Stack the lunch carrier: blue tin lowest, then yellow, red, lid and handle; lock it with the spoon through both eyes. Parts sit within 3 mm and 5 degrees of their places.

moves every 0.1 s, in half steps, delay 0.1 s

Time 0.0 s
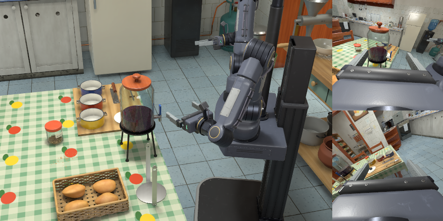C532 R546731783402511486490535593110e601654759 L516715594444507582582495557110e582654587

hold
R500494500 L500494500
R500484500e500484500 L500484500e500484500
R500468500e501468503 L502468501e499468497
R502456501e500456500 L502456501e500456500
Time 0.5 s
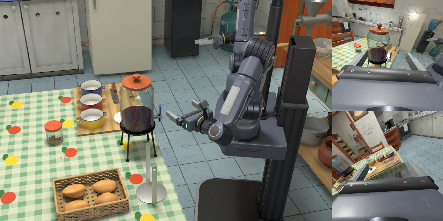C532 R545727783402511485490535593110e601650759 L516711594444507582582495557110e582651588

R503446499e499452490 L503446499e500454507
R503448499e499452490 L501448498e500454507
R500456500e501458498 L500456500e500458500
R500458500e500458500 L500458500e501458498
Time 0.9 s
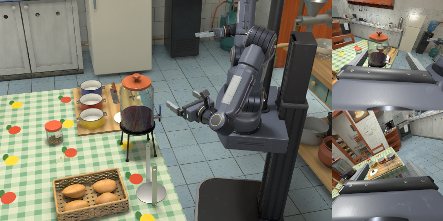C532 R546717783402511485490535593110e601640757 L516701594444507582582495557110e582641589

R502458501e499458502 L502458501e500458500
R500458500e499458502 L502458501e500458500
R500458500e502458501 L500458500e500458500
R500464500e500462507 L501464498e499462495
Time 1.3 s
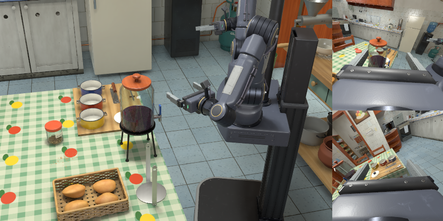C532 R545708783402511485490535593110e601631757 L516692594444507582582495557110e582632589

R503476499e501470514 L502476501e499468490
L502492501
hold
R500500500
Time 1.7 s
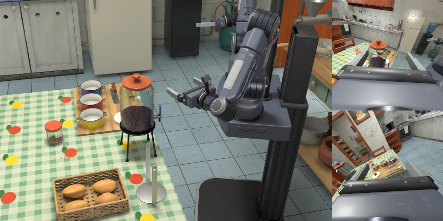C532 R546705783402511486490535593110e601628759 L517689594444507582582495557110e582628587

hold
hold
B500500502
B500499510
B499497523
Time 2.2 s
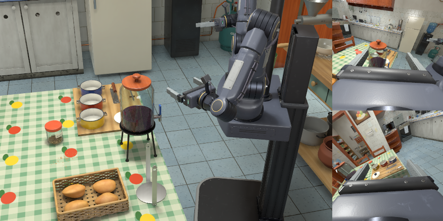C532 R545705783402511485490535593110e600628759 L517689593443507582582495557110e583628587

B499494537
B498492548
B498491558
B498491565
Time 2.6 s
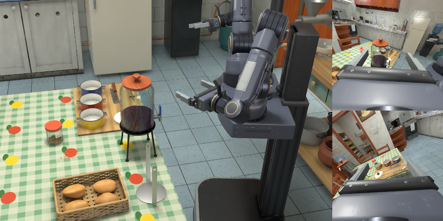C532 R533705777404511473479535591110e589628760 L528689586434507575575495566110e596628588

B499490572
B498489575
B498488576
B498489575
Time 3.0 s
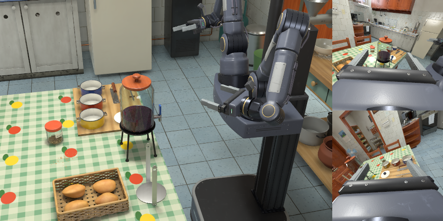C532 R513705763412511453459535585110e571628759 L549689575420507559559495581110e616628592

B498490568
B498491560
B499492552
B499494541
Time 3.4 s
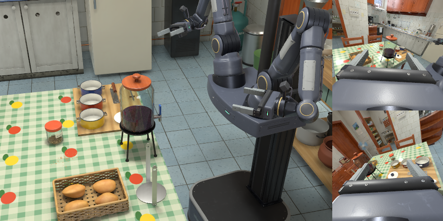C532 R500705749422511439445535576110e560628756 L568689570410507544543495590110e628628598

B499496529
B499498514
hold
hold
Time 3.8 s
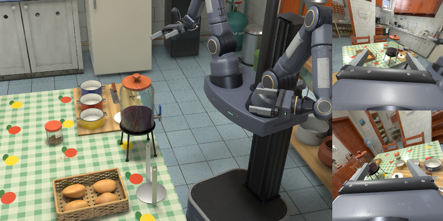C532 R494705741428511432438535571110e553628753 L578689569407507535535495594110e636628602

hold
hold
R484490516503504499460 L501514482497496494500
R464482535508508498460 L502530464495492485500
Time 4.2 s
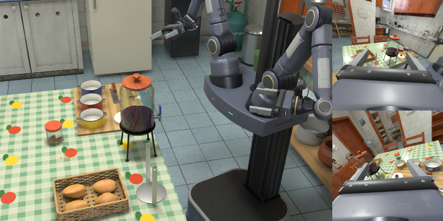C532 R493705741427511432439535571110e553628753 L578689569407508535535495594110e636628602

R443474551512512495460 L503542446491488479500
R429472561514514492500 L503550437491484476500
R415474564517518491460 L503554435491484476500
R406480564519520490460 L504556433490484473500
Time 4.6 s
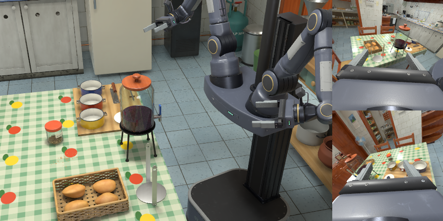C532 R477699754422522442449529581076e555626750 L579700555406526524524496597110e637631597

R404490556518522489460 L503554435491484472500
R397500552518524489471 L504554433493484473500
R395510543517526487500 L505554431493484473500
R395520534517528487500 L505554434495484472500
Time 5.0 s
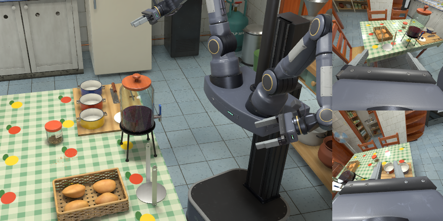C532 R456699765416536459465522591032e552627752 L579712540412546512512498599110e638634591

R395534523516532484500 L506552437495484472500
R398544513514534483500 L507548439496486475500
R406552504513534485500 L507538451496490479500
R415558495512532484500 L505528466497492485500
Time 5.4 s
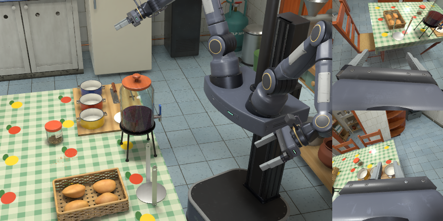C532 R434707768414548483489515598032e543632756 L580723527421561502503500600110e638637586

R434556490508528486500 L503514483
R451546488506524490500e458530517 L500502496499498497500
R463546488506520490500e465536529
R458552485504522489500e458552545 L503498502
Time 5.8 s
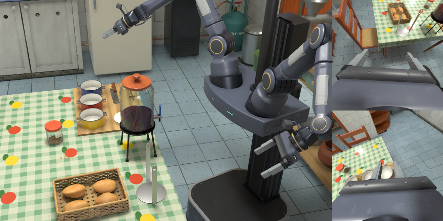C532 R421718766418557501508510599032e533639761 L580725525423564500500500600110e637638585

R448564477504530489500e438566536
R444570473504534489500e419568509
R448578461503536486500e409572485
R455582458501536487500
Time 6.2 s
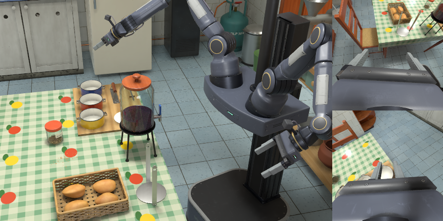C532 R411731761424563518528507596032e522650765 L580725525423564500500500600110e637638585

R460584457501536487500
R466584455500536488500
R469586453497536489500
R473584450497536489500
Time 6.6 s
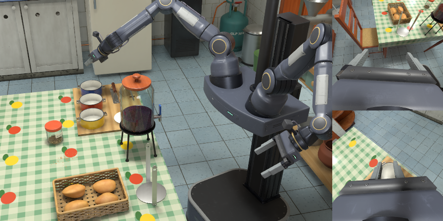C532 R402750751438570536553503585032e503666757 L580725525423564500500500600110e637638585

R480576454499532490500
R486564460498526492500
R492546470498520496500
R495530481498514499500
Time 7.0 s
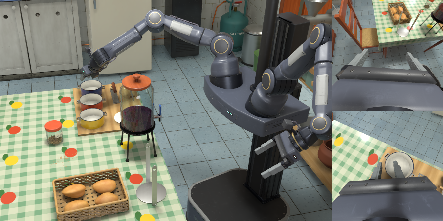C532 R398766741454575548572500569032e490687740 L580725525423564500500500600110e637638585

R497518489498508499500
R499508495
R499504497500502500500
hold
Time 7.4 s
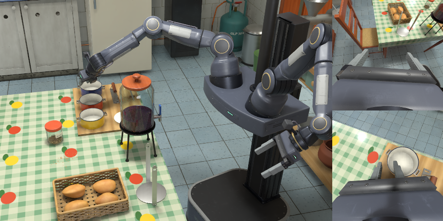C532 R397769739456575549575500566032e488691737 L580725525423564500500500600110e637638585

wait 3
R502500501
hold
L503498502
R502498501
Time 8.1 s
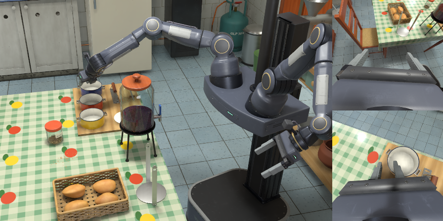C532 R397770739457575549575500566032e488692737 L580725525423564500500500600110e637638585

hold
hold
R497522505 L501498503
R493546512
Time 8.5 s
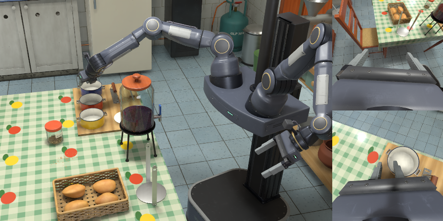C532 R397770739456575549575500566032e488692737 L581725525423564500500500600110e637638585

R486558520
R482552524
R483542522
R487526518
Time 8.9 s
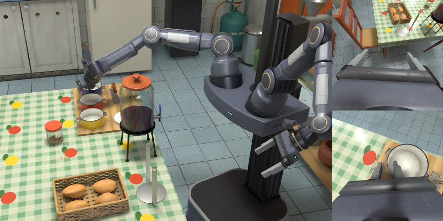C532 R393782743457576549575500566032e487702735 L580724525423564500500500600110e637638585

R491514511
R496508507
R498504503
hold
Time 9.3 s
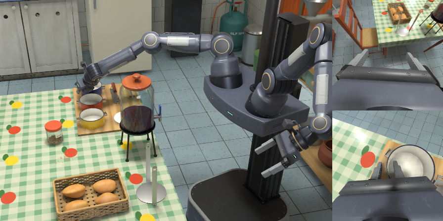C532 R392785745457575549575500566032e487709733 L580724525423564500500500600110e637638585

hold
R503498499500500500468
hold
hold
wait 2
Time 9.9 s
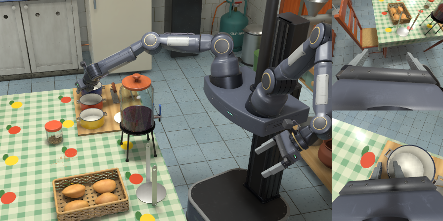C532 R391785745457575549575500566025e487709733 L580724525423564500500500600110e637638585

hold
hold
hold
hold
hold
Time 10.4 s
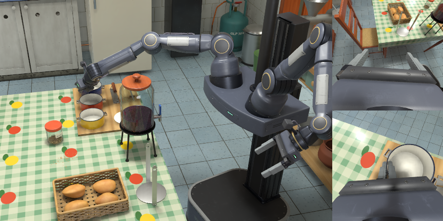C532 R391785745457576549575500566005e487709733 L580724525423564500500500600110e637638585

hold
hold
R503498502
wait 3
R502474501
R503446499
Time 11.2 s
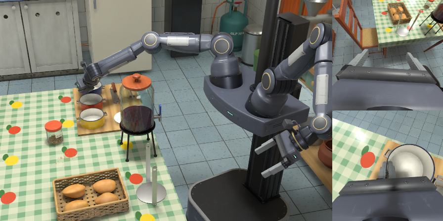C532 R392785745457576549575500566005e487709733 L580724525423564500500500600110e637638585

R504416493
R506404481500498500500
R511404456500494500500
R517414434501492498500
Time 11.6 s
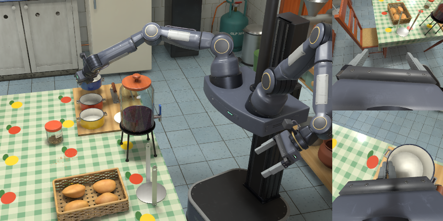C532 R392770743456575549575500567005e487696736 L580724525423564500500500600110e637638585

R520420421501492498500
R523424419500492500500
R524428422500492500500
R523426419500490500500
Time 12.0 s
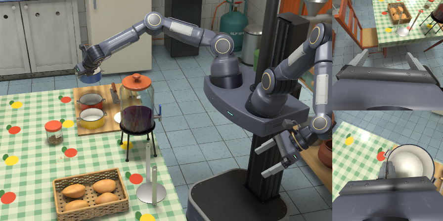C532 R396753728453575546571500571005e490683734 L580725525423564500500500600110e637638585

R525428420500490500500
R528426419500492500500
R527428421501492498500
R527430421501492498500
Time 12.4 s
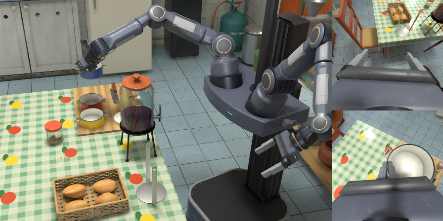C532 R402735708450575543565500576005e493671726 L581725525423564500500500600110e637638585

R530430420500492500500
R532430419500490500500
R534432420500490500500
R534434420500492500500
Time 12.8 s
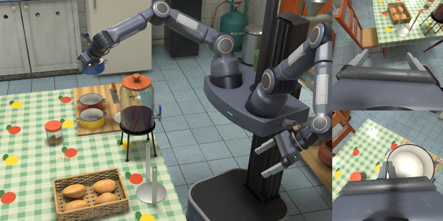C532 R408721690447575539560500580005e496664719 L581725525423564500500500600110e637638585

R535434419500492500500
R536434417500490500500
R538436418500490500500
R540438422500490500500
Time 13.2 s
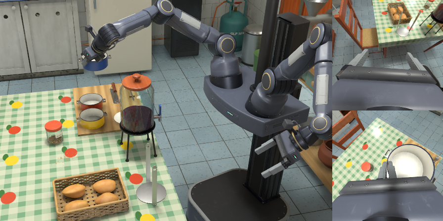C532 R415707672445576536554500584005e499660709 L581725525423564500500500600110e637638585

R541440420500490500500
R545442417500490500500
R548446417500488500500
R549446418500488500500
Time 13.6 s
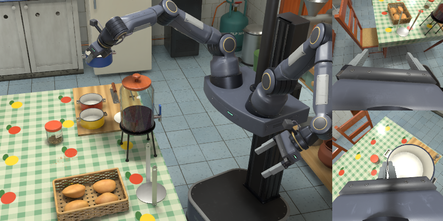C532 R424695654443576531548500588005e504658698 L581725525423564500500500600110e637638585

R552448417500488500500
R555452416500488500500
R554458418499486502500
R559462416500484500500
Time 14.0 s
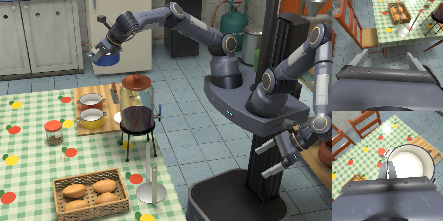C532 R435684635440576526539500592005e511658684 L581725525423564500500500600110e637638585

R561468417500484500500
R565472415500484500500
R568480417502482501500
R570488418501480503500
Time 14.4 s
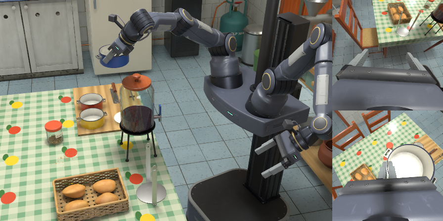C532 R448678616438576518528500596005e521661669 L581725525423564500500500600110e637637585

R571498421499478502500
R576506419500476500500
R575516425500474500500
R576528428500474500500
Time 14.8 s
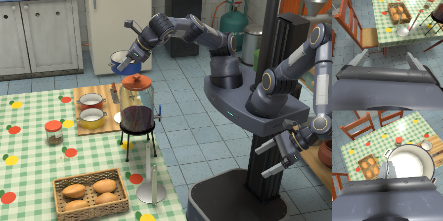C532 R462678600435575509513500599005e528662662 L581725525423564500500500600110e637637585

R575538433500472500500
R574548434500470500500
R571554439498468499500
R568562445499468497500
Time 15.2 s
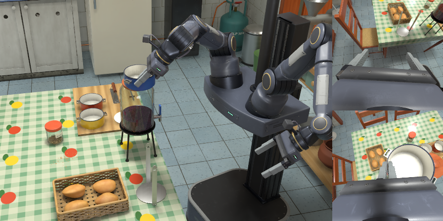C532 R480688582434575493489500599005e530661662 L581725525423564500500500600110e637637585

R565568450501468498500
R566576453500468500500
R562580457500466500500
R558582459500466500500
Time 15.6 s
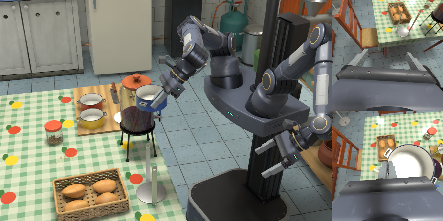C532 R494704570438575478466500594005e527663662 L581725525423564500500500600110e637637585

R554586462500466500500
R552588465500466500500
R549590470500466500500
R548592472500466500500
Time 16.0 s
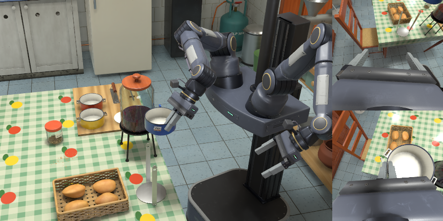C532 R505723561446575463443500582005e524670660 L581725525423564500500500600110e637637585

R541582477500470500500
R533568482500476500500
R525550489500482500500
R516534493500488500500
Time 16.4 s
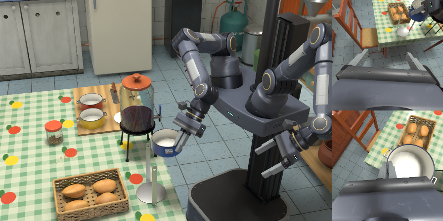C532 R513740556455576452428500569005e523676658 L581725525423564500500500600110e637637585

R510518499500492500500
R507510500
hold
R501498503
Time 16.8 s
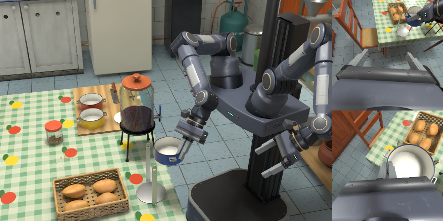C532 R515745555458576450424500565005e523678657 L581725525423564500500500600110e637637585

hold
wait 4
R501496505
hold
hold
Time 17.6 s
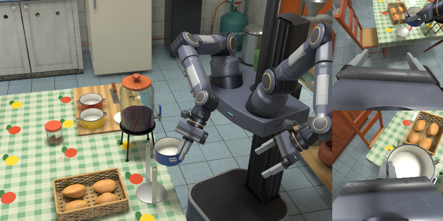C532 R515744555457576450424500565005e522678658 L581725525423564500500500600110e637637585

hold
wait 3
R480498498501498503500
R459500495501496503500
R446502494 L501498503
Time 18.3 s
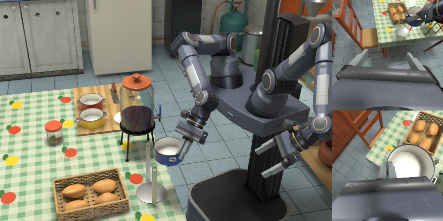C532 R512744554457575450424499565005e521679658 L581725525423564500500500600110e637637585

R447500493500496500500
R450500495
R459502495499498502500
R476506498
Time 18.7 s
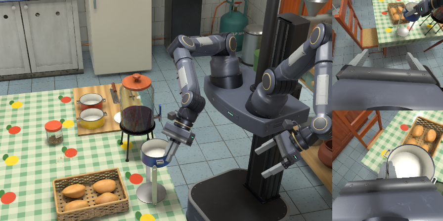C532 R502745552459576449422499563005e519682659 L581725525423564500500500600110e637637585

R490508501
R498508503
R500508504
R501504503
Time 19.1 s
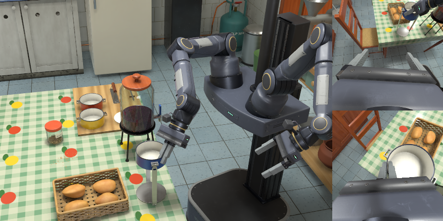C532 R499748552458575449422499563005e518685658 L581725525423564500500500600110e637637585

hold
hold
hold
R502522504
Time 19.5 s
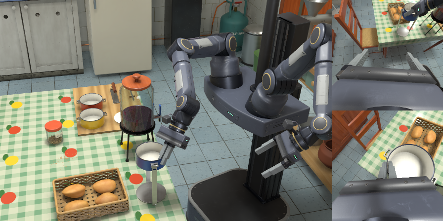C532 R499748552458575449422499563005e518685658 L581725525423564500500500600110e637637585

R502548504
R501570503
R501582503
R501588503
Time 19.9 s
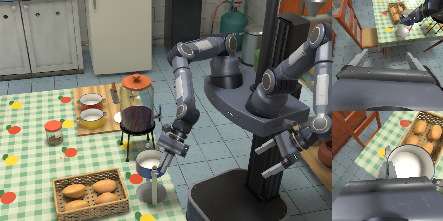C532 R499763552458575449422499563005e519692656 L581725525423564500500500600110e637637585

R500586504
R500580504
R501572503
R501554503
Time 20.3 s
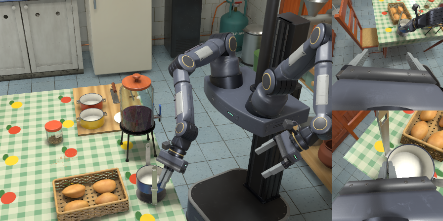C532 R499781552458575449422499563005e521704653 L581725525423564500500500600110e637637585

R502534504
R502520504
R500510504
R500504504
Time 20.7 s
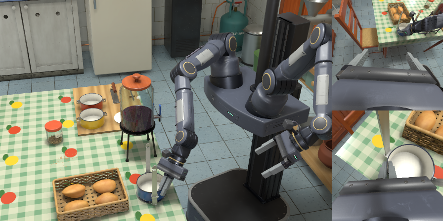C532 R499787552458575449422499563005e522708653 L581725525423564500500500600110e637637585

R501500503
hold
hold
R501500503500500500527
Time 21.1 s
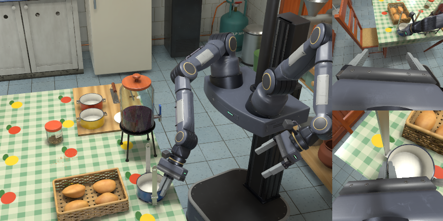C532 R499787552458575449422499563005e522708652 L581725525423564500500500600110e637637585

hold
hold
hold
hold
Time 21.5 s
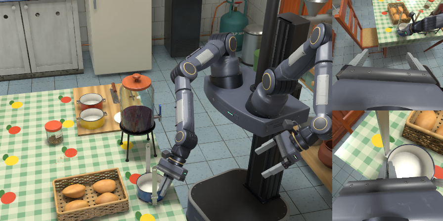C532 R499787552458576449422499563019e522708652 L581725525423564500500500600110e637637585

hold
hold
hold
R507486508
R516468521
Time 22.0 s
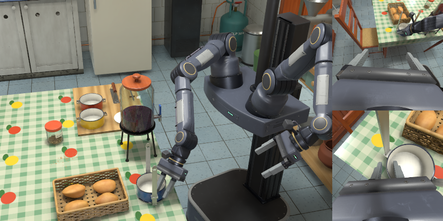C532 R499787552458575449422499563032e522708652 L581725525423564500500500600110e637637585

R526446535
R537428551
R536414553
R525404549
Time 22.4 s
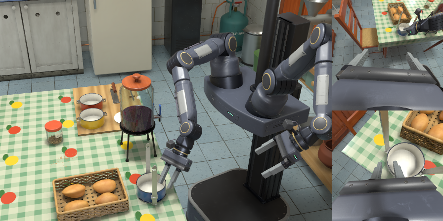C532 R505775560458575449422499562032e516691659 L581725525423564500500500600110e637637585

R508396539
R489392531
R474392525
R467390525
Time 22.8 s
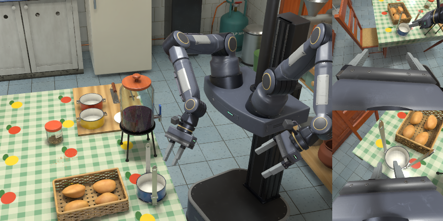C532 R506756567458575449422499563032e513678665 L581725525423564500500500600110e637637585

R465396529
R463394529
R459396532501498498500
R455400534
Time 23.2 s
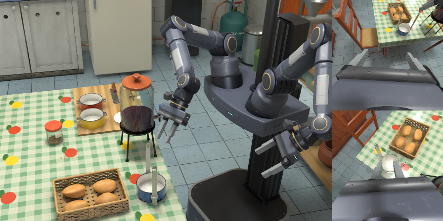C532 R497731573458575449422499562032e510664679 L581725525423564500500500600110e637638585

R451404541
R450408543500498500500
R445414547
R438418552500498500500
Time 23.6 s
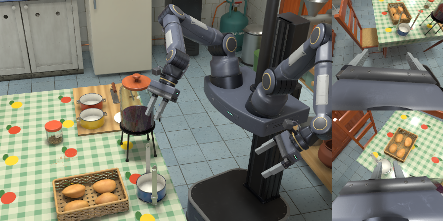C532 R487711581460576449421499561032e508657691 L581725525423564500500500600110e637638585

R435428557
R429434563500498500500
R429448568
R426458573500498500500e481504558
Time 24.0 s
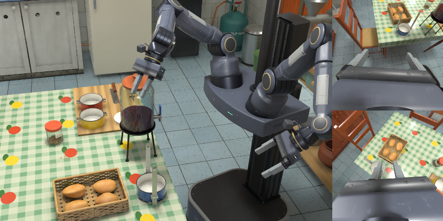C532 R472696593461576448420499560032e505654703 L581725525423564500500500600110e637638585

R423470578500496500500
R422486580
R421496582500498500500
R427510580500496500500
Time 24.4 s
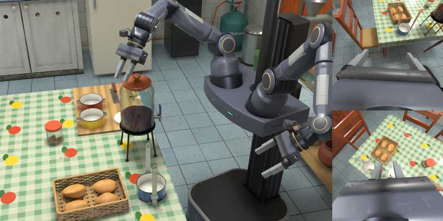C532 R455691610462576448419499558032e501656716 L581725525423564500500500600110e637638585

R430522582
R432532583500498500500
R435540582500498500500
R437548582500498500500
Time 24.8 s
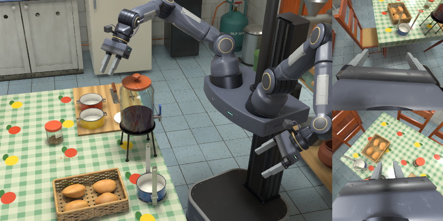C532 R442695625463576447418499557032e499660726 L581725525423564500500500600110e637638585

R444554578500498500500
R447558576500498500500
R452564576501498498500
R452570576
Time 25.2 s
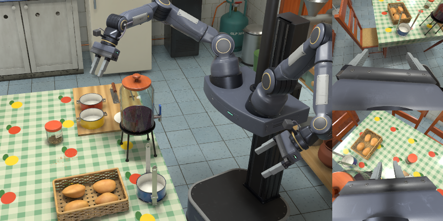C532 R429707641464576446417499555032e496667737 L581725525423564500500500600110e637638585

R456574574500498500500
R458576573
R464578571
R467580569
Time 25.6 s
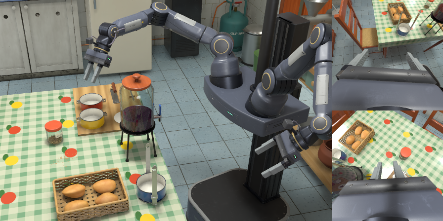C532 R418725659465577446416500554032e494680748 L581725525423564500500500600110e637638585

R470582568
R470584568
R473588567
R479588564
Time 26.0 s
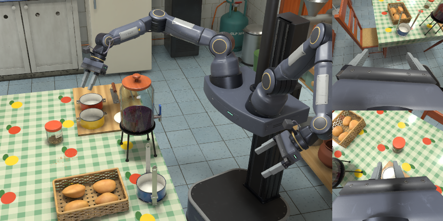C532 R412741672465577446416500554032e493689753 L581725525423564500500500600110e637638585

R480586563
R484580556
R488570549501500498500
R493552537
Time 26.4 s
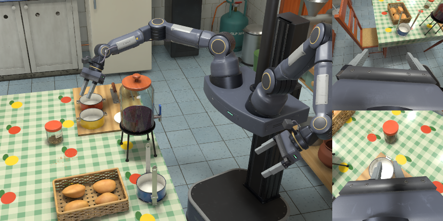C532 R407762686465577446416500554032e494705758 L581724525423564500500500600110e637638585

R496534523
R498520515
R500508509
R500504504
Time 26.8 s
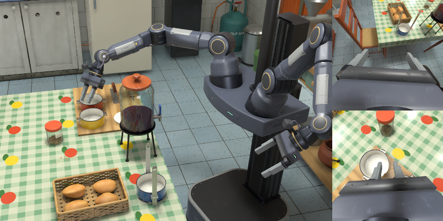C532 R406769691466577446416500554032e494709759 L581724525423564500500500600110e637638585

R501502503
hold
hold
hold
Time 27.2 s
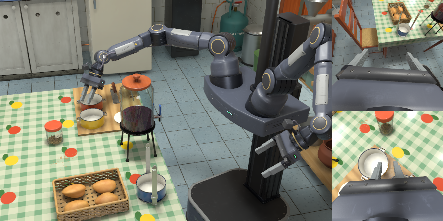C532 R406769691466577446416500554032e494709759 L581724525423564500500500600110e637638585

hold
hold
R501500498
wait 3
R500520496
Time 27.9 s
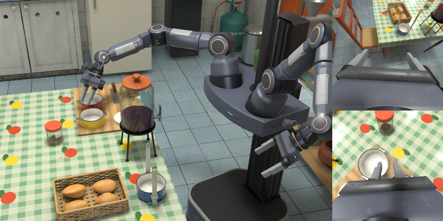C532 R406769691466577446416500554032e494709758 L581724525423564500500500600110e637638585

R497544489
R493558480
R489556475
R488542477
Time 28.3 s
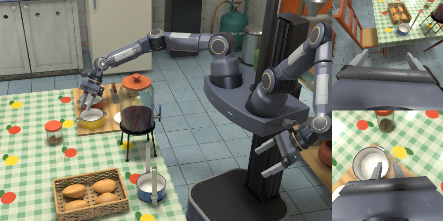C532 R404780687466577446416500554032e493717753 L580724525423564500500500600110e637638585

R490530481
R494518487
R497508494
R498502499
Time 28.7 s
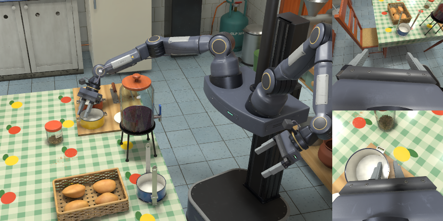C532 R403785684466577446416500554032e492720748 L581725525423564500500500600110e637638585

hold
hold
R502498501500498500468
hold
hold
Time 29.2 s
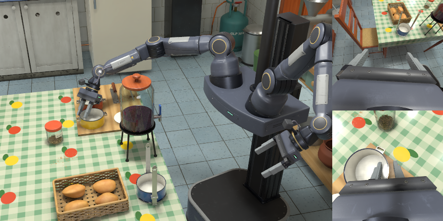C532 R402786684466577446415500553032e491721747 L581724525423564500500500600110e637638585

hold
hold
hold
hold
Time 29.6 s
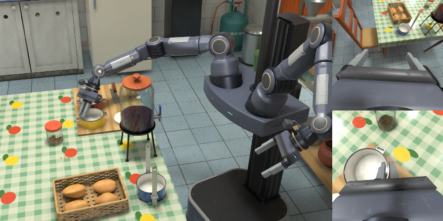C532 R402786684466577446415500553006e491721747 L581724525423564500500500600110e637638585

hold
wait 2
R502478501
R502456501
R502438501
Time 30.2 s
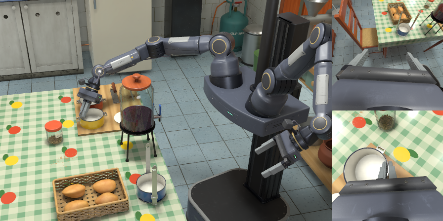C532 R402783684466577446415500553005e491718748 L580725525423564500500500600110e637638585

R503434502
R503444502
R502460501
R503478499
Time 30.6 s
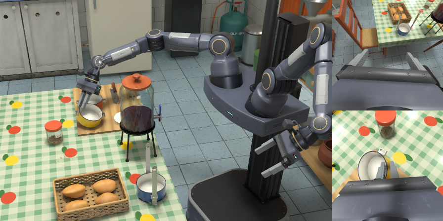C532 R402771684466577446415500553005e491711751 L581724525423564500500500600110e637638585

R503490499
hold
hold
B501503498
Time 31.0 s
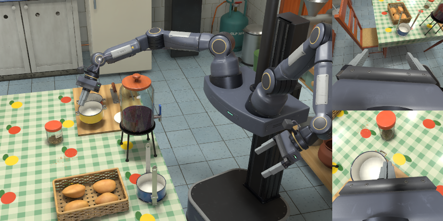C532 R402769684466577446415500553002e491710751 L581724525423564500500500600110e637638585

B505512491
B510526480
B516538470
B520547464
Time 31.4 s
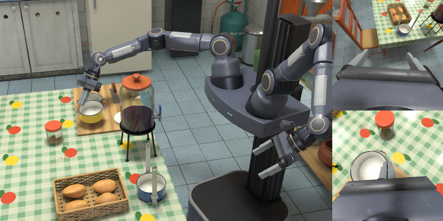C532 R403769685465577447417500556001e494711748 L576724521423564502503501600110e635638579

B523554458
B523556457
B523555457
B521549461
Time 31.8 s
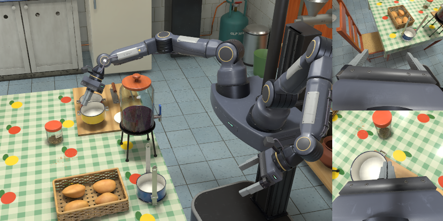C532 R407769685458577452425500566001e507711734 L557724499424564513517500599110e621638545

B517540468
B512529477
B506516487
hold
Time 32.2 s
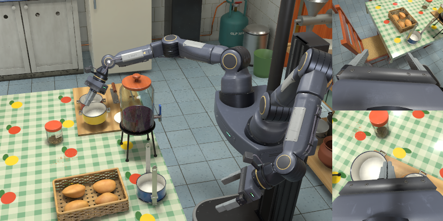C532 R409769685454577456431500573001e512711728 L542725486426564519525500597110e612637531

hold
hold
hold
hold
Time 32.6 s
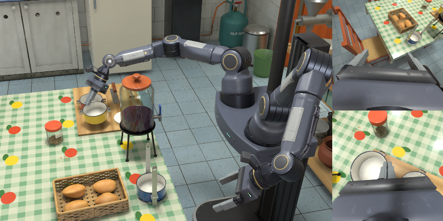C532 R409769686454577456431500573001e512710728 L542724487426564519525500597110e612638531

hold
hold
R496482484
R490466462500502500500
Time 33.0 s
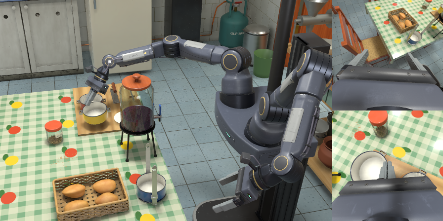C532 R409769685454577456432500573001e511710727 L542724487426564519525500597110e612638530

R485448441500504500500
R483436428500506500500
R484428419500508500500
R487428419498508499500
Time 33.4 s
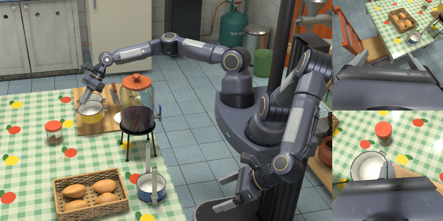C532 R406760674453577458433500575001e508704722 L542724487426564519525500597110e612638530

R490426421498508499500
R495426421500508500500
R501426418499508502500
R507428419499510502500
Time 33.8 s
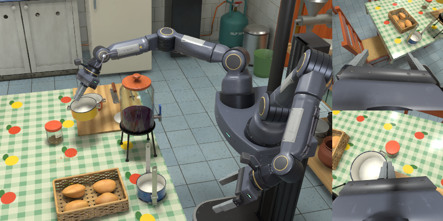C532 R403743654450577461439500579002e503691709 L542725487426564519525500597110e612638531

R512432422500510500500
R518432420500510500500
R524432422500512500500
R531432421498514499500
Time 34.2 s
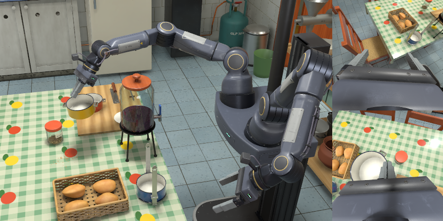C532 R406728636447577465445500584002e503680699 L542725487426564519525500597110e612638531

R539436423498516499500
R548438424500516500500
R555444428500518500500
R561448429497518501500
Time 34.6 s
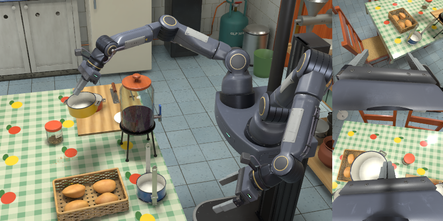C532 R414715620443577472455500589002e505669689 L542725487426564519525500597110e612638531

R568456433498520499500
R576460435498522499500
R582470441500522500500
R587476444500524500500
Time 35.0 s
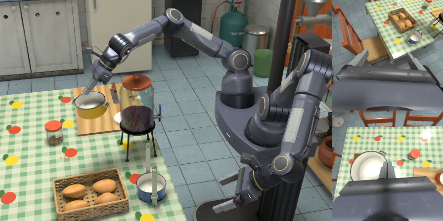C532 R429706605439577480469500595002e510658680 L542725487426564519525500597110e612638531

R591484450498526499500
R593492454498528499500
R596502461498528499500
R600510463498528499500
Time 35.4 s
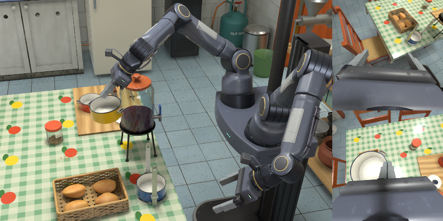C532 R446704595437577491486500599002e515653672 L542725487426564519525500597110e612638531

R600518465500530500500
R600526470500530500500
R599536476498532499500
R597542479498532499500
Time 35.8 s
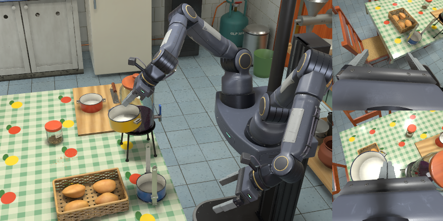C532 R469709586436577506510500599002e521650657 L542725487426564519525500597110e612637531

R596548481500532500500
R595554483500532500500
R588560488498534499500
R586566491498534499500
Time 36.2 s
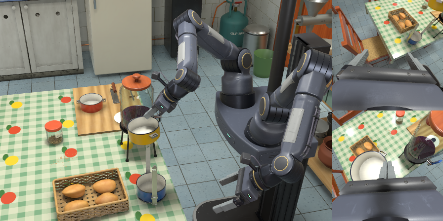C532 R489720582440577522534500594002e525653643 L542725487426564519525500597110e612637531

R580570493498532499500
R577572494500532500500e511548437
R565566496500528500500
R557560498498524499500
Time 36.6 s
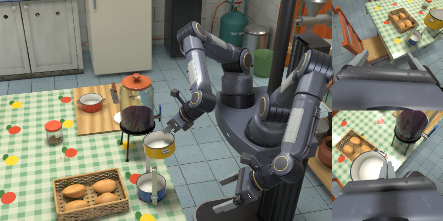C532 R506736580447577536555500583002e528662630 L542725487426564519525500597110e612637531

R537540500498518499500
R525528500500512500500
R515516502500506500500
R511508501498504499500
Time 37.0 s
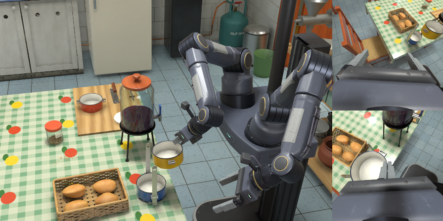C532 R513744579451577542565500576002e529667625 L542725487426564519525500597110e612637531

R506502501
hold
R501498503499500502500
hold
hold
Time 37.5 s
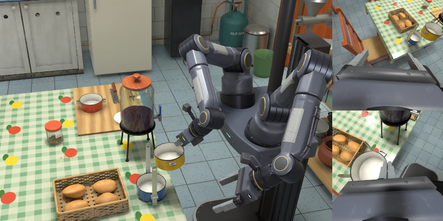C532 R514745579452577542566500575002e529667625 L542725487426564519525500597110e612637531

hold
hold
R501498503
R500498504
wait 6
R503490502501498505500
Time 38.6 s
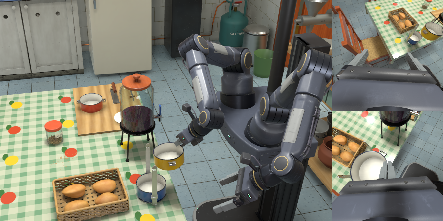C532 R514745579452577542566500575002e529667625 L542725487426564519525500597110e612637531

R505482503504496509500
R506476501506496510500
R504478500506496510500
R503482502504496509500
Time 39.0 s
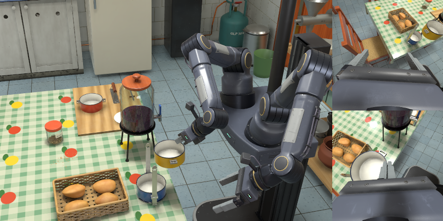C532 R515742579446572543564502577002e532665623 L542725487426564519525500597110e612637531

R503486502502498508500
R503488502501498505500
Re512492495
R501496503
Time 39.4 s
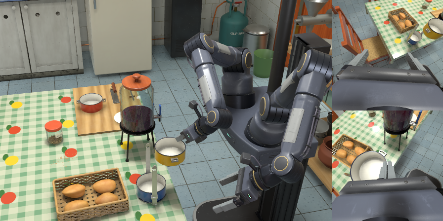C532 R515740579443569544562503578002e534664622 L542725487426564519525500597110e612637531

R501496503499500502500
hold
hold
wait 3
R482498499
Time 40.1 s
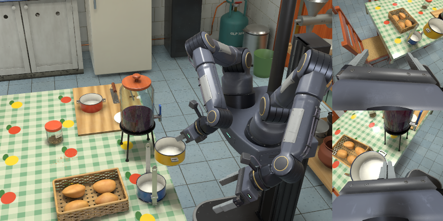C532 R515739579442569543562503578002e535663622 L542725487426564519525500597110e612637531

R460500493
R446500490
R442500488
R448500491
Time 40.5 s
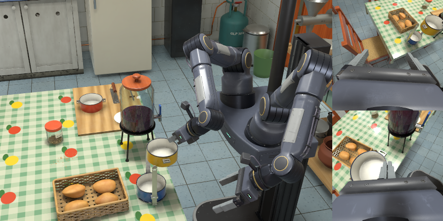C532 R506740577442569544563503578002e533665622 L542725487426564519525500597110e612637531

R456500493
R475504495
R489510499
R497510501
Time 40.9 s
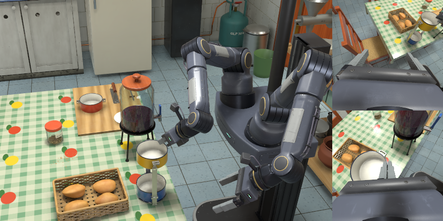C532 R498741575442569544562503578002e531669622 L542725487426564519525500597110e612637531

R501508503
hold
hold
R501498503
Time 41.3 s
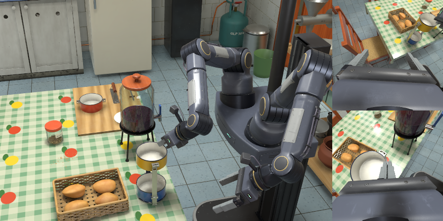C532 R498743575442569543562503578002e531669621 L542725487426564519525500597110e612637531

hold
R502502501
R502522501
R501544503
R502566504
R502578501
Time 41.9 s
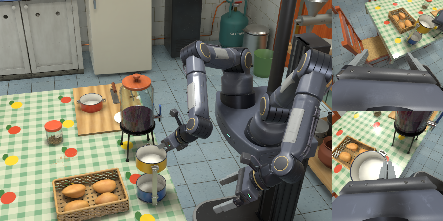C532 R497750575442569543562503578002e530675619 L542725487426564519525500597110e612637531

R502576501
R501568503
R501550503
R502532504
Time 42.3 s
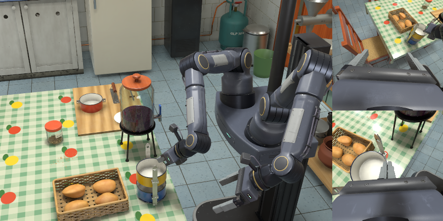C532 R498764575442569544563503578002e530682616 L542725487426564519525500597110e612637531

R502518501
R502512501
hold
hold
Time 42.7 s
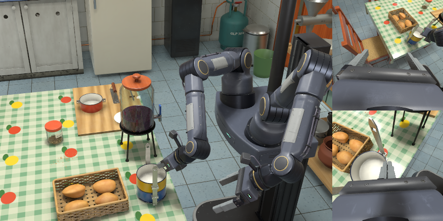C532 R498770575442569544563503578001e530686615 L542725487426564519525500597110e612637531

R501498503
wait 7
R501498503500500500531
hold
hold
hold
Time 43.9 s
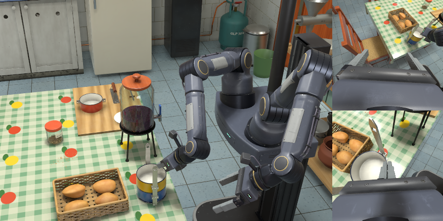C532 R497770575442569544562503578001e530686615 L542725487426564519525500597110e612637531

hold
hold
R505496499
R517482491
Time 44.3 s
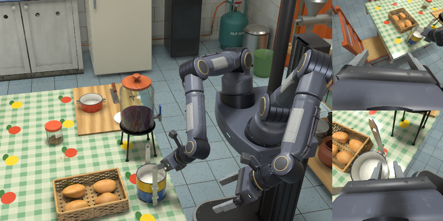C532 R497770575442569543562503578032e530686615 L542725487426564519525500597110e612637531

R532466481
R547446469
R553432464
R541424468
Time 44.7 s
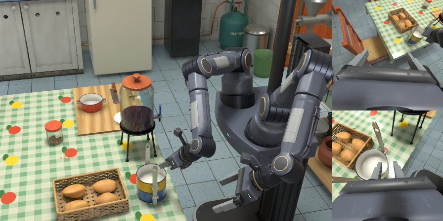C532 R505761570442569543562503578032e536681612 L542725487426564519525500597110e612637531

R514424483
R474428506
R443430523500498500500
R426430533500496500500
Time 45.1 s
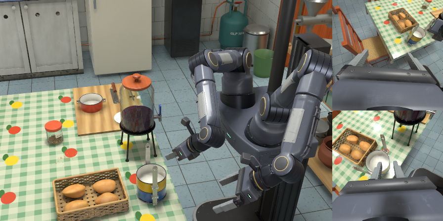C532 R504745567442569543562503578032e535673616 L542725487426564519525500597110e612637531

R424430537
R423432539498498499500
R423434541499496497500
R422436543
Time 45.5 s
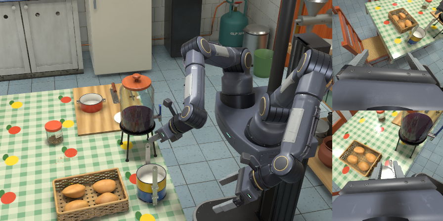C532 R488731575442570541560503580032e529665627 L542725487426564519525500597110e612637531

R421438545500496500500
R423442546
R421444549500496500500
R418446555498496499500
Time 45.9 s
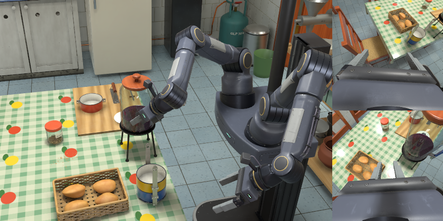C532 R471718584441571540558502581032e524660636 L542725487426564519525500597110e612637531

R419450557498496499500
R421454558500496500500
R422460559500496500500
R421464565498496499500
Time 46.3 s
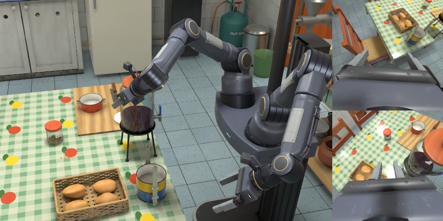C532 R453708596441571538556502583032e520657646 L542725487426564519525500597110e612637531

R423470571498494499500
R426478573500494500500
R429484577500494500500
R428492581499494497500
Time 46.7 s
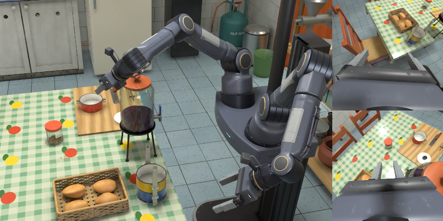C532 R438703609440572536553502585032e517657654 L542725487426564519525500597110e612637531

R431502585
R436512588498496499500
R443520587500494500500
R450528591500494500500
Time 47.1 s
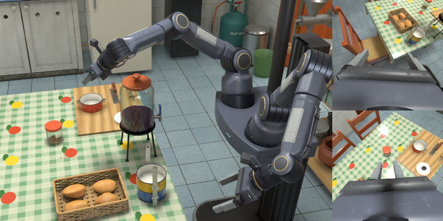C532 R423704626441573533550501587032e512658664 L542725487426564519525500597110e612637531

R455538592498496499500
R460546590498496499500
R467552587499496497500
R473558588501496498500
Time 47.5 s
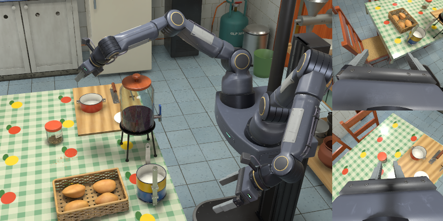C532 R412713648440574530546501589032e508662679 L542725487426564519525500597110e612638530

R479564585
R484568585498498499500
R487572580498496499500
R493574577
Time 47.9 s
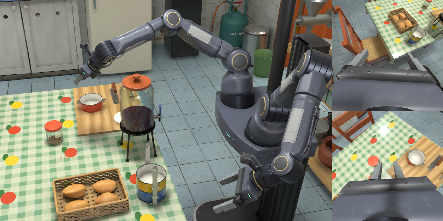C532 R407727666440575529545501590032e507666690 L542725487426564519525500597110e612638530

R496576576499498497500
R499576575
R501582574
R504584569500498500500
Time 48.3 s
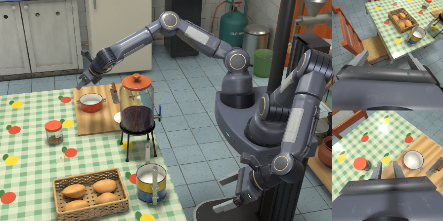C532 R406745682441576528543500590032e506672699 L542725487426564519525500597110e612638530

R506580566
R509576561
R509568553
R508550539498500499500
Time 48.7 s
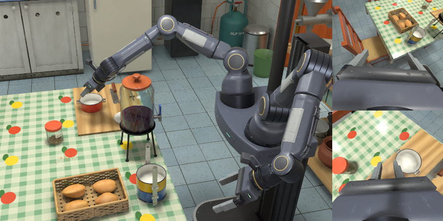C532 R407762695441576528543500590032e505679705 L542725487426564519525500597110e612638530

R506534529
R504518516
R503512511
R503506506
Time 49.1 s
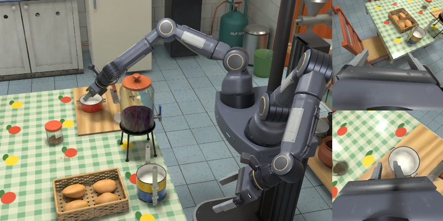C532 R408769701441576527543501590032e505682707 L542725487426564519525500597110e612638530

hold
R502498501
R502498501
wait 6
R503500499
hold
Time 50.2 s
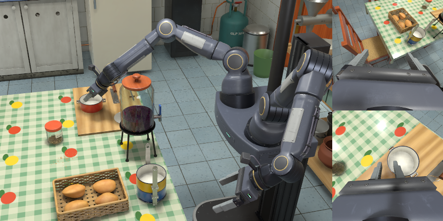C532 R408770701441576527543501590032e505682707 L542725487426564519525500597110e612638530

hold
R500502500
R496522502
R490542506
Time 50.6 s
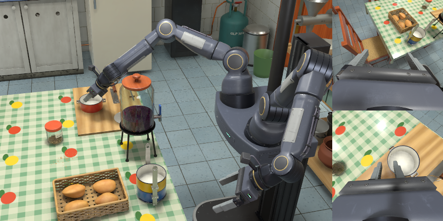C532 R407772701441576527543501590032e504684707 L542725487426564519525500597110e612638530

R482556511501498498500
R476554514
R477544512
R481528510
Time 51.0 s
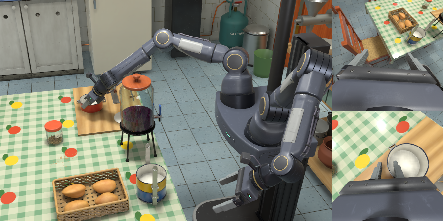C532 R403782703442577527542500591032e502693705 L542725487426564519525500597110e612638530

R488514509
R494508506
R498504503
hold
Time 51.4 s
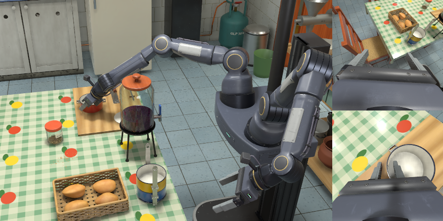C532 R400786704442577527542500591032e500700704 L542725487426564519525500597110e612637530

R502498501
R503498499499500502468
hold
hold
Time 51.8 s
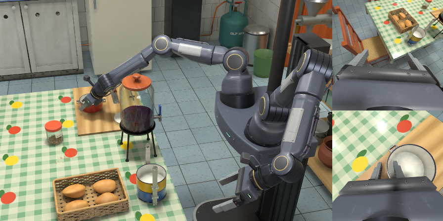C532 R400786704441576527542501591032e501700704 L542725487426564519525500597110e612638530

hold
hold
hold
hold
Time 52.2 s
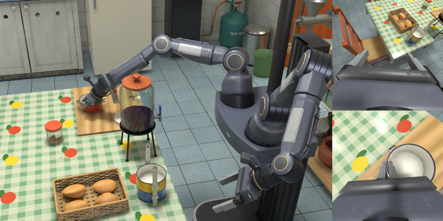C532 R400786704441576527542500591006e501700704 L542725487426564519525500597110e612638530

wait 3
R502474501500500500500
R503446499
R506416497500496500500
R513402489500490500500
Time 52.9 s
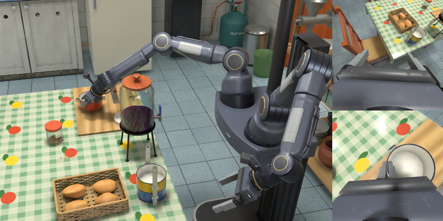C532 R401778704441576526542500591006e502692706 L542725487426564519525500597110e612638530

R525396477500482500500
R538402462500472500500
R546408455500466500500
R548410452500464500500
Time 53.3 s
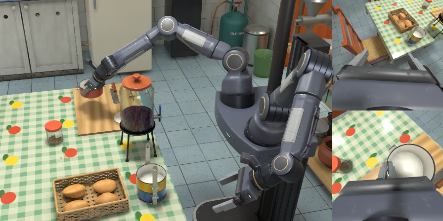C532 R406757698437576517527501596006e510674713 L542725487426564519525500597110e612638530

R549408450501462498500
R549412447501462498500
R550414445500464500500
R551414444500464500500
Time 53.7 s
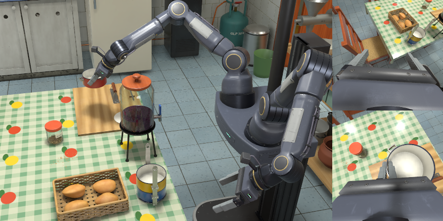C532 R417738687435576500500500600006e521660719 L542725487426564519525500597110e612638530

R552412442500464500500
R550414441500464500500
R550416441500464500500
R551418439498464499500
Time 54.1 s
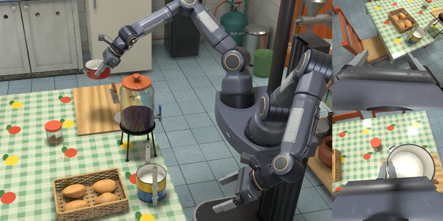C532 R427720674438576483474500596006e530653723 L542725487426564519525500597110e612638530

R553420436498464499500
R554422434500464500500
R555424432500466500500
R556426431500466500500
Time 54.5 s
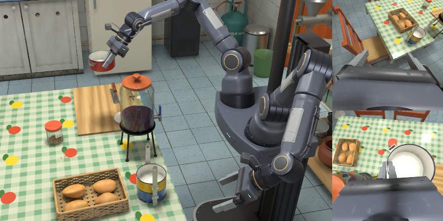C532 R439703660444577468450500586006e535650725 L542725487426564519525500597110e612638530

R556428426499466502500
R556434426499468502500
R556440422500468500500
R557444420500468500500
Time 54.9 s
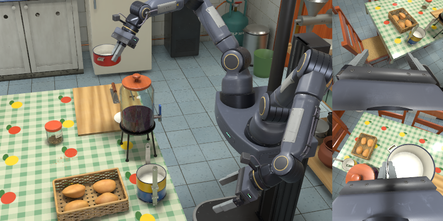C532 R450689644454576455430500571006e536648723 L542725487426564519525500597110e612638530

R562450416500470500500
R564456412500472500500
R563468409500474500500
R562480411498474499500
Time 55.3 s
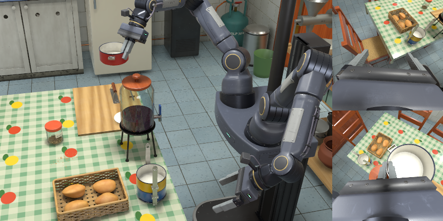C532 R463679625465577446416500554006e532647716 L542725487426564519525500597110e612638530

R563492409497478501500
R562502411499480502500
R561516413500484500500
R560528415500486500500
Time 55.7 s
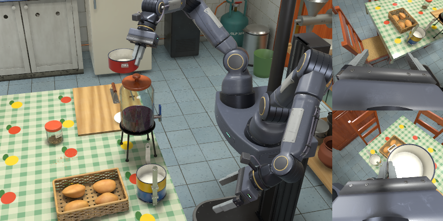C532 R475678608473576441409500541006e527647710 L542725487426564519525500597110e612638530

R560540419499490502500
R558550423499492502500
R557560429
R553568436500496500500
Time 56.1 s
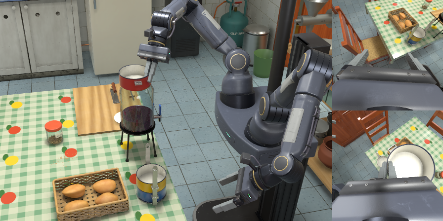C532 R489688587479576439406500533006e522647697 L542725487426564519525500597110e612638530

R552574442
R550578448
R551582451499502502500
R549584454
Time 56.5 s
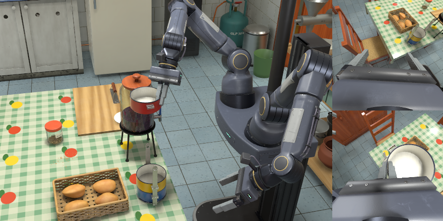C532 R499705574479576439405500532006e519648686 L542725487426564519525500597110e612637530

R549586459500504500500
R546588464500504500500
R546588468500504500500e500510428
R544588472500504500500e498516427
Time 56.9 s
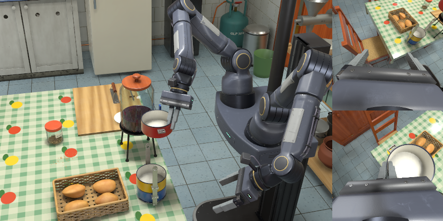C532 R509725565478576439406500534006e518649670 L542725487426564519525500597110e612638531

R541580477499504502500e498520432
R533568482499504502500
R525550489500504500500
R516532493500504500500
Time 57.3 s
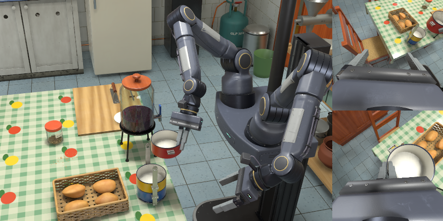C532 R517741559476576440407500537006e517654658 L542725487426564519525500597110e612637531

R510516499
R506510501
R504504500
hold
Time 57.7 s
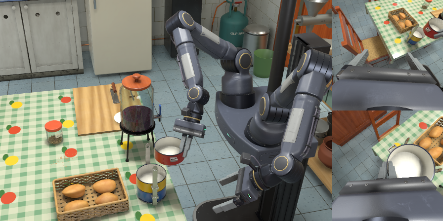C532 R519746558476576440408500538006e517656656 L542725487426564519525500597110e612637531

hold
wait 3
R501498505
hold
hold
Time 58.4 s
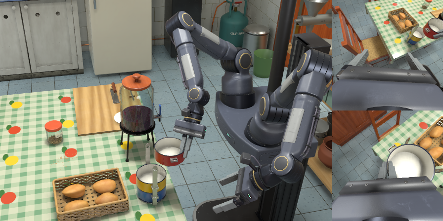C532 R519746558475576440408500538006e517656656 L542725487426564519525500597110e612637531

hold
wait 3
R480498498
R458498492
R445498492499498502500
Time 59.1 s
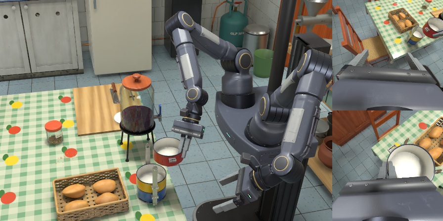C532 R516745558475576440408500538006e516656656 L542725487426564519525500597110e612637531

R445498492
R448498491
R457500491
R472504496
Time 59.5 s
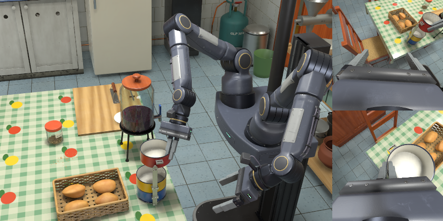C532 R503746555476576440407500537006e514659657 L542725487426564519525500597110e612637531

R488508500
R498510503
R501508503
R501504503
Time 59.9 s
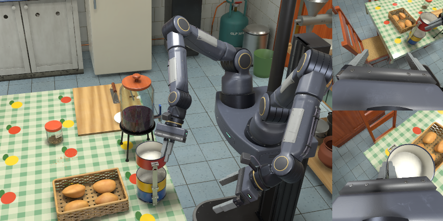C532 R502748555476576440407500537006e513660656 L542725487426564519525500597110e612637531

hold
hold
hold
R503518502
R503540502
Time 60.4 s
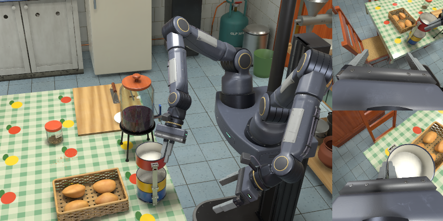C532 R502750555476576440407500537006e513662655 L542725487426564519525500597110e612637531

R501556503
R501556503
R502542504502498501500
R502528504
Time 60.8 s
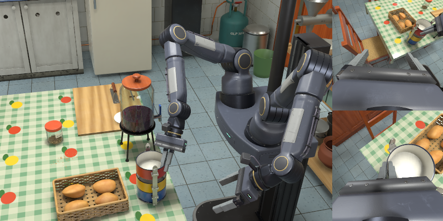C532 R502761555476576440407500537006e510669652 L542725487426564519525500597110e612637531

R501516503
R501510503
R501504503
hold
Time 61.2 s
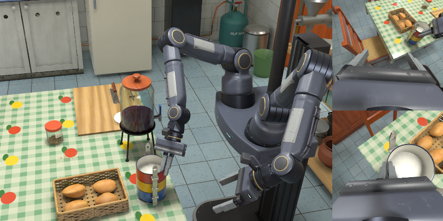C532 R502764555476576440407499537006e509671652 L542725487426564519525500597110e612637531

hold
hold
R501498503498500499527
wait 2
R502500501499500502500
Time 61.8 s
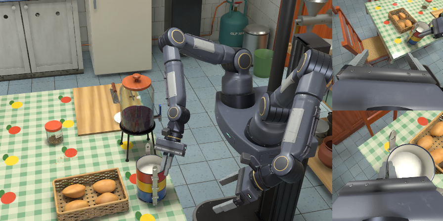C532 R502764555476576440407500537005e509671652 L542725487426564519525500597110e612637531

hold
hold
R502494504
R509480517
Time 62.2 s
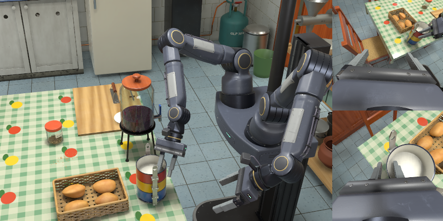C532 R502764555476576440407499537033e509672652 L542725487426564519525500597110e612637531

R514460531
R519438548
R524426560502500501526
R528422569503506499500
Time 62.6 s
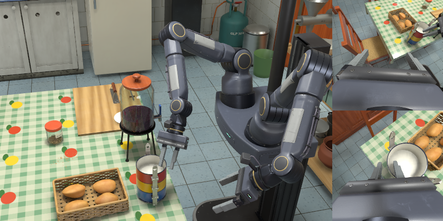C532 R504757560476576439407500537033e510664658 L542725487426564519525500597110e612637531

R531424571501512498500
R532430576500520500500
R533436583502526501500e546440561
R526440591501530498500e555440566
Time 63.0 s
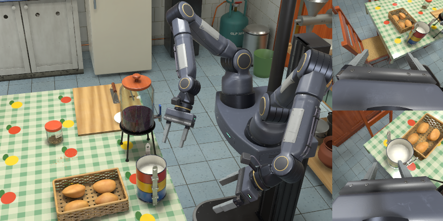C532 R511739577469576443411499546059e521645674 L542725487426564519525500597110e612638530

R519444596501532498500e564440569
R511448598501530498500
R504452601501530498500
R497456606501532498500
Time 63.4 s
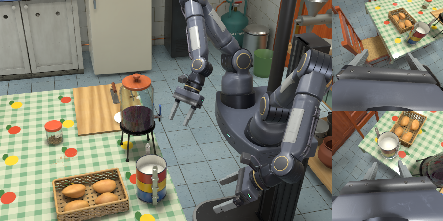C532 R514729595460577450422500563059e532636686 L542725487426564519525500597110e612638530

R491462608503532499500
R487468608502530501500
R481472606500530500500
R474480610501530498500
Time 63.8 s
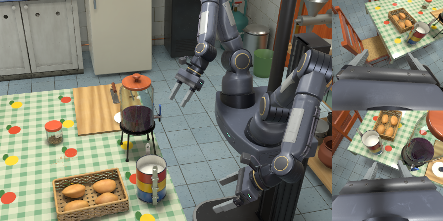C532 R512720620449577462440499580059e559626704 L542725487426564519525500597110e612638530

R469486611501530498500
R464496611501530498500
R460504606500528500500
R455516603500528500500
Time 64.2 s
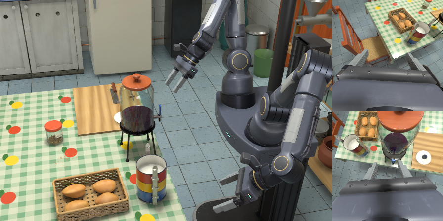C532 R505718643443578475459500591059e577625708 L542725487426564519525500597110e612638530

R452526597500526500500
R446536591501526498500
R444544586501526498500
R443552576500524500500
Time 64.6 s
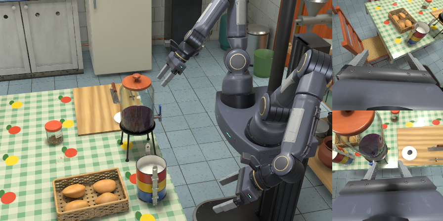C532 R494725663440579486478500597059e572625708 L542725487426564519525500597110e612638530

R440560572500522500500
R441568563502520501500
R440574556502518501500e397548531
R441576547500516500500
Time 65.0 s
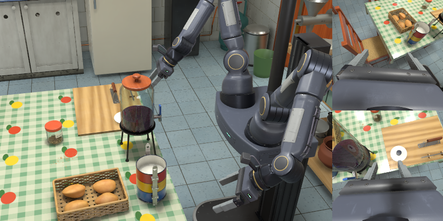C532 R482738678439579496493500600059e552632712 L542725487426564519525500597110e612638530

R441580542500516500500
R442584536499514502500
R446584529499512502500
R452578523500510500500
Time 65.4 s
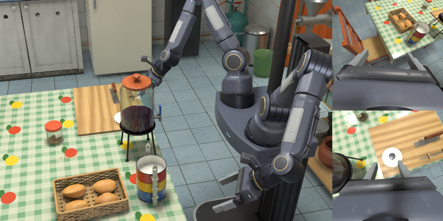C532 R470754686439579502503500600059e537643718 L542725487426564519525500597110e612638530

R458568517500508500500
R468552512500508500500
R479536509
R487522502
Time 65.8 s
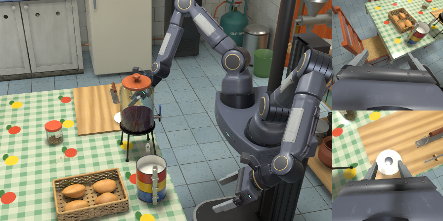C532 R460770690439579506510500599059e523660721 L542724487426564519525500597110e612638530

R494512503
R496506502500502500500
R499504502
hold
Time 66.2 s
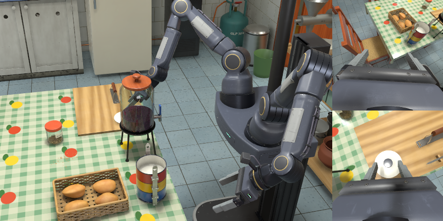C532 R459773690440579507511500599059e522662721 L542724487426564519525500597110e612638530

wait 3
R502500501
hold
R503500499
hold
hold
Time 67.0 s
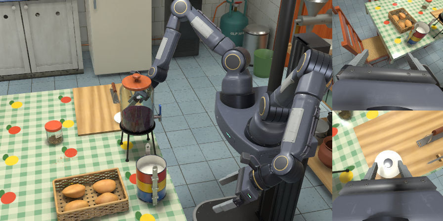C532 R459773690440579507511500599059e521662721 L542725487426564519525500597110e612638530

hold
R495518501
R486536504
R484546504
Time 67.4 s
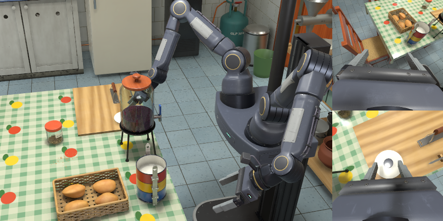C532 R457777690440580507511500599059e519666722 L542725487426564519525500597110e612638530

R485544503501498503500
R490536501
R495524501
R496514502
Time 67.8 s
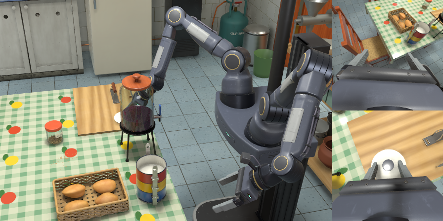C532 R454785690439579507511500599059e515674723 L542725487426564519525500597110e612638530

R499510502
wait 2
R502498501500500500460
R502498501500500500460
R500498500500500500460
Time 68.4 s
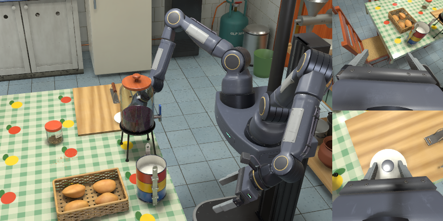C532 R454787691439579507510500599059e515676723 L542725487426564519525500597110e612638530

hold
R502500501500500500460
R502500501500500500490
R502500501500500500490
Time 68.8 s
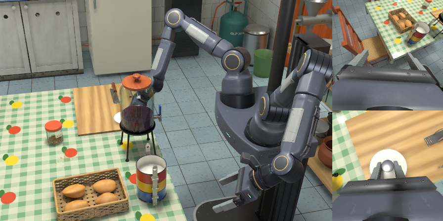C532 R454787691439579507511500599034e515676723 L542725487426564519525500597110e612638530

R502500501500500500490
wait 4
R502476501
R503448499
R511422497
R526408494
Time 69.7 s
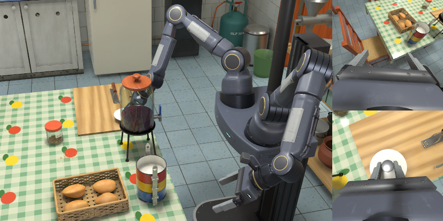C532 R455777690439579507511500599034e519666722 L542725487426564519525500597110e612638530

R545406486
R559410481
R566416478
R566418478
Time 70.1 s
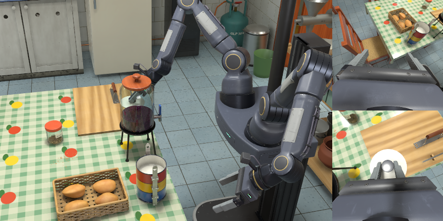C532 R466758687439579507511500599034e531648718 L542725487426564519525500597110e612638530

R566418473
R568418470500502500500
R569422468
R568424465
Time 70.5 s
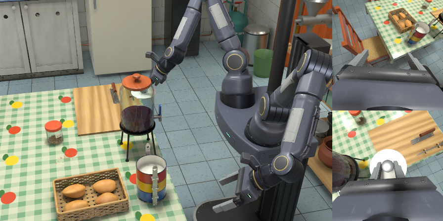C532 R480741680439579507512500599034e549633712 L542725487426564519525500597110e612638530

R568426458
R568428454
R567434451
R567438444
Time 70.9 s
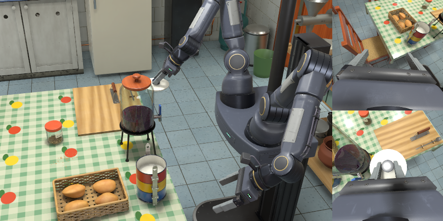C532 R493727672439579507512500599034e564627708 L542725487426564519525500597110e612638530

R565444436
R564450428
R560460419500498500500
R556468410500496500500
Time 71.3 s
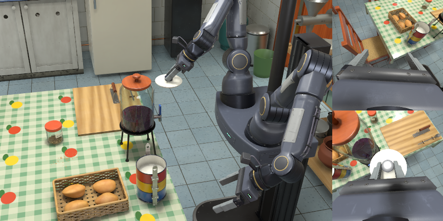C532 R508715655438578507511499599034e575625708 L542725487426564519525500597110e612638530

R547482402498494499500
R537494399498494499500
R525508397500492500500
R518518393499490502500e378524407
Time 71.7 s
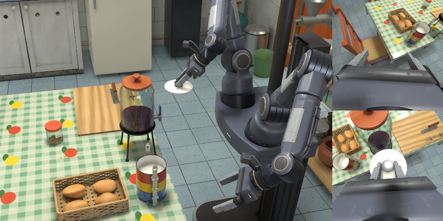C532 R516714634438579505507499600034e553627698 L542725487426564519525500597110e612638530

R510526398499490502500e396530399
R503532398498490499500
R496540399498488499500
R491544403499486502500
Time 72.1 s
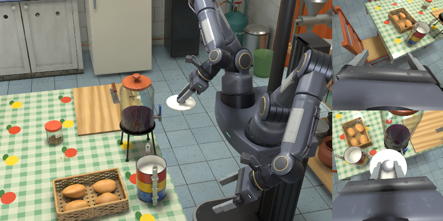C532 R516721611438579500499500600034e534634676 L542725487426564519525500597110e612638530

R485546409499486502500
R481548408497486501500
R477550411498486499500
R474552412500484500500e468558431
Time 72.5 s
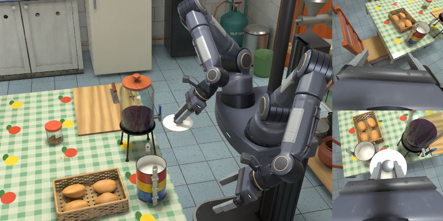C532 R513732591439579494489500599034e527644657 L542725487426564519525500597110e612637531

R470554416499484502500
R467554417497484501500
R469546429497486501500
R474538444498488499500
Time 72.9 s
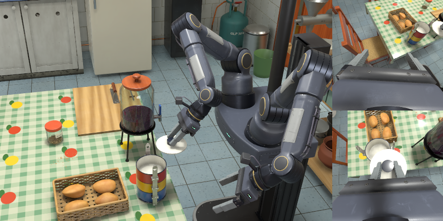C532 R507743575439579488480500598034e522654647 L542725487426564519525500597110e612638531

R481526461500490500500
R487514474499494502500
R493508484
R495504493498498499500
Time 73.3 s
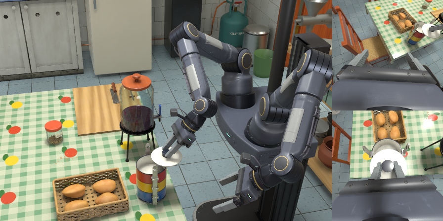C532 R503748566440578484474500597034e521661640 L542725487426564519525500597110e612637531

R498500499500498500500
hold
hold
hold
hold
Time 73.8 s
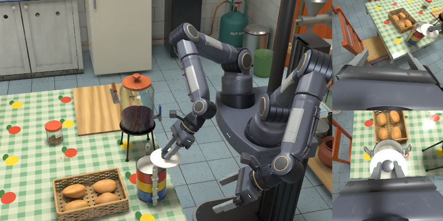C532 R502749566440578484474500596034e521662640 L542725487426564519525500597110e612638531

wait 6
R484500500
R465502496498500499500
R454504492
R450504490
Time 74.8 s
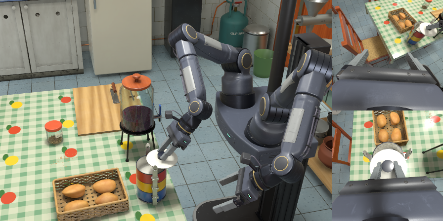C532 R497749565440579483474500596034e519663640 L542725487426564519525500597110e612638531

R457504491
R469506494
R482510499
R495512501
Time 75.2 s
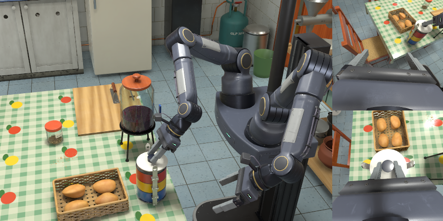C532 R489752563440579483474500596034e517666640 L542725487426564519525500597110e612638531

R501514503
R503514502
R503512502
R501512503498500499500
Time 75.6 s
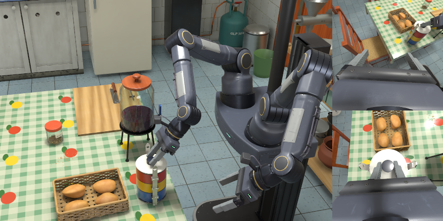C532 R489754563440578483474500596034e517668639 L542725487426564519525500597110e612637531

R501510503
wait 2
R501504503498500499500
R502498504500500500524
hold
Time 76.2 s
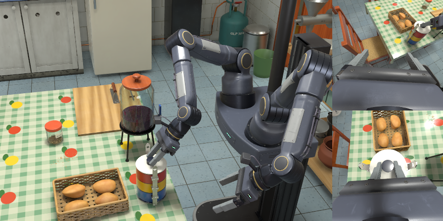C532 R489754562440578483474500596034e517668639 L542725487426564519525500597110e612638531

hold
R501496503
hold
hold
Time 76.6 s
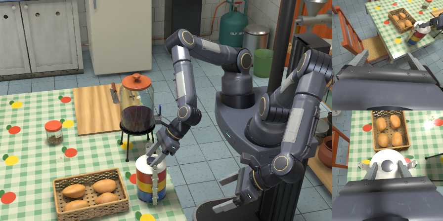C532 R489754563440578483474500596058e517668639 L542725487426564519525500597110e612638531

R503494502
R513478505
R522456510500500500484
R527430518500498500500
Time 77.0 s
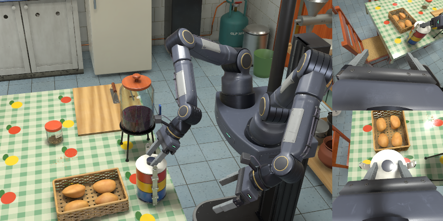C532 R489752563440578483474500596058e517666640 L542725487426564519525500597110e612638531

R521410524502498501500
R495408534503494502500
R465414545506492501500
R447416553508490502500e494468570
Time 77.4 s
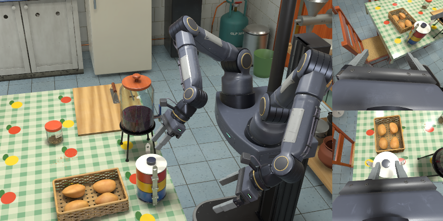C532 R491733569439578483470498595042e520653652 L542725487426564519525500597110e612638531

R444420553508490502500
R445424556508488502500
R444426558510488503500
R443428564510488503500
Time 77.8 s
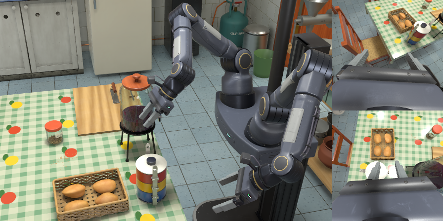C532 R479716580440578482462492592042e520647667 L542725487426564519525500597110e612638531

R443432567510486503500
R443436571510486503500
R445440572510486503500
R444446578511484504500
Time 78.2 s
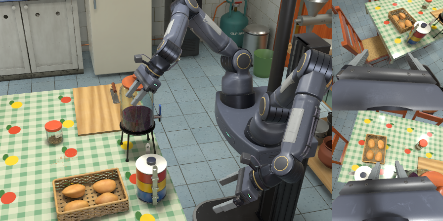C532 R468703592440578482455485588042e522644678 L542725487426564519525500597110e612638531

R446452582511484504500
R447458592513484505500
R452468592513482505500
R452478599513480505500
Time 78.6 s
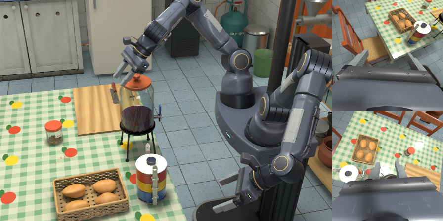C532 R455692612440578482444475579042e526642694 L542725487426564519525500597110e612638530

R456488601513480505500e514506564
R461500604515480506500e515508562
R465510606516480504500
R471520603514480503500
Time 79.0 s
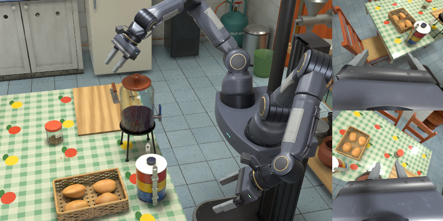C532 R446690631440577481435466569042e529643705 L542725487426564519525500597110e612638530

R473528604513480505500
R478536603513482505500
R484542601513482505500
R487548596513480505500
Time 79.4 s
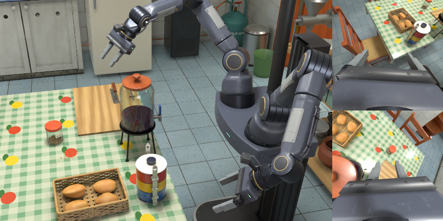C532 R440696653440578480428458555042e534645717 L542725487426564519525500597110e612638530

R488554597511480504500
R490556594511482504500
R493558593511482504500
R497562590511482504500
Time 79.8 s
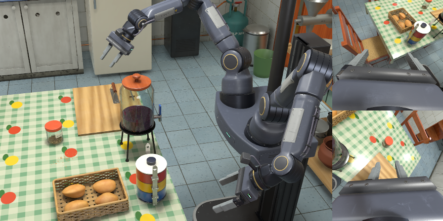C532 R437709676440577479422450538042e539652730 L542725487426564519525500597110e612638530

R498564589511482504500
R498566589510482503500
R499566587509482505500
R500570585509482505500
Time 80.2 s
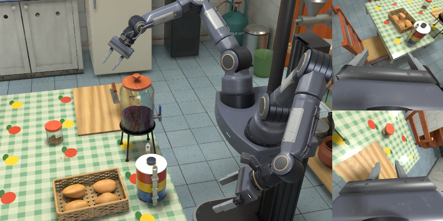C532 R436721692441578477419446525042e541659738 L542725487426564519525500597110e612638530

R501568583510484506500
R501572586511484504500
R503570583510482503500
R503572583509482505500
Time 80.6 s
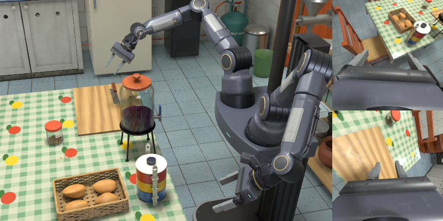C532 R436737711441577475419442511042e543673748 L542724487426564519525500597110e612638530

R503570580509482505500
R504574581509482505500
R504570578509484505500
R504566574509484505500
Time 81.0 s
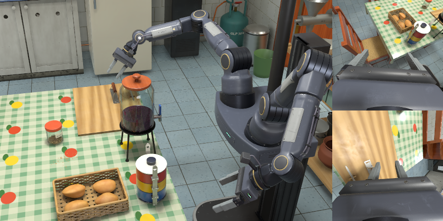C532 R437755730443577471421439494042e547695756 L542724487426564519525500597110e612638530

R503558564507486504500
R502546549505490503500
R502534536505492503500
R501518522503494502500
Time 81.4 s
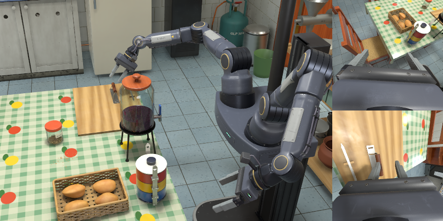C532 R437767743444577470423438484042e547707757 L542724487426564519525500597110e612638530

R504510514
R501504505
R502502504
hold
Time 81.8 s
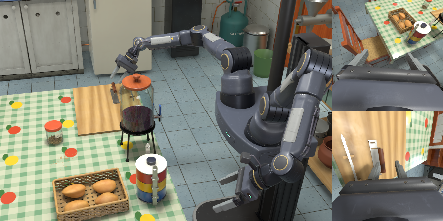C532 R437769746444577469424437482042e547709757 L542724487426564519525500597110e612638530

R502498501
R502498501
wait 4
R502498497
hold
hold
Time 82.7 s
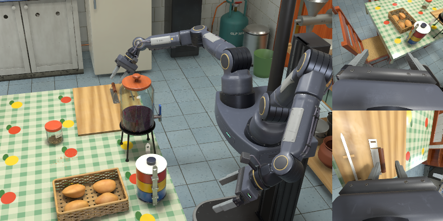C532 R437769745444577469424437482042e547709757 L542724487426564519525500597110e612638530

hold
R496516495
R491536492
R486546492
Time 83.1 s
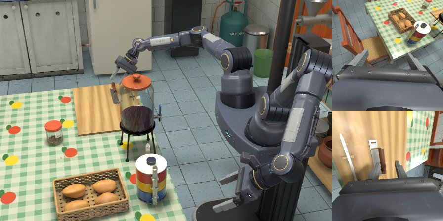C532 R436773745444577469424438482042e545711756 L542724487426564519525500597110e612638530

R486546492502498501500
R491534492
R496524495
R498512499
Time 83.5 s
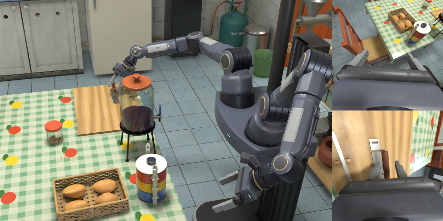C532 R434781743444577469424437481042e542717754 L542724487426564519525500597110e612638530

R498508499
hold
hold
R502498501500500500460
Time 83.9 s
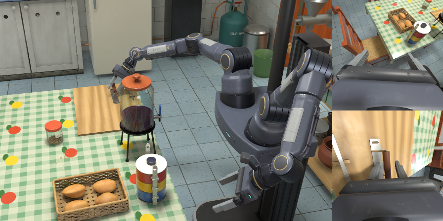C532 R433782743444577469424437481042e542717753 L542724487426564519525500597110e612638530

R502498501500500500460
R503498499500500500460
hold
R502498501500500500465
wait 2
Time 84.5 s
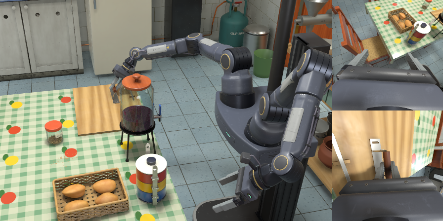C532 R433782743444577469424438481017e542717753 L542724487426564519525500597110e612638530

hold
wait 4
R503474499
R502446497
R498420480
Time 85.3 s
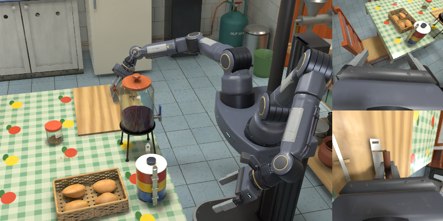C532 R433777743444577469424438481017e542714754 L542724487426564519525500597110e612638530

R496410459
R493414436
R490426421
R489430411
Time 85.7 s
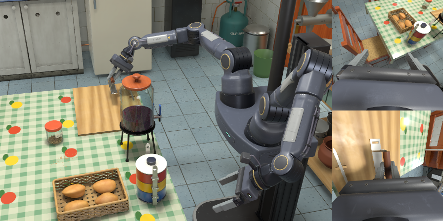C532 R432762733444577469424438481017e542704755 L542724487426564519525500597110e612638530

R489430411
R489430411e474438476
R491432412e475436472
R491430407e472442468
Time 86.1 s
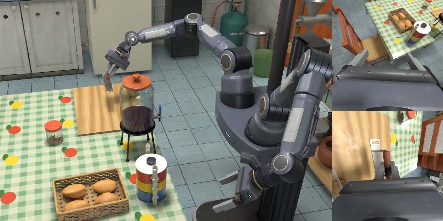C532 R429747714444577469424438481017e538691751 L542724487426564519525500597110e612638530

R491432407e471450465
R492436410e471454463
R493436408e471454458
R494436406
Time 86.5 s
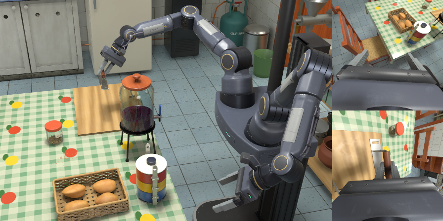C532 R426733694444577469424438481017e532680743 L542724487426564519525500597110e612638530

R494436406
R495438405499500502500
R496440406
R498442407
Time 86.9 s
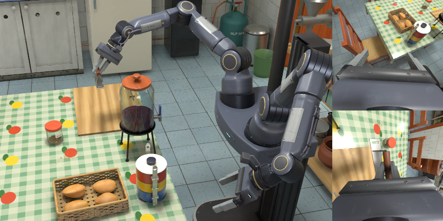C532 R425719671444577469424437481017e524669731 L542725487426564519525500597110e612638531

R500444403
R503448403
R505446399
R508452401
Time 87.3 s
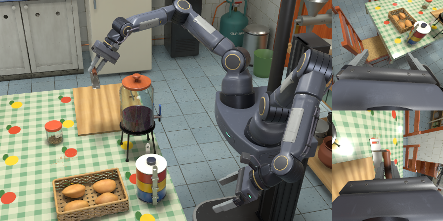C532 R424709652444577469424437481017e519665721 L542725487426564519525500597110e612638531

R511456400
R516458396
R521464399
R528472399499500502500
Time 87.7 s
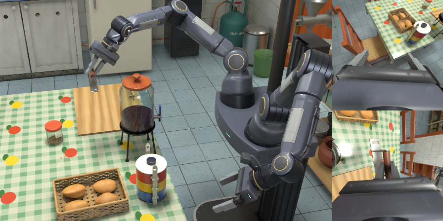C532 R427699627444577469424437481017e513660703 L542725487426564519525500597110e612638531

R533478399
R542486398
R548494403
R558502406
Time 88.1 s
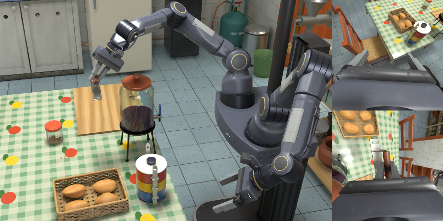C532 R434696607443576469425437482017e512658692 L542725487426564519525500597110e612638531

R564512412
R572522419
R578530425
R580536437
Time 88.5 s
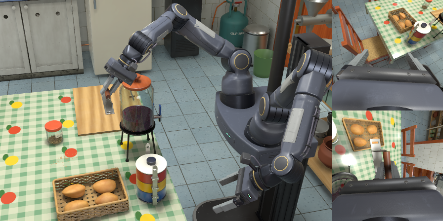C532 R450701586443576469425437482017e512656678 L542725487426564519525500597110e612638531

R585544440
R584548449
R588550456
R588552463e504502461
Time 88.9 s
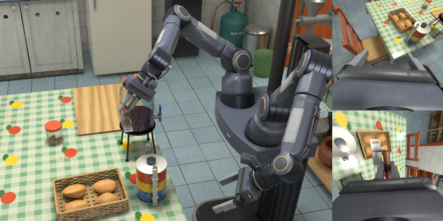C532 R468712574443576469425437482017e514654669 L542725487426564519525500597110e612638531

R589554466e501508457
R589558470500502500500
R587558473
R581554479
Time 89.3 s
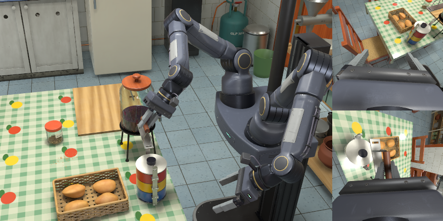C532 R487724567443576470425436482017e515656659 L542725487426564519525500597110e612637531

R566544485
R550534489
R535522495
R521512500
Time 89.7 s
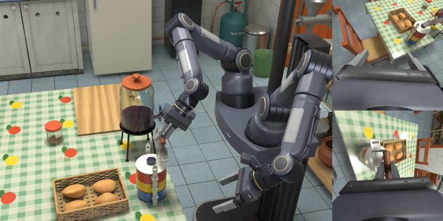C532 R497732564443576470425436482017e517657653 L542725487426564519525500597110e612637531

R513506501
R506502501
hold
hold
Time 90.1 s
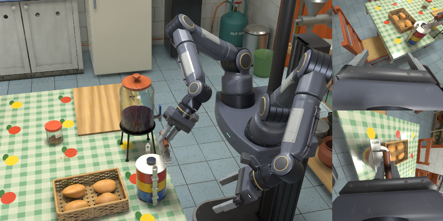C532 R499734564443576470425437482017e517657652 L542725487426564519525500597110e612637531

hold
R502498501499500502500
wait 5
R502496504
R501496505
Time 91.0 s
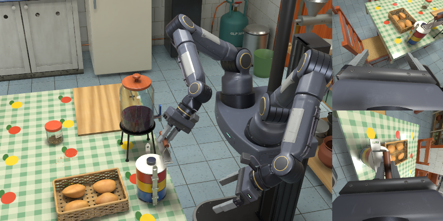C532 R499734563442576470425436482017e517657651 L542725487426564519525500597110e612637531

R501498505
hold
hold
R480498498
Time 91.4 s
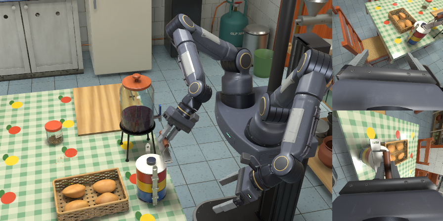C532 R499733564442576470425436482017e517657652 L542725487426564519525500597110e612637531

R460500493
R449502492
R454502492e485522503
R468504496500500500500
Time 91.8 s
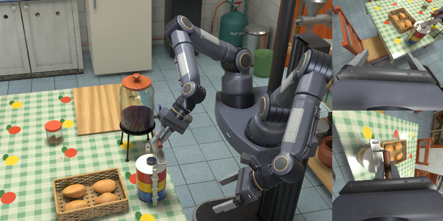C532 R492734562443576470425436482017e516659652 L542725487426564519525500597110e612637531

R488508500
R499510502
R501508503
R501504503
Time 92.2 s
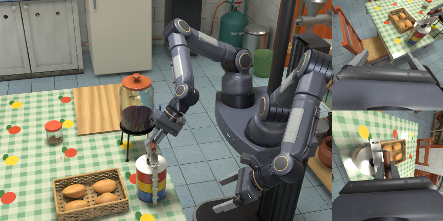C532 R488736561443576470425436482017e514662652 L542725487426564519525500597110e612637531

hold
hold
R502510504
R501522503
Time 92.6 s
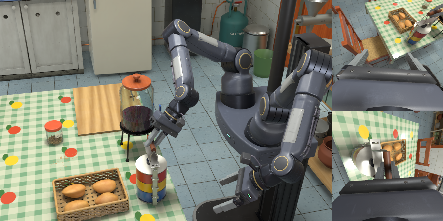C532 R488737561443576470425436482017e513663651 L542725487426564519525500597110e612637531

R501524503
R503516502498500499500
R503510502
R501506503
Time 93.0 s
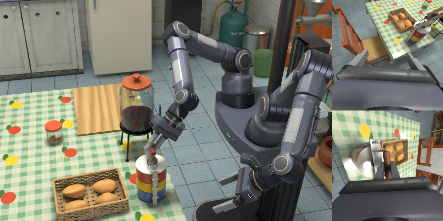C532 R488742561443576469425437483017e513665651 L542725487426564519525500597110e612637531

R501502503
hold
hold
R502498504500506500500
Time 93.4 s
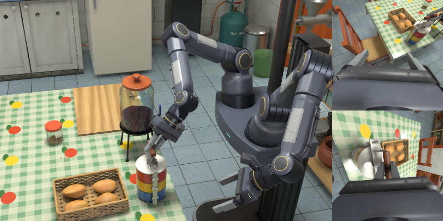C532 R488743561443576469425437483017e512665650 L542725487426564519525500597110e612637531

R502498504500512500500
R501498503500516500500
R501498503500518500500
R500496504500522500500
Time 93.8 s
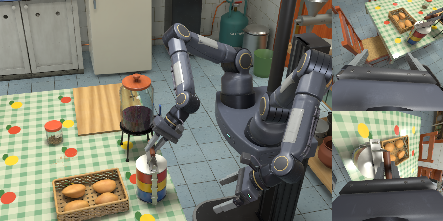C532 R488743561440576475423437490017e514665647 L542725487426564519525500597110e612637531

R499498506499524502500
R500498504499526502500
R501498505500526500500
R501498505500528500500
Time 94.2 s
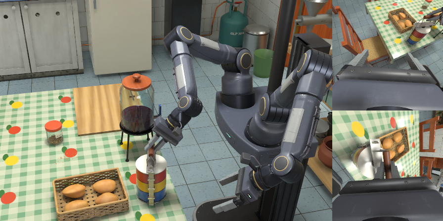C532 R487743562437576487423436504017e516666642 L542725487426564519525500597110e612637531

R501498505500528500500
R501498505500530500500
R501498505500528500500
R501498505500528500500
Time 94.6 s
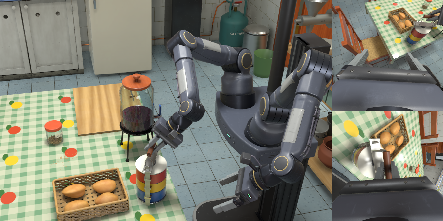C532 R487742563435576500425437520017e519668635 L542725487426564519525500597110e612637531

R501498505499528502500
R501498505497526501500
R501498505498524499500
R500498504500522500500
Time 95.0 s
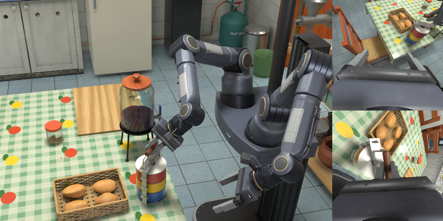C532 R487742563436576512430437534017e521671630 L542725487426564519525500597110e612637531

R501498503500520500500
R502498504500518500500
R501498505499514502500
hold
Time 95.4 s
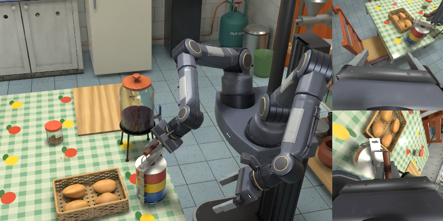C532 R487742564438576519435437542017e523673627 L542725487426564519525500597110e612637531

hold
hold
R501498503500500500525
hold
hold
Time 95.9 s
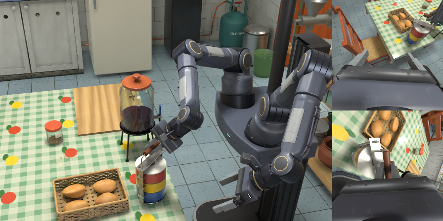C532 R487742564438576520436437543019e523673627 L542725487426564519525500597110e612637531

hold
hold
hold
R509490500
R523474497
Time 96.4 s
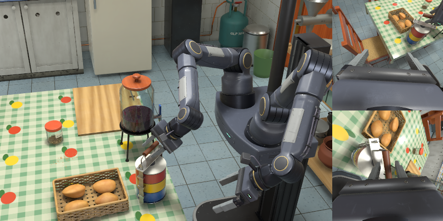C532 R487742564438576520436437543042e523673627 L542725487426564519525500597110e612637531

R534458492
R543448490
R543448490
R534460492
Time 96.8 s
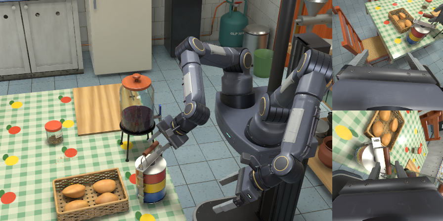C532 R493735562438576520436436543042e527669626 L542725487426564519525500597110e612637531

R521474496
R509486500
hold
hold
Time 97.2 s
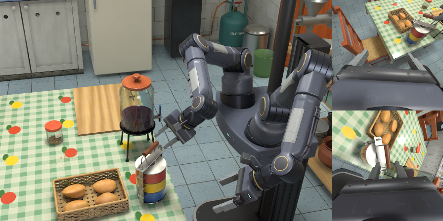C532 R498729560438576520436436543042e529666625 L542725487426564519525500597110e612637531

hold
B499497501
B497490505
B494479510
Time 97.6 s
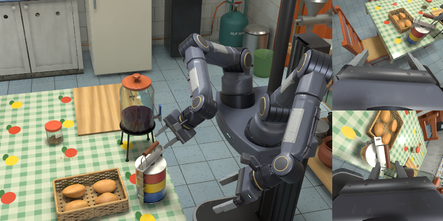C532 R499729561438576520436436543042e529666626 L543725487426564519525500597110e612637533

B491468515
B489457519
B487449522
B485442526
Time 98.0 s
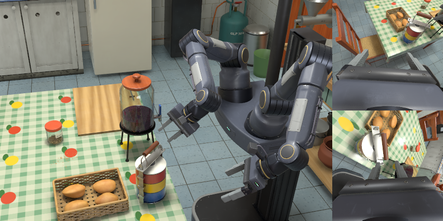C532 R503729573437576516433437539042e530666640 L551725502425564515520500598110e618637551

B483438528
B483437529
B483435530
B484437529
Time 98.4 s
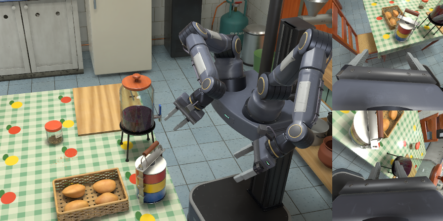C532 R509729593436576511430436533042e530666661 L563725526424564508511500599110e625637580

B485441527
B486447524
B488455520
B490464516
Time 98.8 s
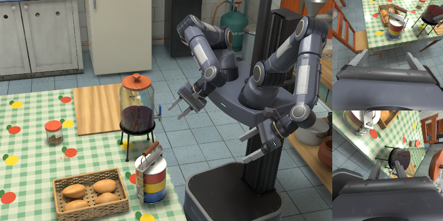C532 R512729609435576506428437528042e528667679 L570725547423564503504500600110e629638605

B493476512
B496487506
hold
hold
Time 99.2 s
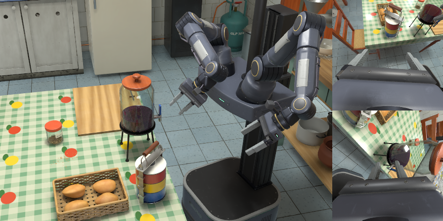C532 R512729615435576505427437527042e527667684 L572725553423564501502500600110e630638612

hold
hold
hold
hold
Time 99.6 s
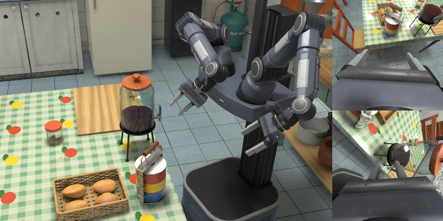C532 R512729614435576505427437527042e527666685 L572725553423564501502500600110e630637612

hold
R503496527497496501512
R504494553492490502500
R501494579487484502500
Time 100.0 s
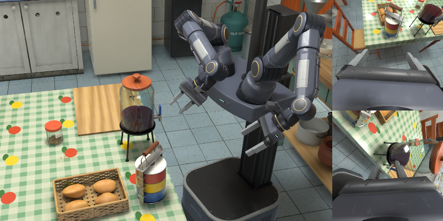C532 R513728619434576500427437526042e524662690 L572725553423564501502500600110e630637612

R497498595485478503500
R491502605483474502500
R488506606482474499500
R483510603481474496500e454462621
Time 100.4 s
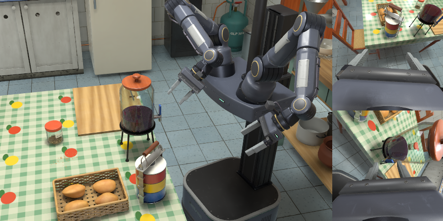C532 R511729640435573479424439520054e513649712 L572725553423564501502500600110e630637612

R475516603482472495500e458470630
R469520598484472496500e468478632
R464524599483472493500
R462528598484472491500
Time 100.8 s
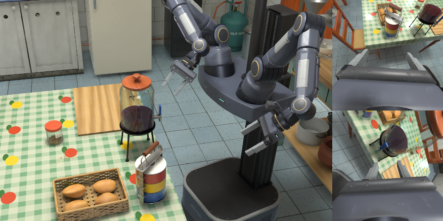C532 R504733661445571457418444512054e506644742 L572725553423564501502500600110e630638612

R461528593485474489500
R457530591485474489500
R457532588488476489500
R458534586489478487500
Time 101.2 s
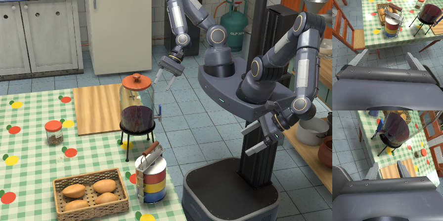C532 R496740680460570440413451501054e509645771 L572725553423564501502500600110e630638612

R456534585489478487500
R454534589491478488500
R450536591492480486500
R453538591492482486500
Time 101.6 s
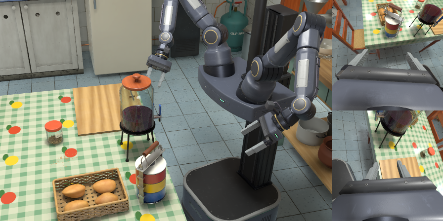C532 R486747699478568430409460490054e514654795 L572725553423564501502500600110e630638612

R453538591492484486500
R453538591493486484500
R453538591496486484500
R455538592496488484500
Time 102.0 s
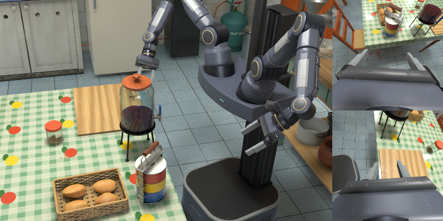C532 R475756718493566425407469481054e516663805 L572724553423564501502500600110e630638612

R456536593497490485500
R459536592497490485500e486546517
R459536592497492485500e484552516
R460536595500496484500e481552510
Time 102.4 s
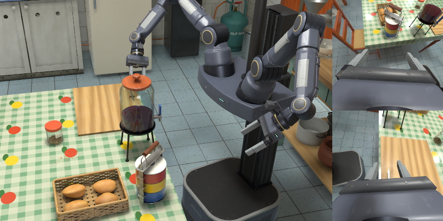C532 R466764738506564424405480475054e513673809 L572724553423564501502500600110e630638612

R461536597500496484500
R463534594499498486500
R462534598501500487500
R467530594501502487500
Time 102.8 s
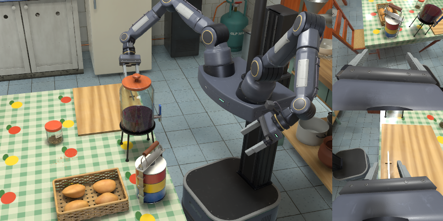C532 R457771759515563424404491474054e509685810 L572724553423564501502500600110e630638612

R469528591501502487500
R477522572500504491500
R484514553501504494500
R493508533500502496500
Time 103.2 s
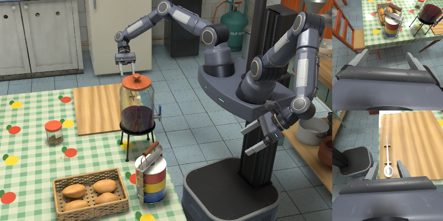C532 R452777775518562423403498476054e505696809 L572724553423564501502500600110e630638612

R495504520
R497502510
R497500505
R501500503501500498500
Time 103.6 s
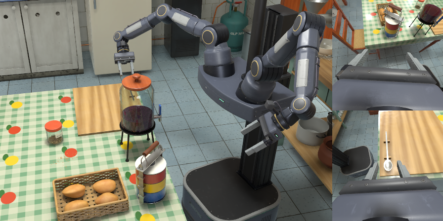C532 R451777778519561423403499476054e504699808 L572724553423564501502500600110e630638612

hold
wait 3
R503498499
hold
hold
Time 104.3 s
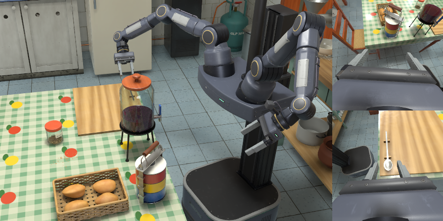C532 R451778778519561423403500476054e504699808 L572724553423564501502500600110e630638612

R505516491
R505532482
R508542477
R507540479
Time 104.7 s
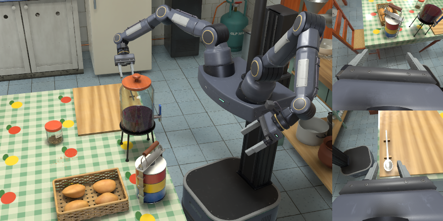C532 R451782776519561423403500476054e503702808 L572724553423564501502500600110e630638612

R506532485e502520501
R503522490
R503512495
R502508497
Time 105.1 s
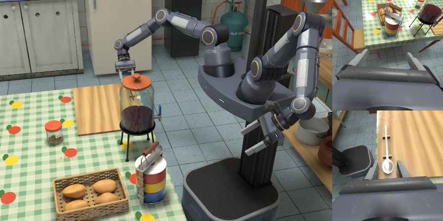C532 R452789772519561423403500476054e503706807 L572724553423564501502500600110e630638612

hold
hold
R502498501499502502460
R502498501499502502460
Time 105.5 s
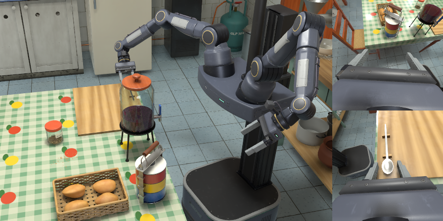C532 R452790772519561423403500476054e503706807 L572724553423564501502500600110e630638612

R502498501500500500460
R500498500500500500460
R501498498500500500468
hold
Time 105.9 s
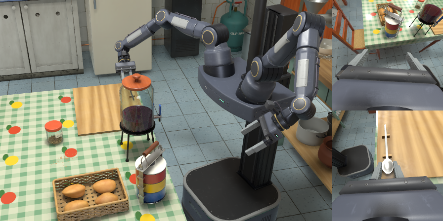C532 R452790772518561423403500477030e503706807 L572724553423564501502500600110e630638612

R502496501
R502480501
R502464501
R502454501
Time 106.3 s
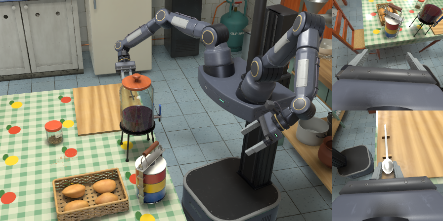C532 R452788772518561423403500477029e503705808 L572724553423564501502500600110e630638612

R502454501
R503462499
R503474499
R503484499
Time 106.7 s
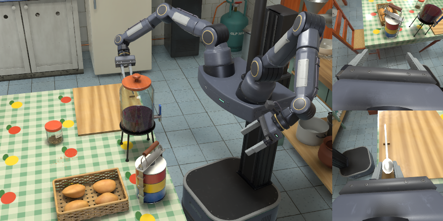C532 R452779772518561423403500477029e505696809 L572724553423564501502500600110e630638612

R502490501
R502494501
hold
hold
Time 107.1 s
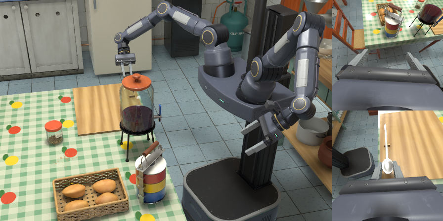C532 R452777772518561423403500477029e505696809 L572724553423564501502500600110e630638612

R512494479500498500500
R524488454
R537482427500496500500e514456503
R546478411500496500500
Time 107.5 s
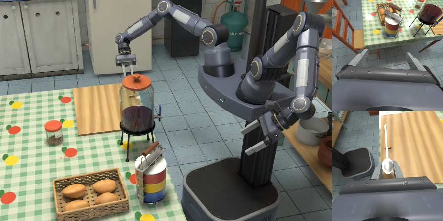C532 R455776767519561423403500476029e505692809 L572724553423564501502500600110e630638612

R552478405499494502500
R554480406499494502500
R556478405
R562478404498496499500e502466488
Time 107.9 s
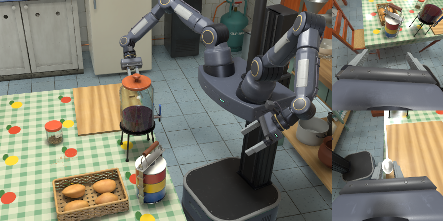C532 R466772745522562424404499472029e507680807 L572725553423564501502500600110e630638612

R563480407e500474488
R562482411500498500500e496476484
R562482411e494478483
R566482409e491484479
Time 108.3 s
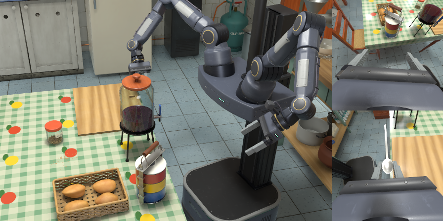C532 R478768727523562425404500470029e507675805 L572724553423564501502500600110e630637612

R565482410498502499500e488488477
R564482412498504499500e484492475
R568482410500506500500e480496475
R564484412500510500500e476502470
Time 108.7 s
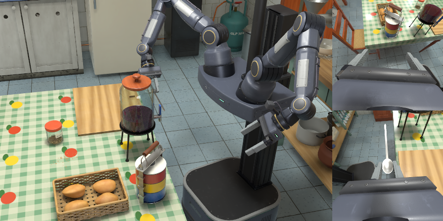C532 R493764705522561424404500472029e503672798 L572724553423564501502500600110e630638612

R562484411500512500500e470508464
R562484408500514500500e465516457
R556482410497518501500
R554480406497522501500
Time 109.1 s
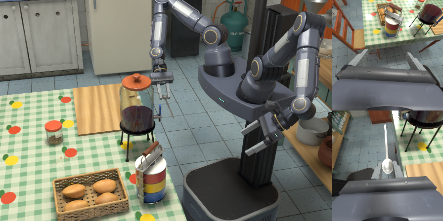C532 R505762688516562423402500480029e498674792 L572725553423564501502500600110e630638612

R550478404500524500500
R548478403500526500500
R544478403499528502500e452550383
R538478404499530502500e462548370
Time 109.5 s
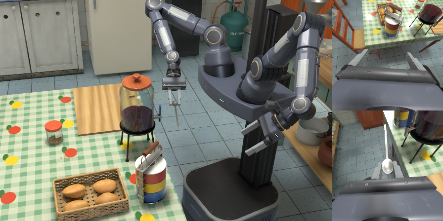C532 R517757664500562421400500500029e485683768 L572725553423564501502500600110e630638612

R536476401500532500500
R531474402500534500500
R529472401499536502500
R526474402499536502500
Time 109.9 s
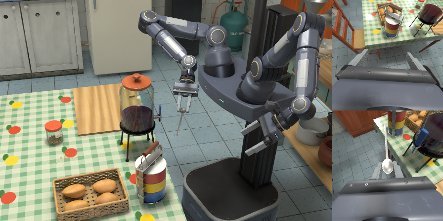C532 R524752642481562424403500524029e484689734 L572725553423564501502500600110e630638612

R522476413497532501500
R517478429497526501500
R512482447499520502500
R508486466500514500500
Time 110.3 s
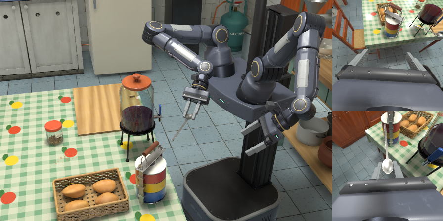C532 R529748624465561429410500544029e491689711 L572725553423564501502500600110e630638613

R505490480500510500500
R501494489
R500496496499502502500
hold
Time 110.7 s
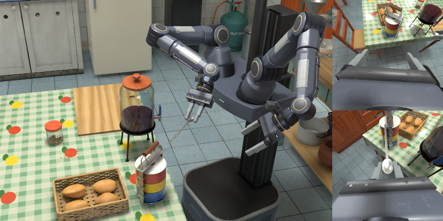C532 R529746620460562432413499550029e494689707 L572725553423564501502500600110e630638613

hold
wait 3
R500498504
hold
hold
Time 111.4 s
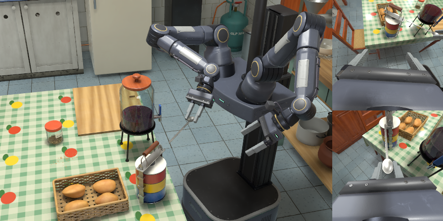C532 R529746620460561432413499550029e494689707 L572725553423564501502500600110e630638613

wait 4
R489510503498502499500
R477520503
R473520499498502499500e489522512
R477514496
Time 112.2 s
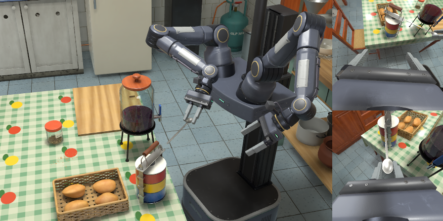C532 R526749620460561432414500551029e492691709 L572725553423564501502500600110e630638613

R483508493
R487500490
R492498491
R493498492
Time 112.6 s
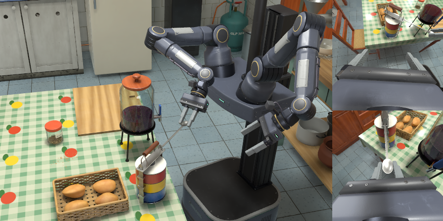C532 R523751618460561432414500551029e492692709 L572725553423564501502500600110e630638612

R495498493
R496498495
hold
R499498502
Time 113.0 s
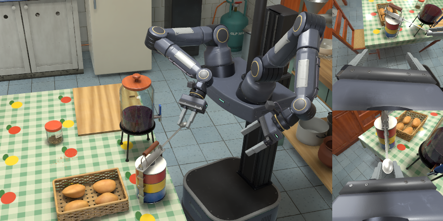C532 R521751616460561432414500551029e492693709 L572725553423564501502500600110e630638612

hold
hold
R490498485
R479498468
R475498458
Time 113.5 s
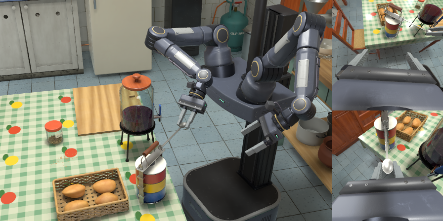C532 R520751614460561432414500551029e492693709 L572725553423564501502500600110e630638613

R475496456
R472496452
R471498454
R471498454499502502500
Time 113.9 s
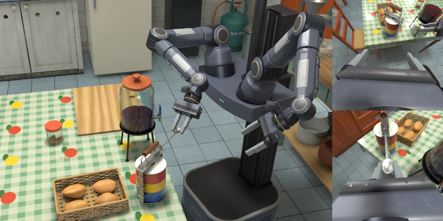C532 R514751604460561432414500551029e494693705 L572725553423564501502500600110e630638613

R473496455
R475496456
R476498461
R480496470
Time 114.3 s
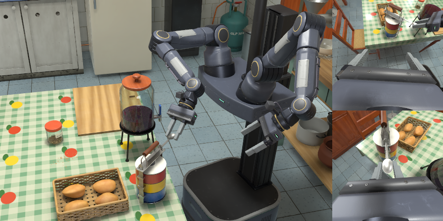C532 R507751592459561432415500552029e498695699 L572725553423564501502500600110e630638613

R488496481
R493498489
R494498490
R495498493
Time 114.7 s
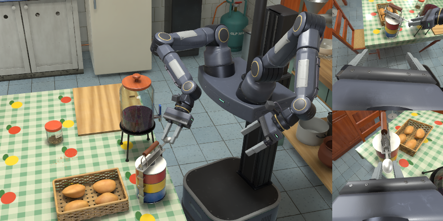C532 R505751588459561432415500552029e499695698 L572725553423564501502500600110e630638613

R494498494
R496498495
R498498499
hold
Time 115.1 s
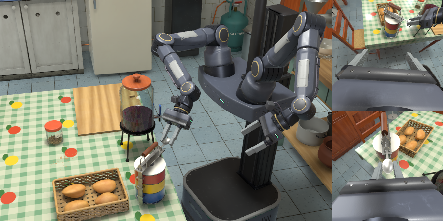C532 R504751586459561432415500552029e500696697 L572725553423564501502500600110e630638613

hold
R505496512
R510498519
R505498512
R497500498500498500500
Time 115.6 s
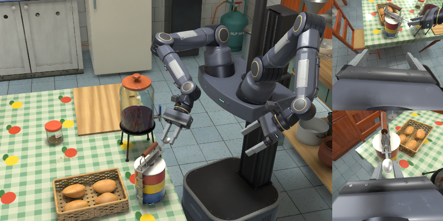C532 R505751588459561432415500552029e499695698 L572725553423564501502500600110e630638613

R493500492
R493500492498500499500
R496498491
R497496494
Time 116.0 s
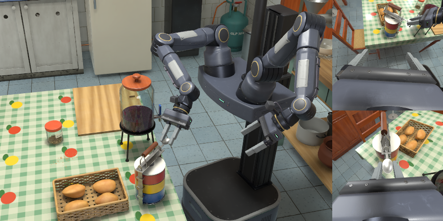C532 R503751587459561432414500551029e499696697 L572725553423564501502500600110e630638613

R498496496500500500500
hold
R501498503
hold
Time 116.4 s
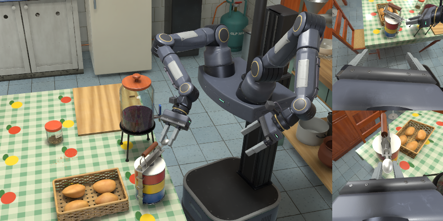C532 R503751585460561432414501551029e500696697 L572725553423564501502500600110e630638613

hold
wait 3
R496498495
R491498488
R489498487
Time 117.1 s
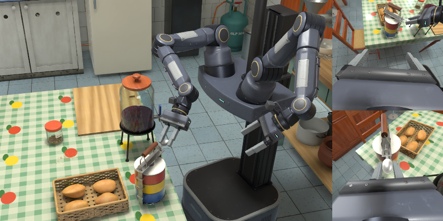C532 R502751584460561432414501551029e500696696 L572725553423564501502500600110e630638613

R492498491
R494498494
R496498495
R497498498
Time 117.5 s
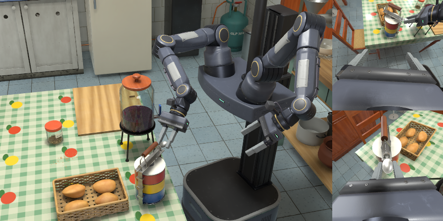C532 R500751581460561432414501551029e501697695 L572725553423564501502500600110e630638613

Re502506497
hold
hold
R501498503502502501525
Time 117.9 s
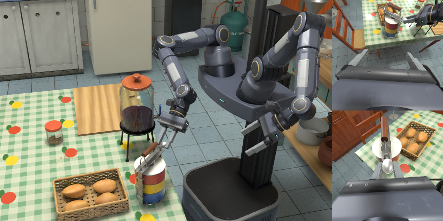C532 R500751581460561432414501551029e501698695 L572725553423564501502500600110e630637612

hold
hold
hold
hold
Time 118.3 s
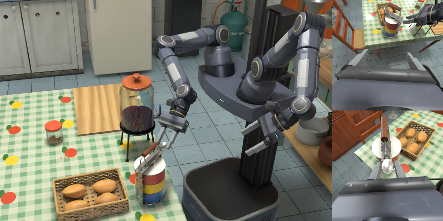C532 R500751581459561432414500552052e502697694 L572725553423564501502500600110e630637612

hold
R502494504
R506480513
R514464524
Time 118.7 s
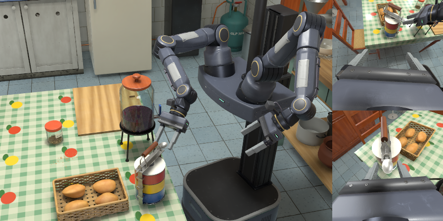C532 R500750582459561432414500552054e501696695 L572725553423564501502500600110e630637612

R520444537498500499500
R525430544498498499540
R524430546500498500540
R523438541500500500540e490466526
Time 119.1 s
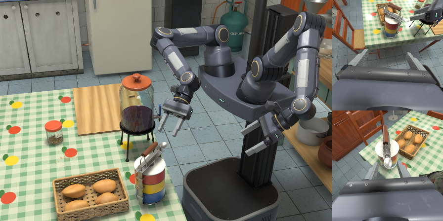C532 R505736590460561432414500551059e498687701 L572725553423564501502500600110e630637612

R517452531500500500540
R512464523500500500537
R506480513
hold
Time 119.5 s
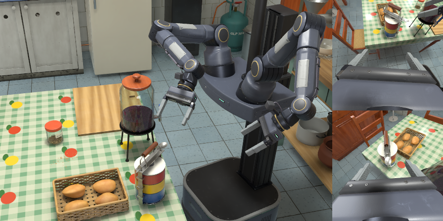C532 R508729595460561432414500551110e497682705 L572725553423564501502500600110e630638612

R501498503
hold
hold
hold
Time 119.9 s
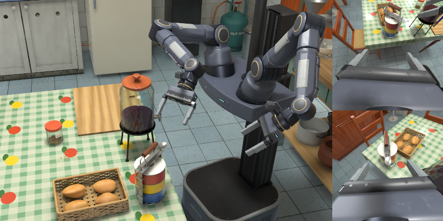C532 R508729595460561432414500551110e497682705 L572725553423564501502500600110e630637612

hold
hold
hold
hold
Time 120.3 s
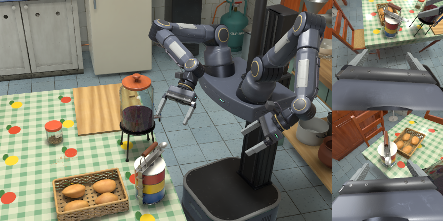C532 R508729595460561432414500551110e497682705 L572725553423564501502500600110e630637612

done
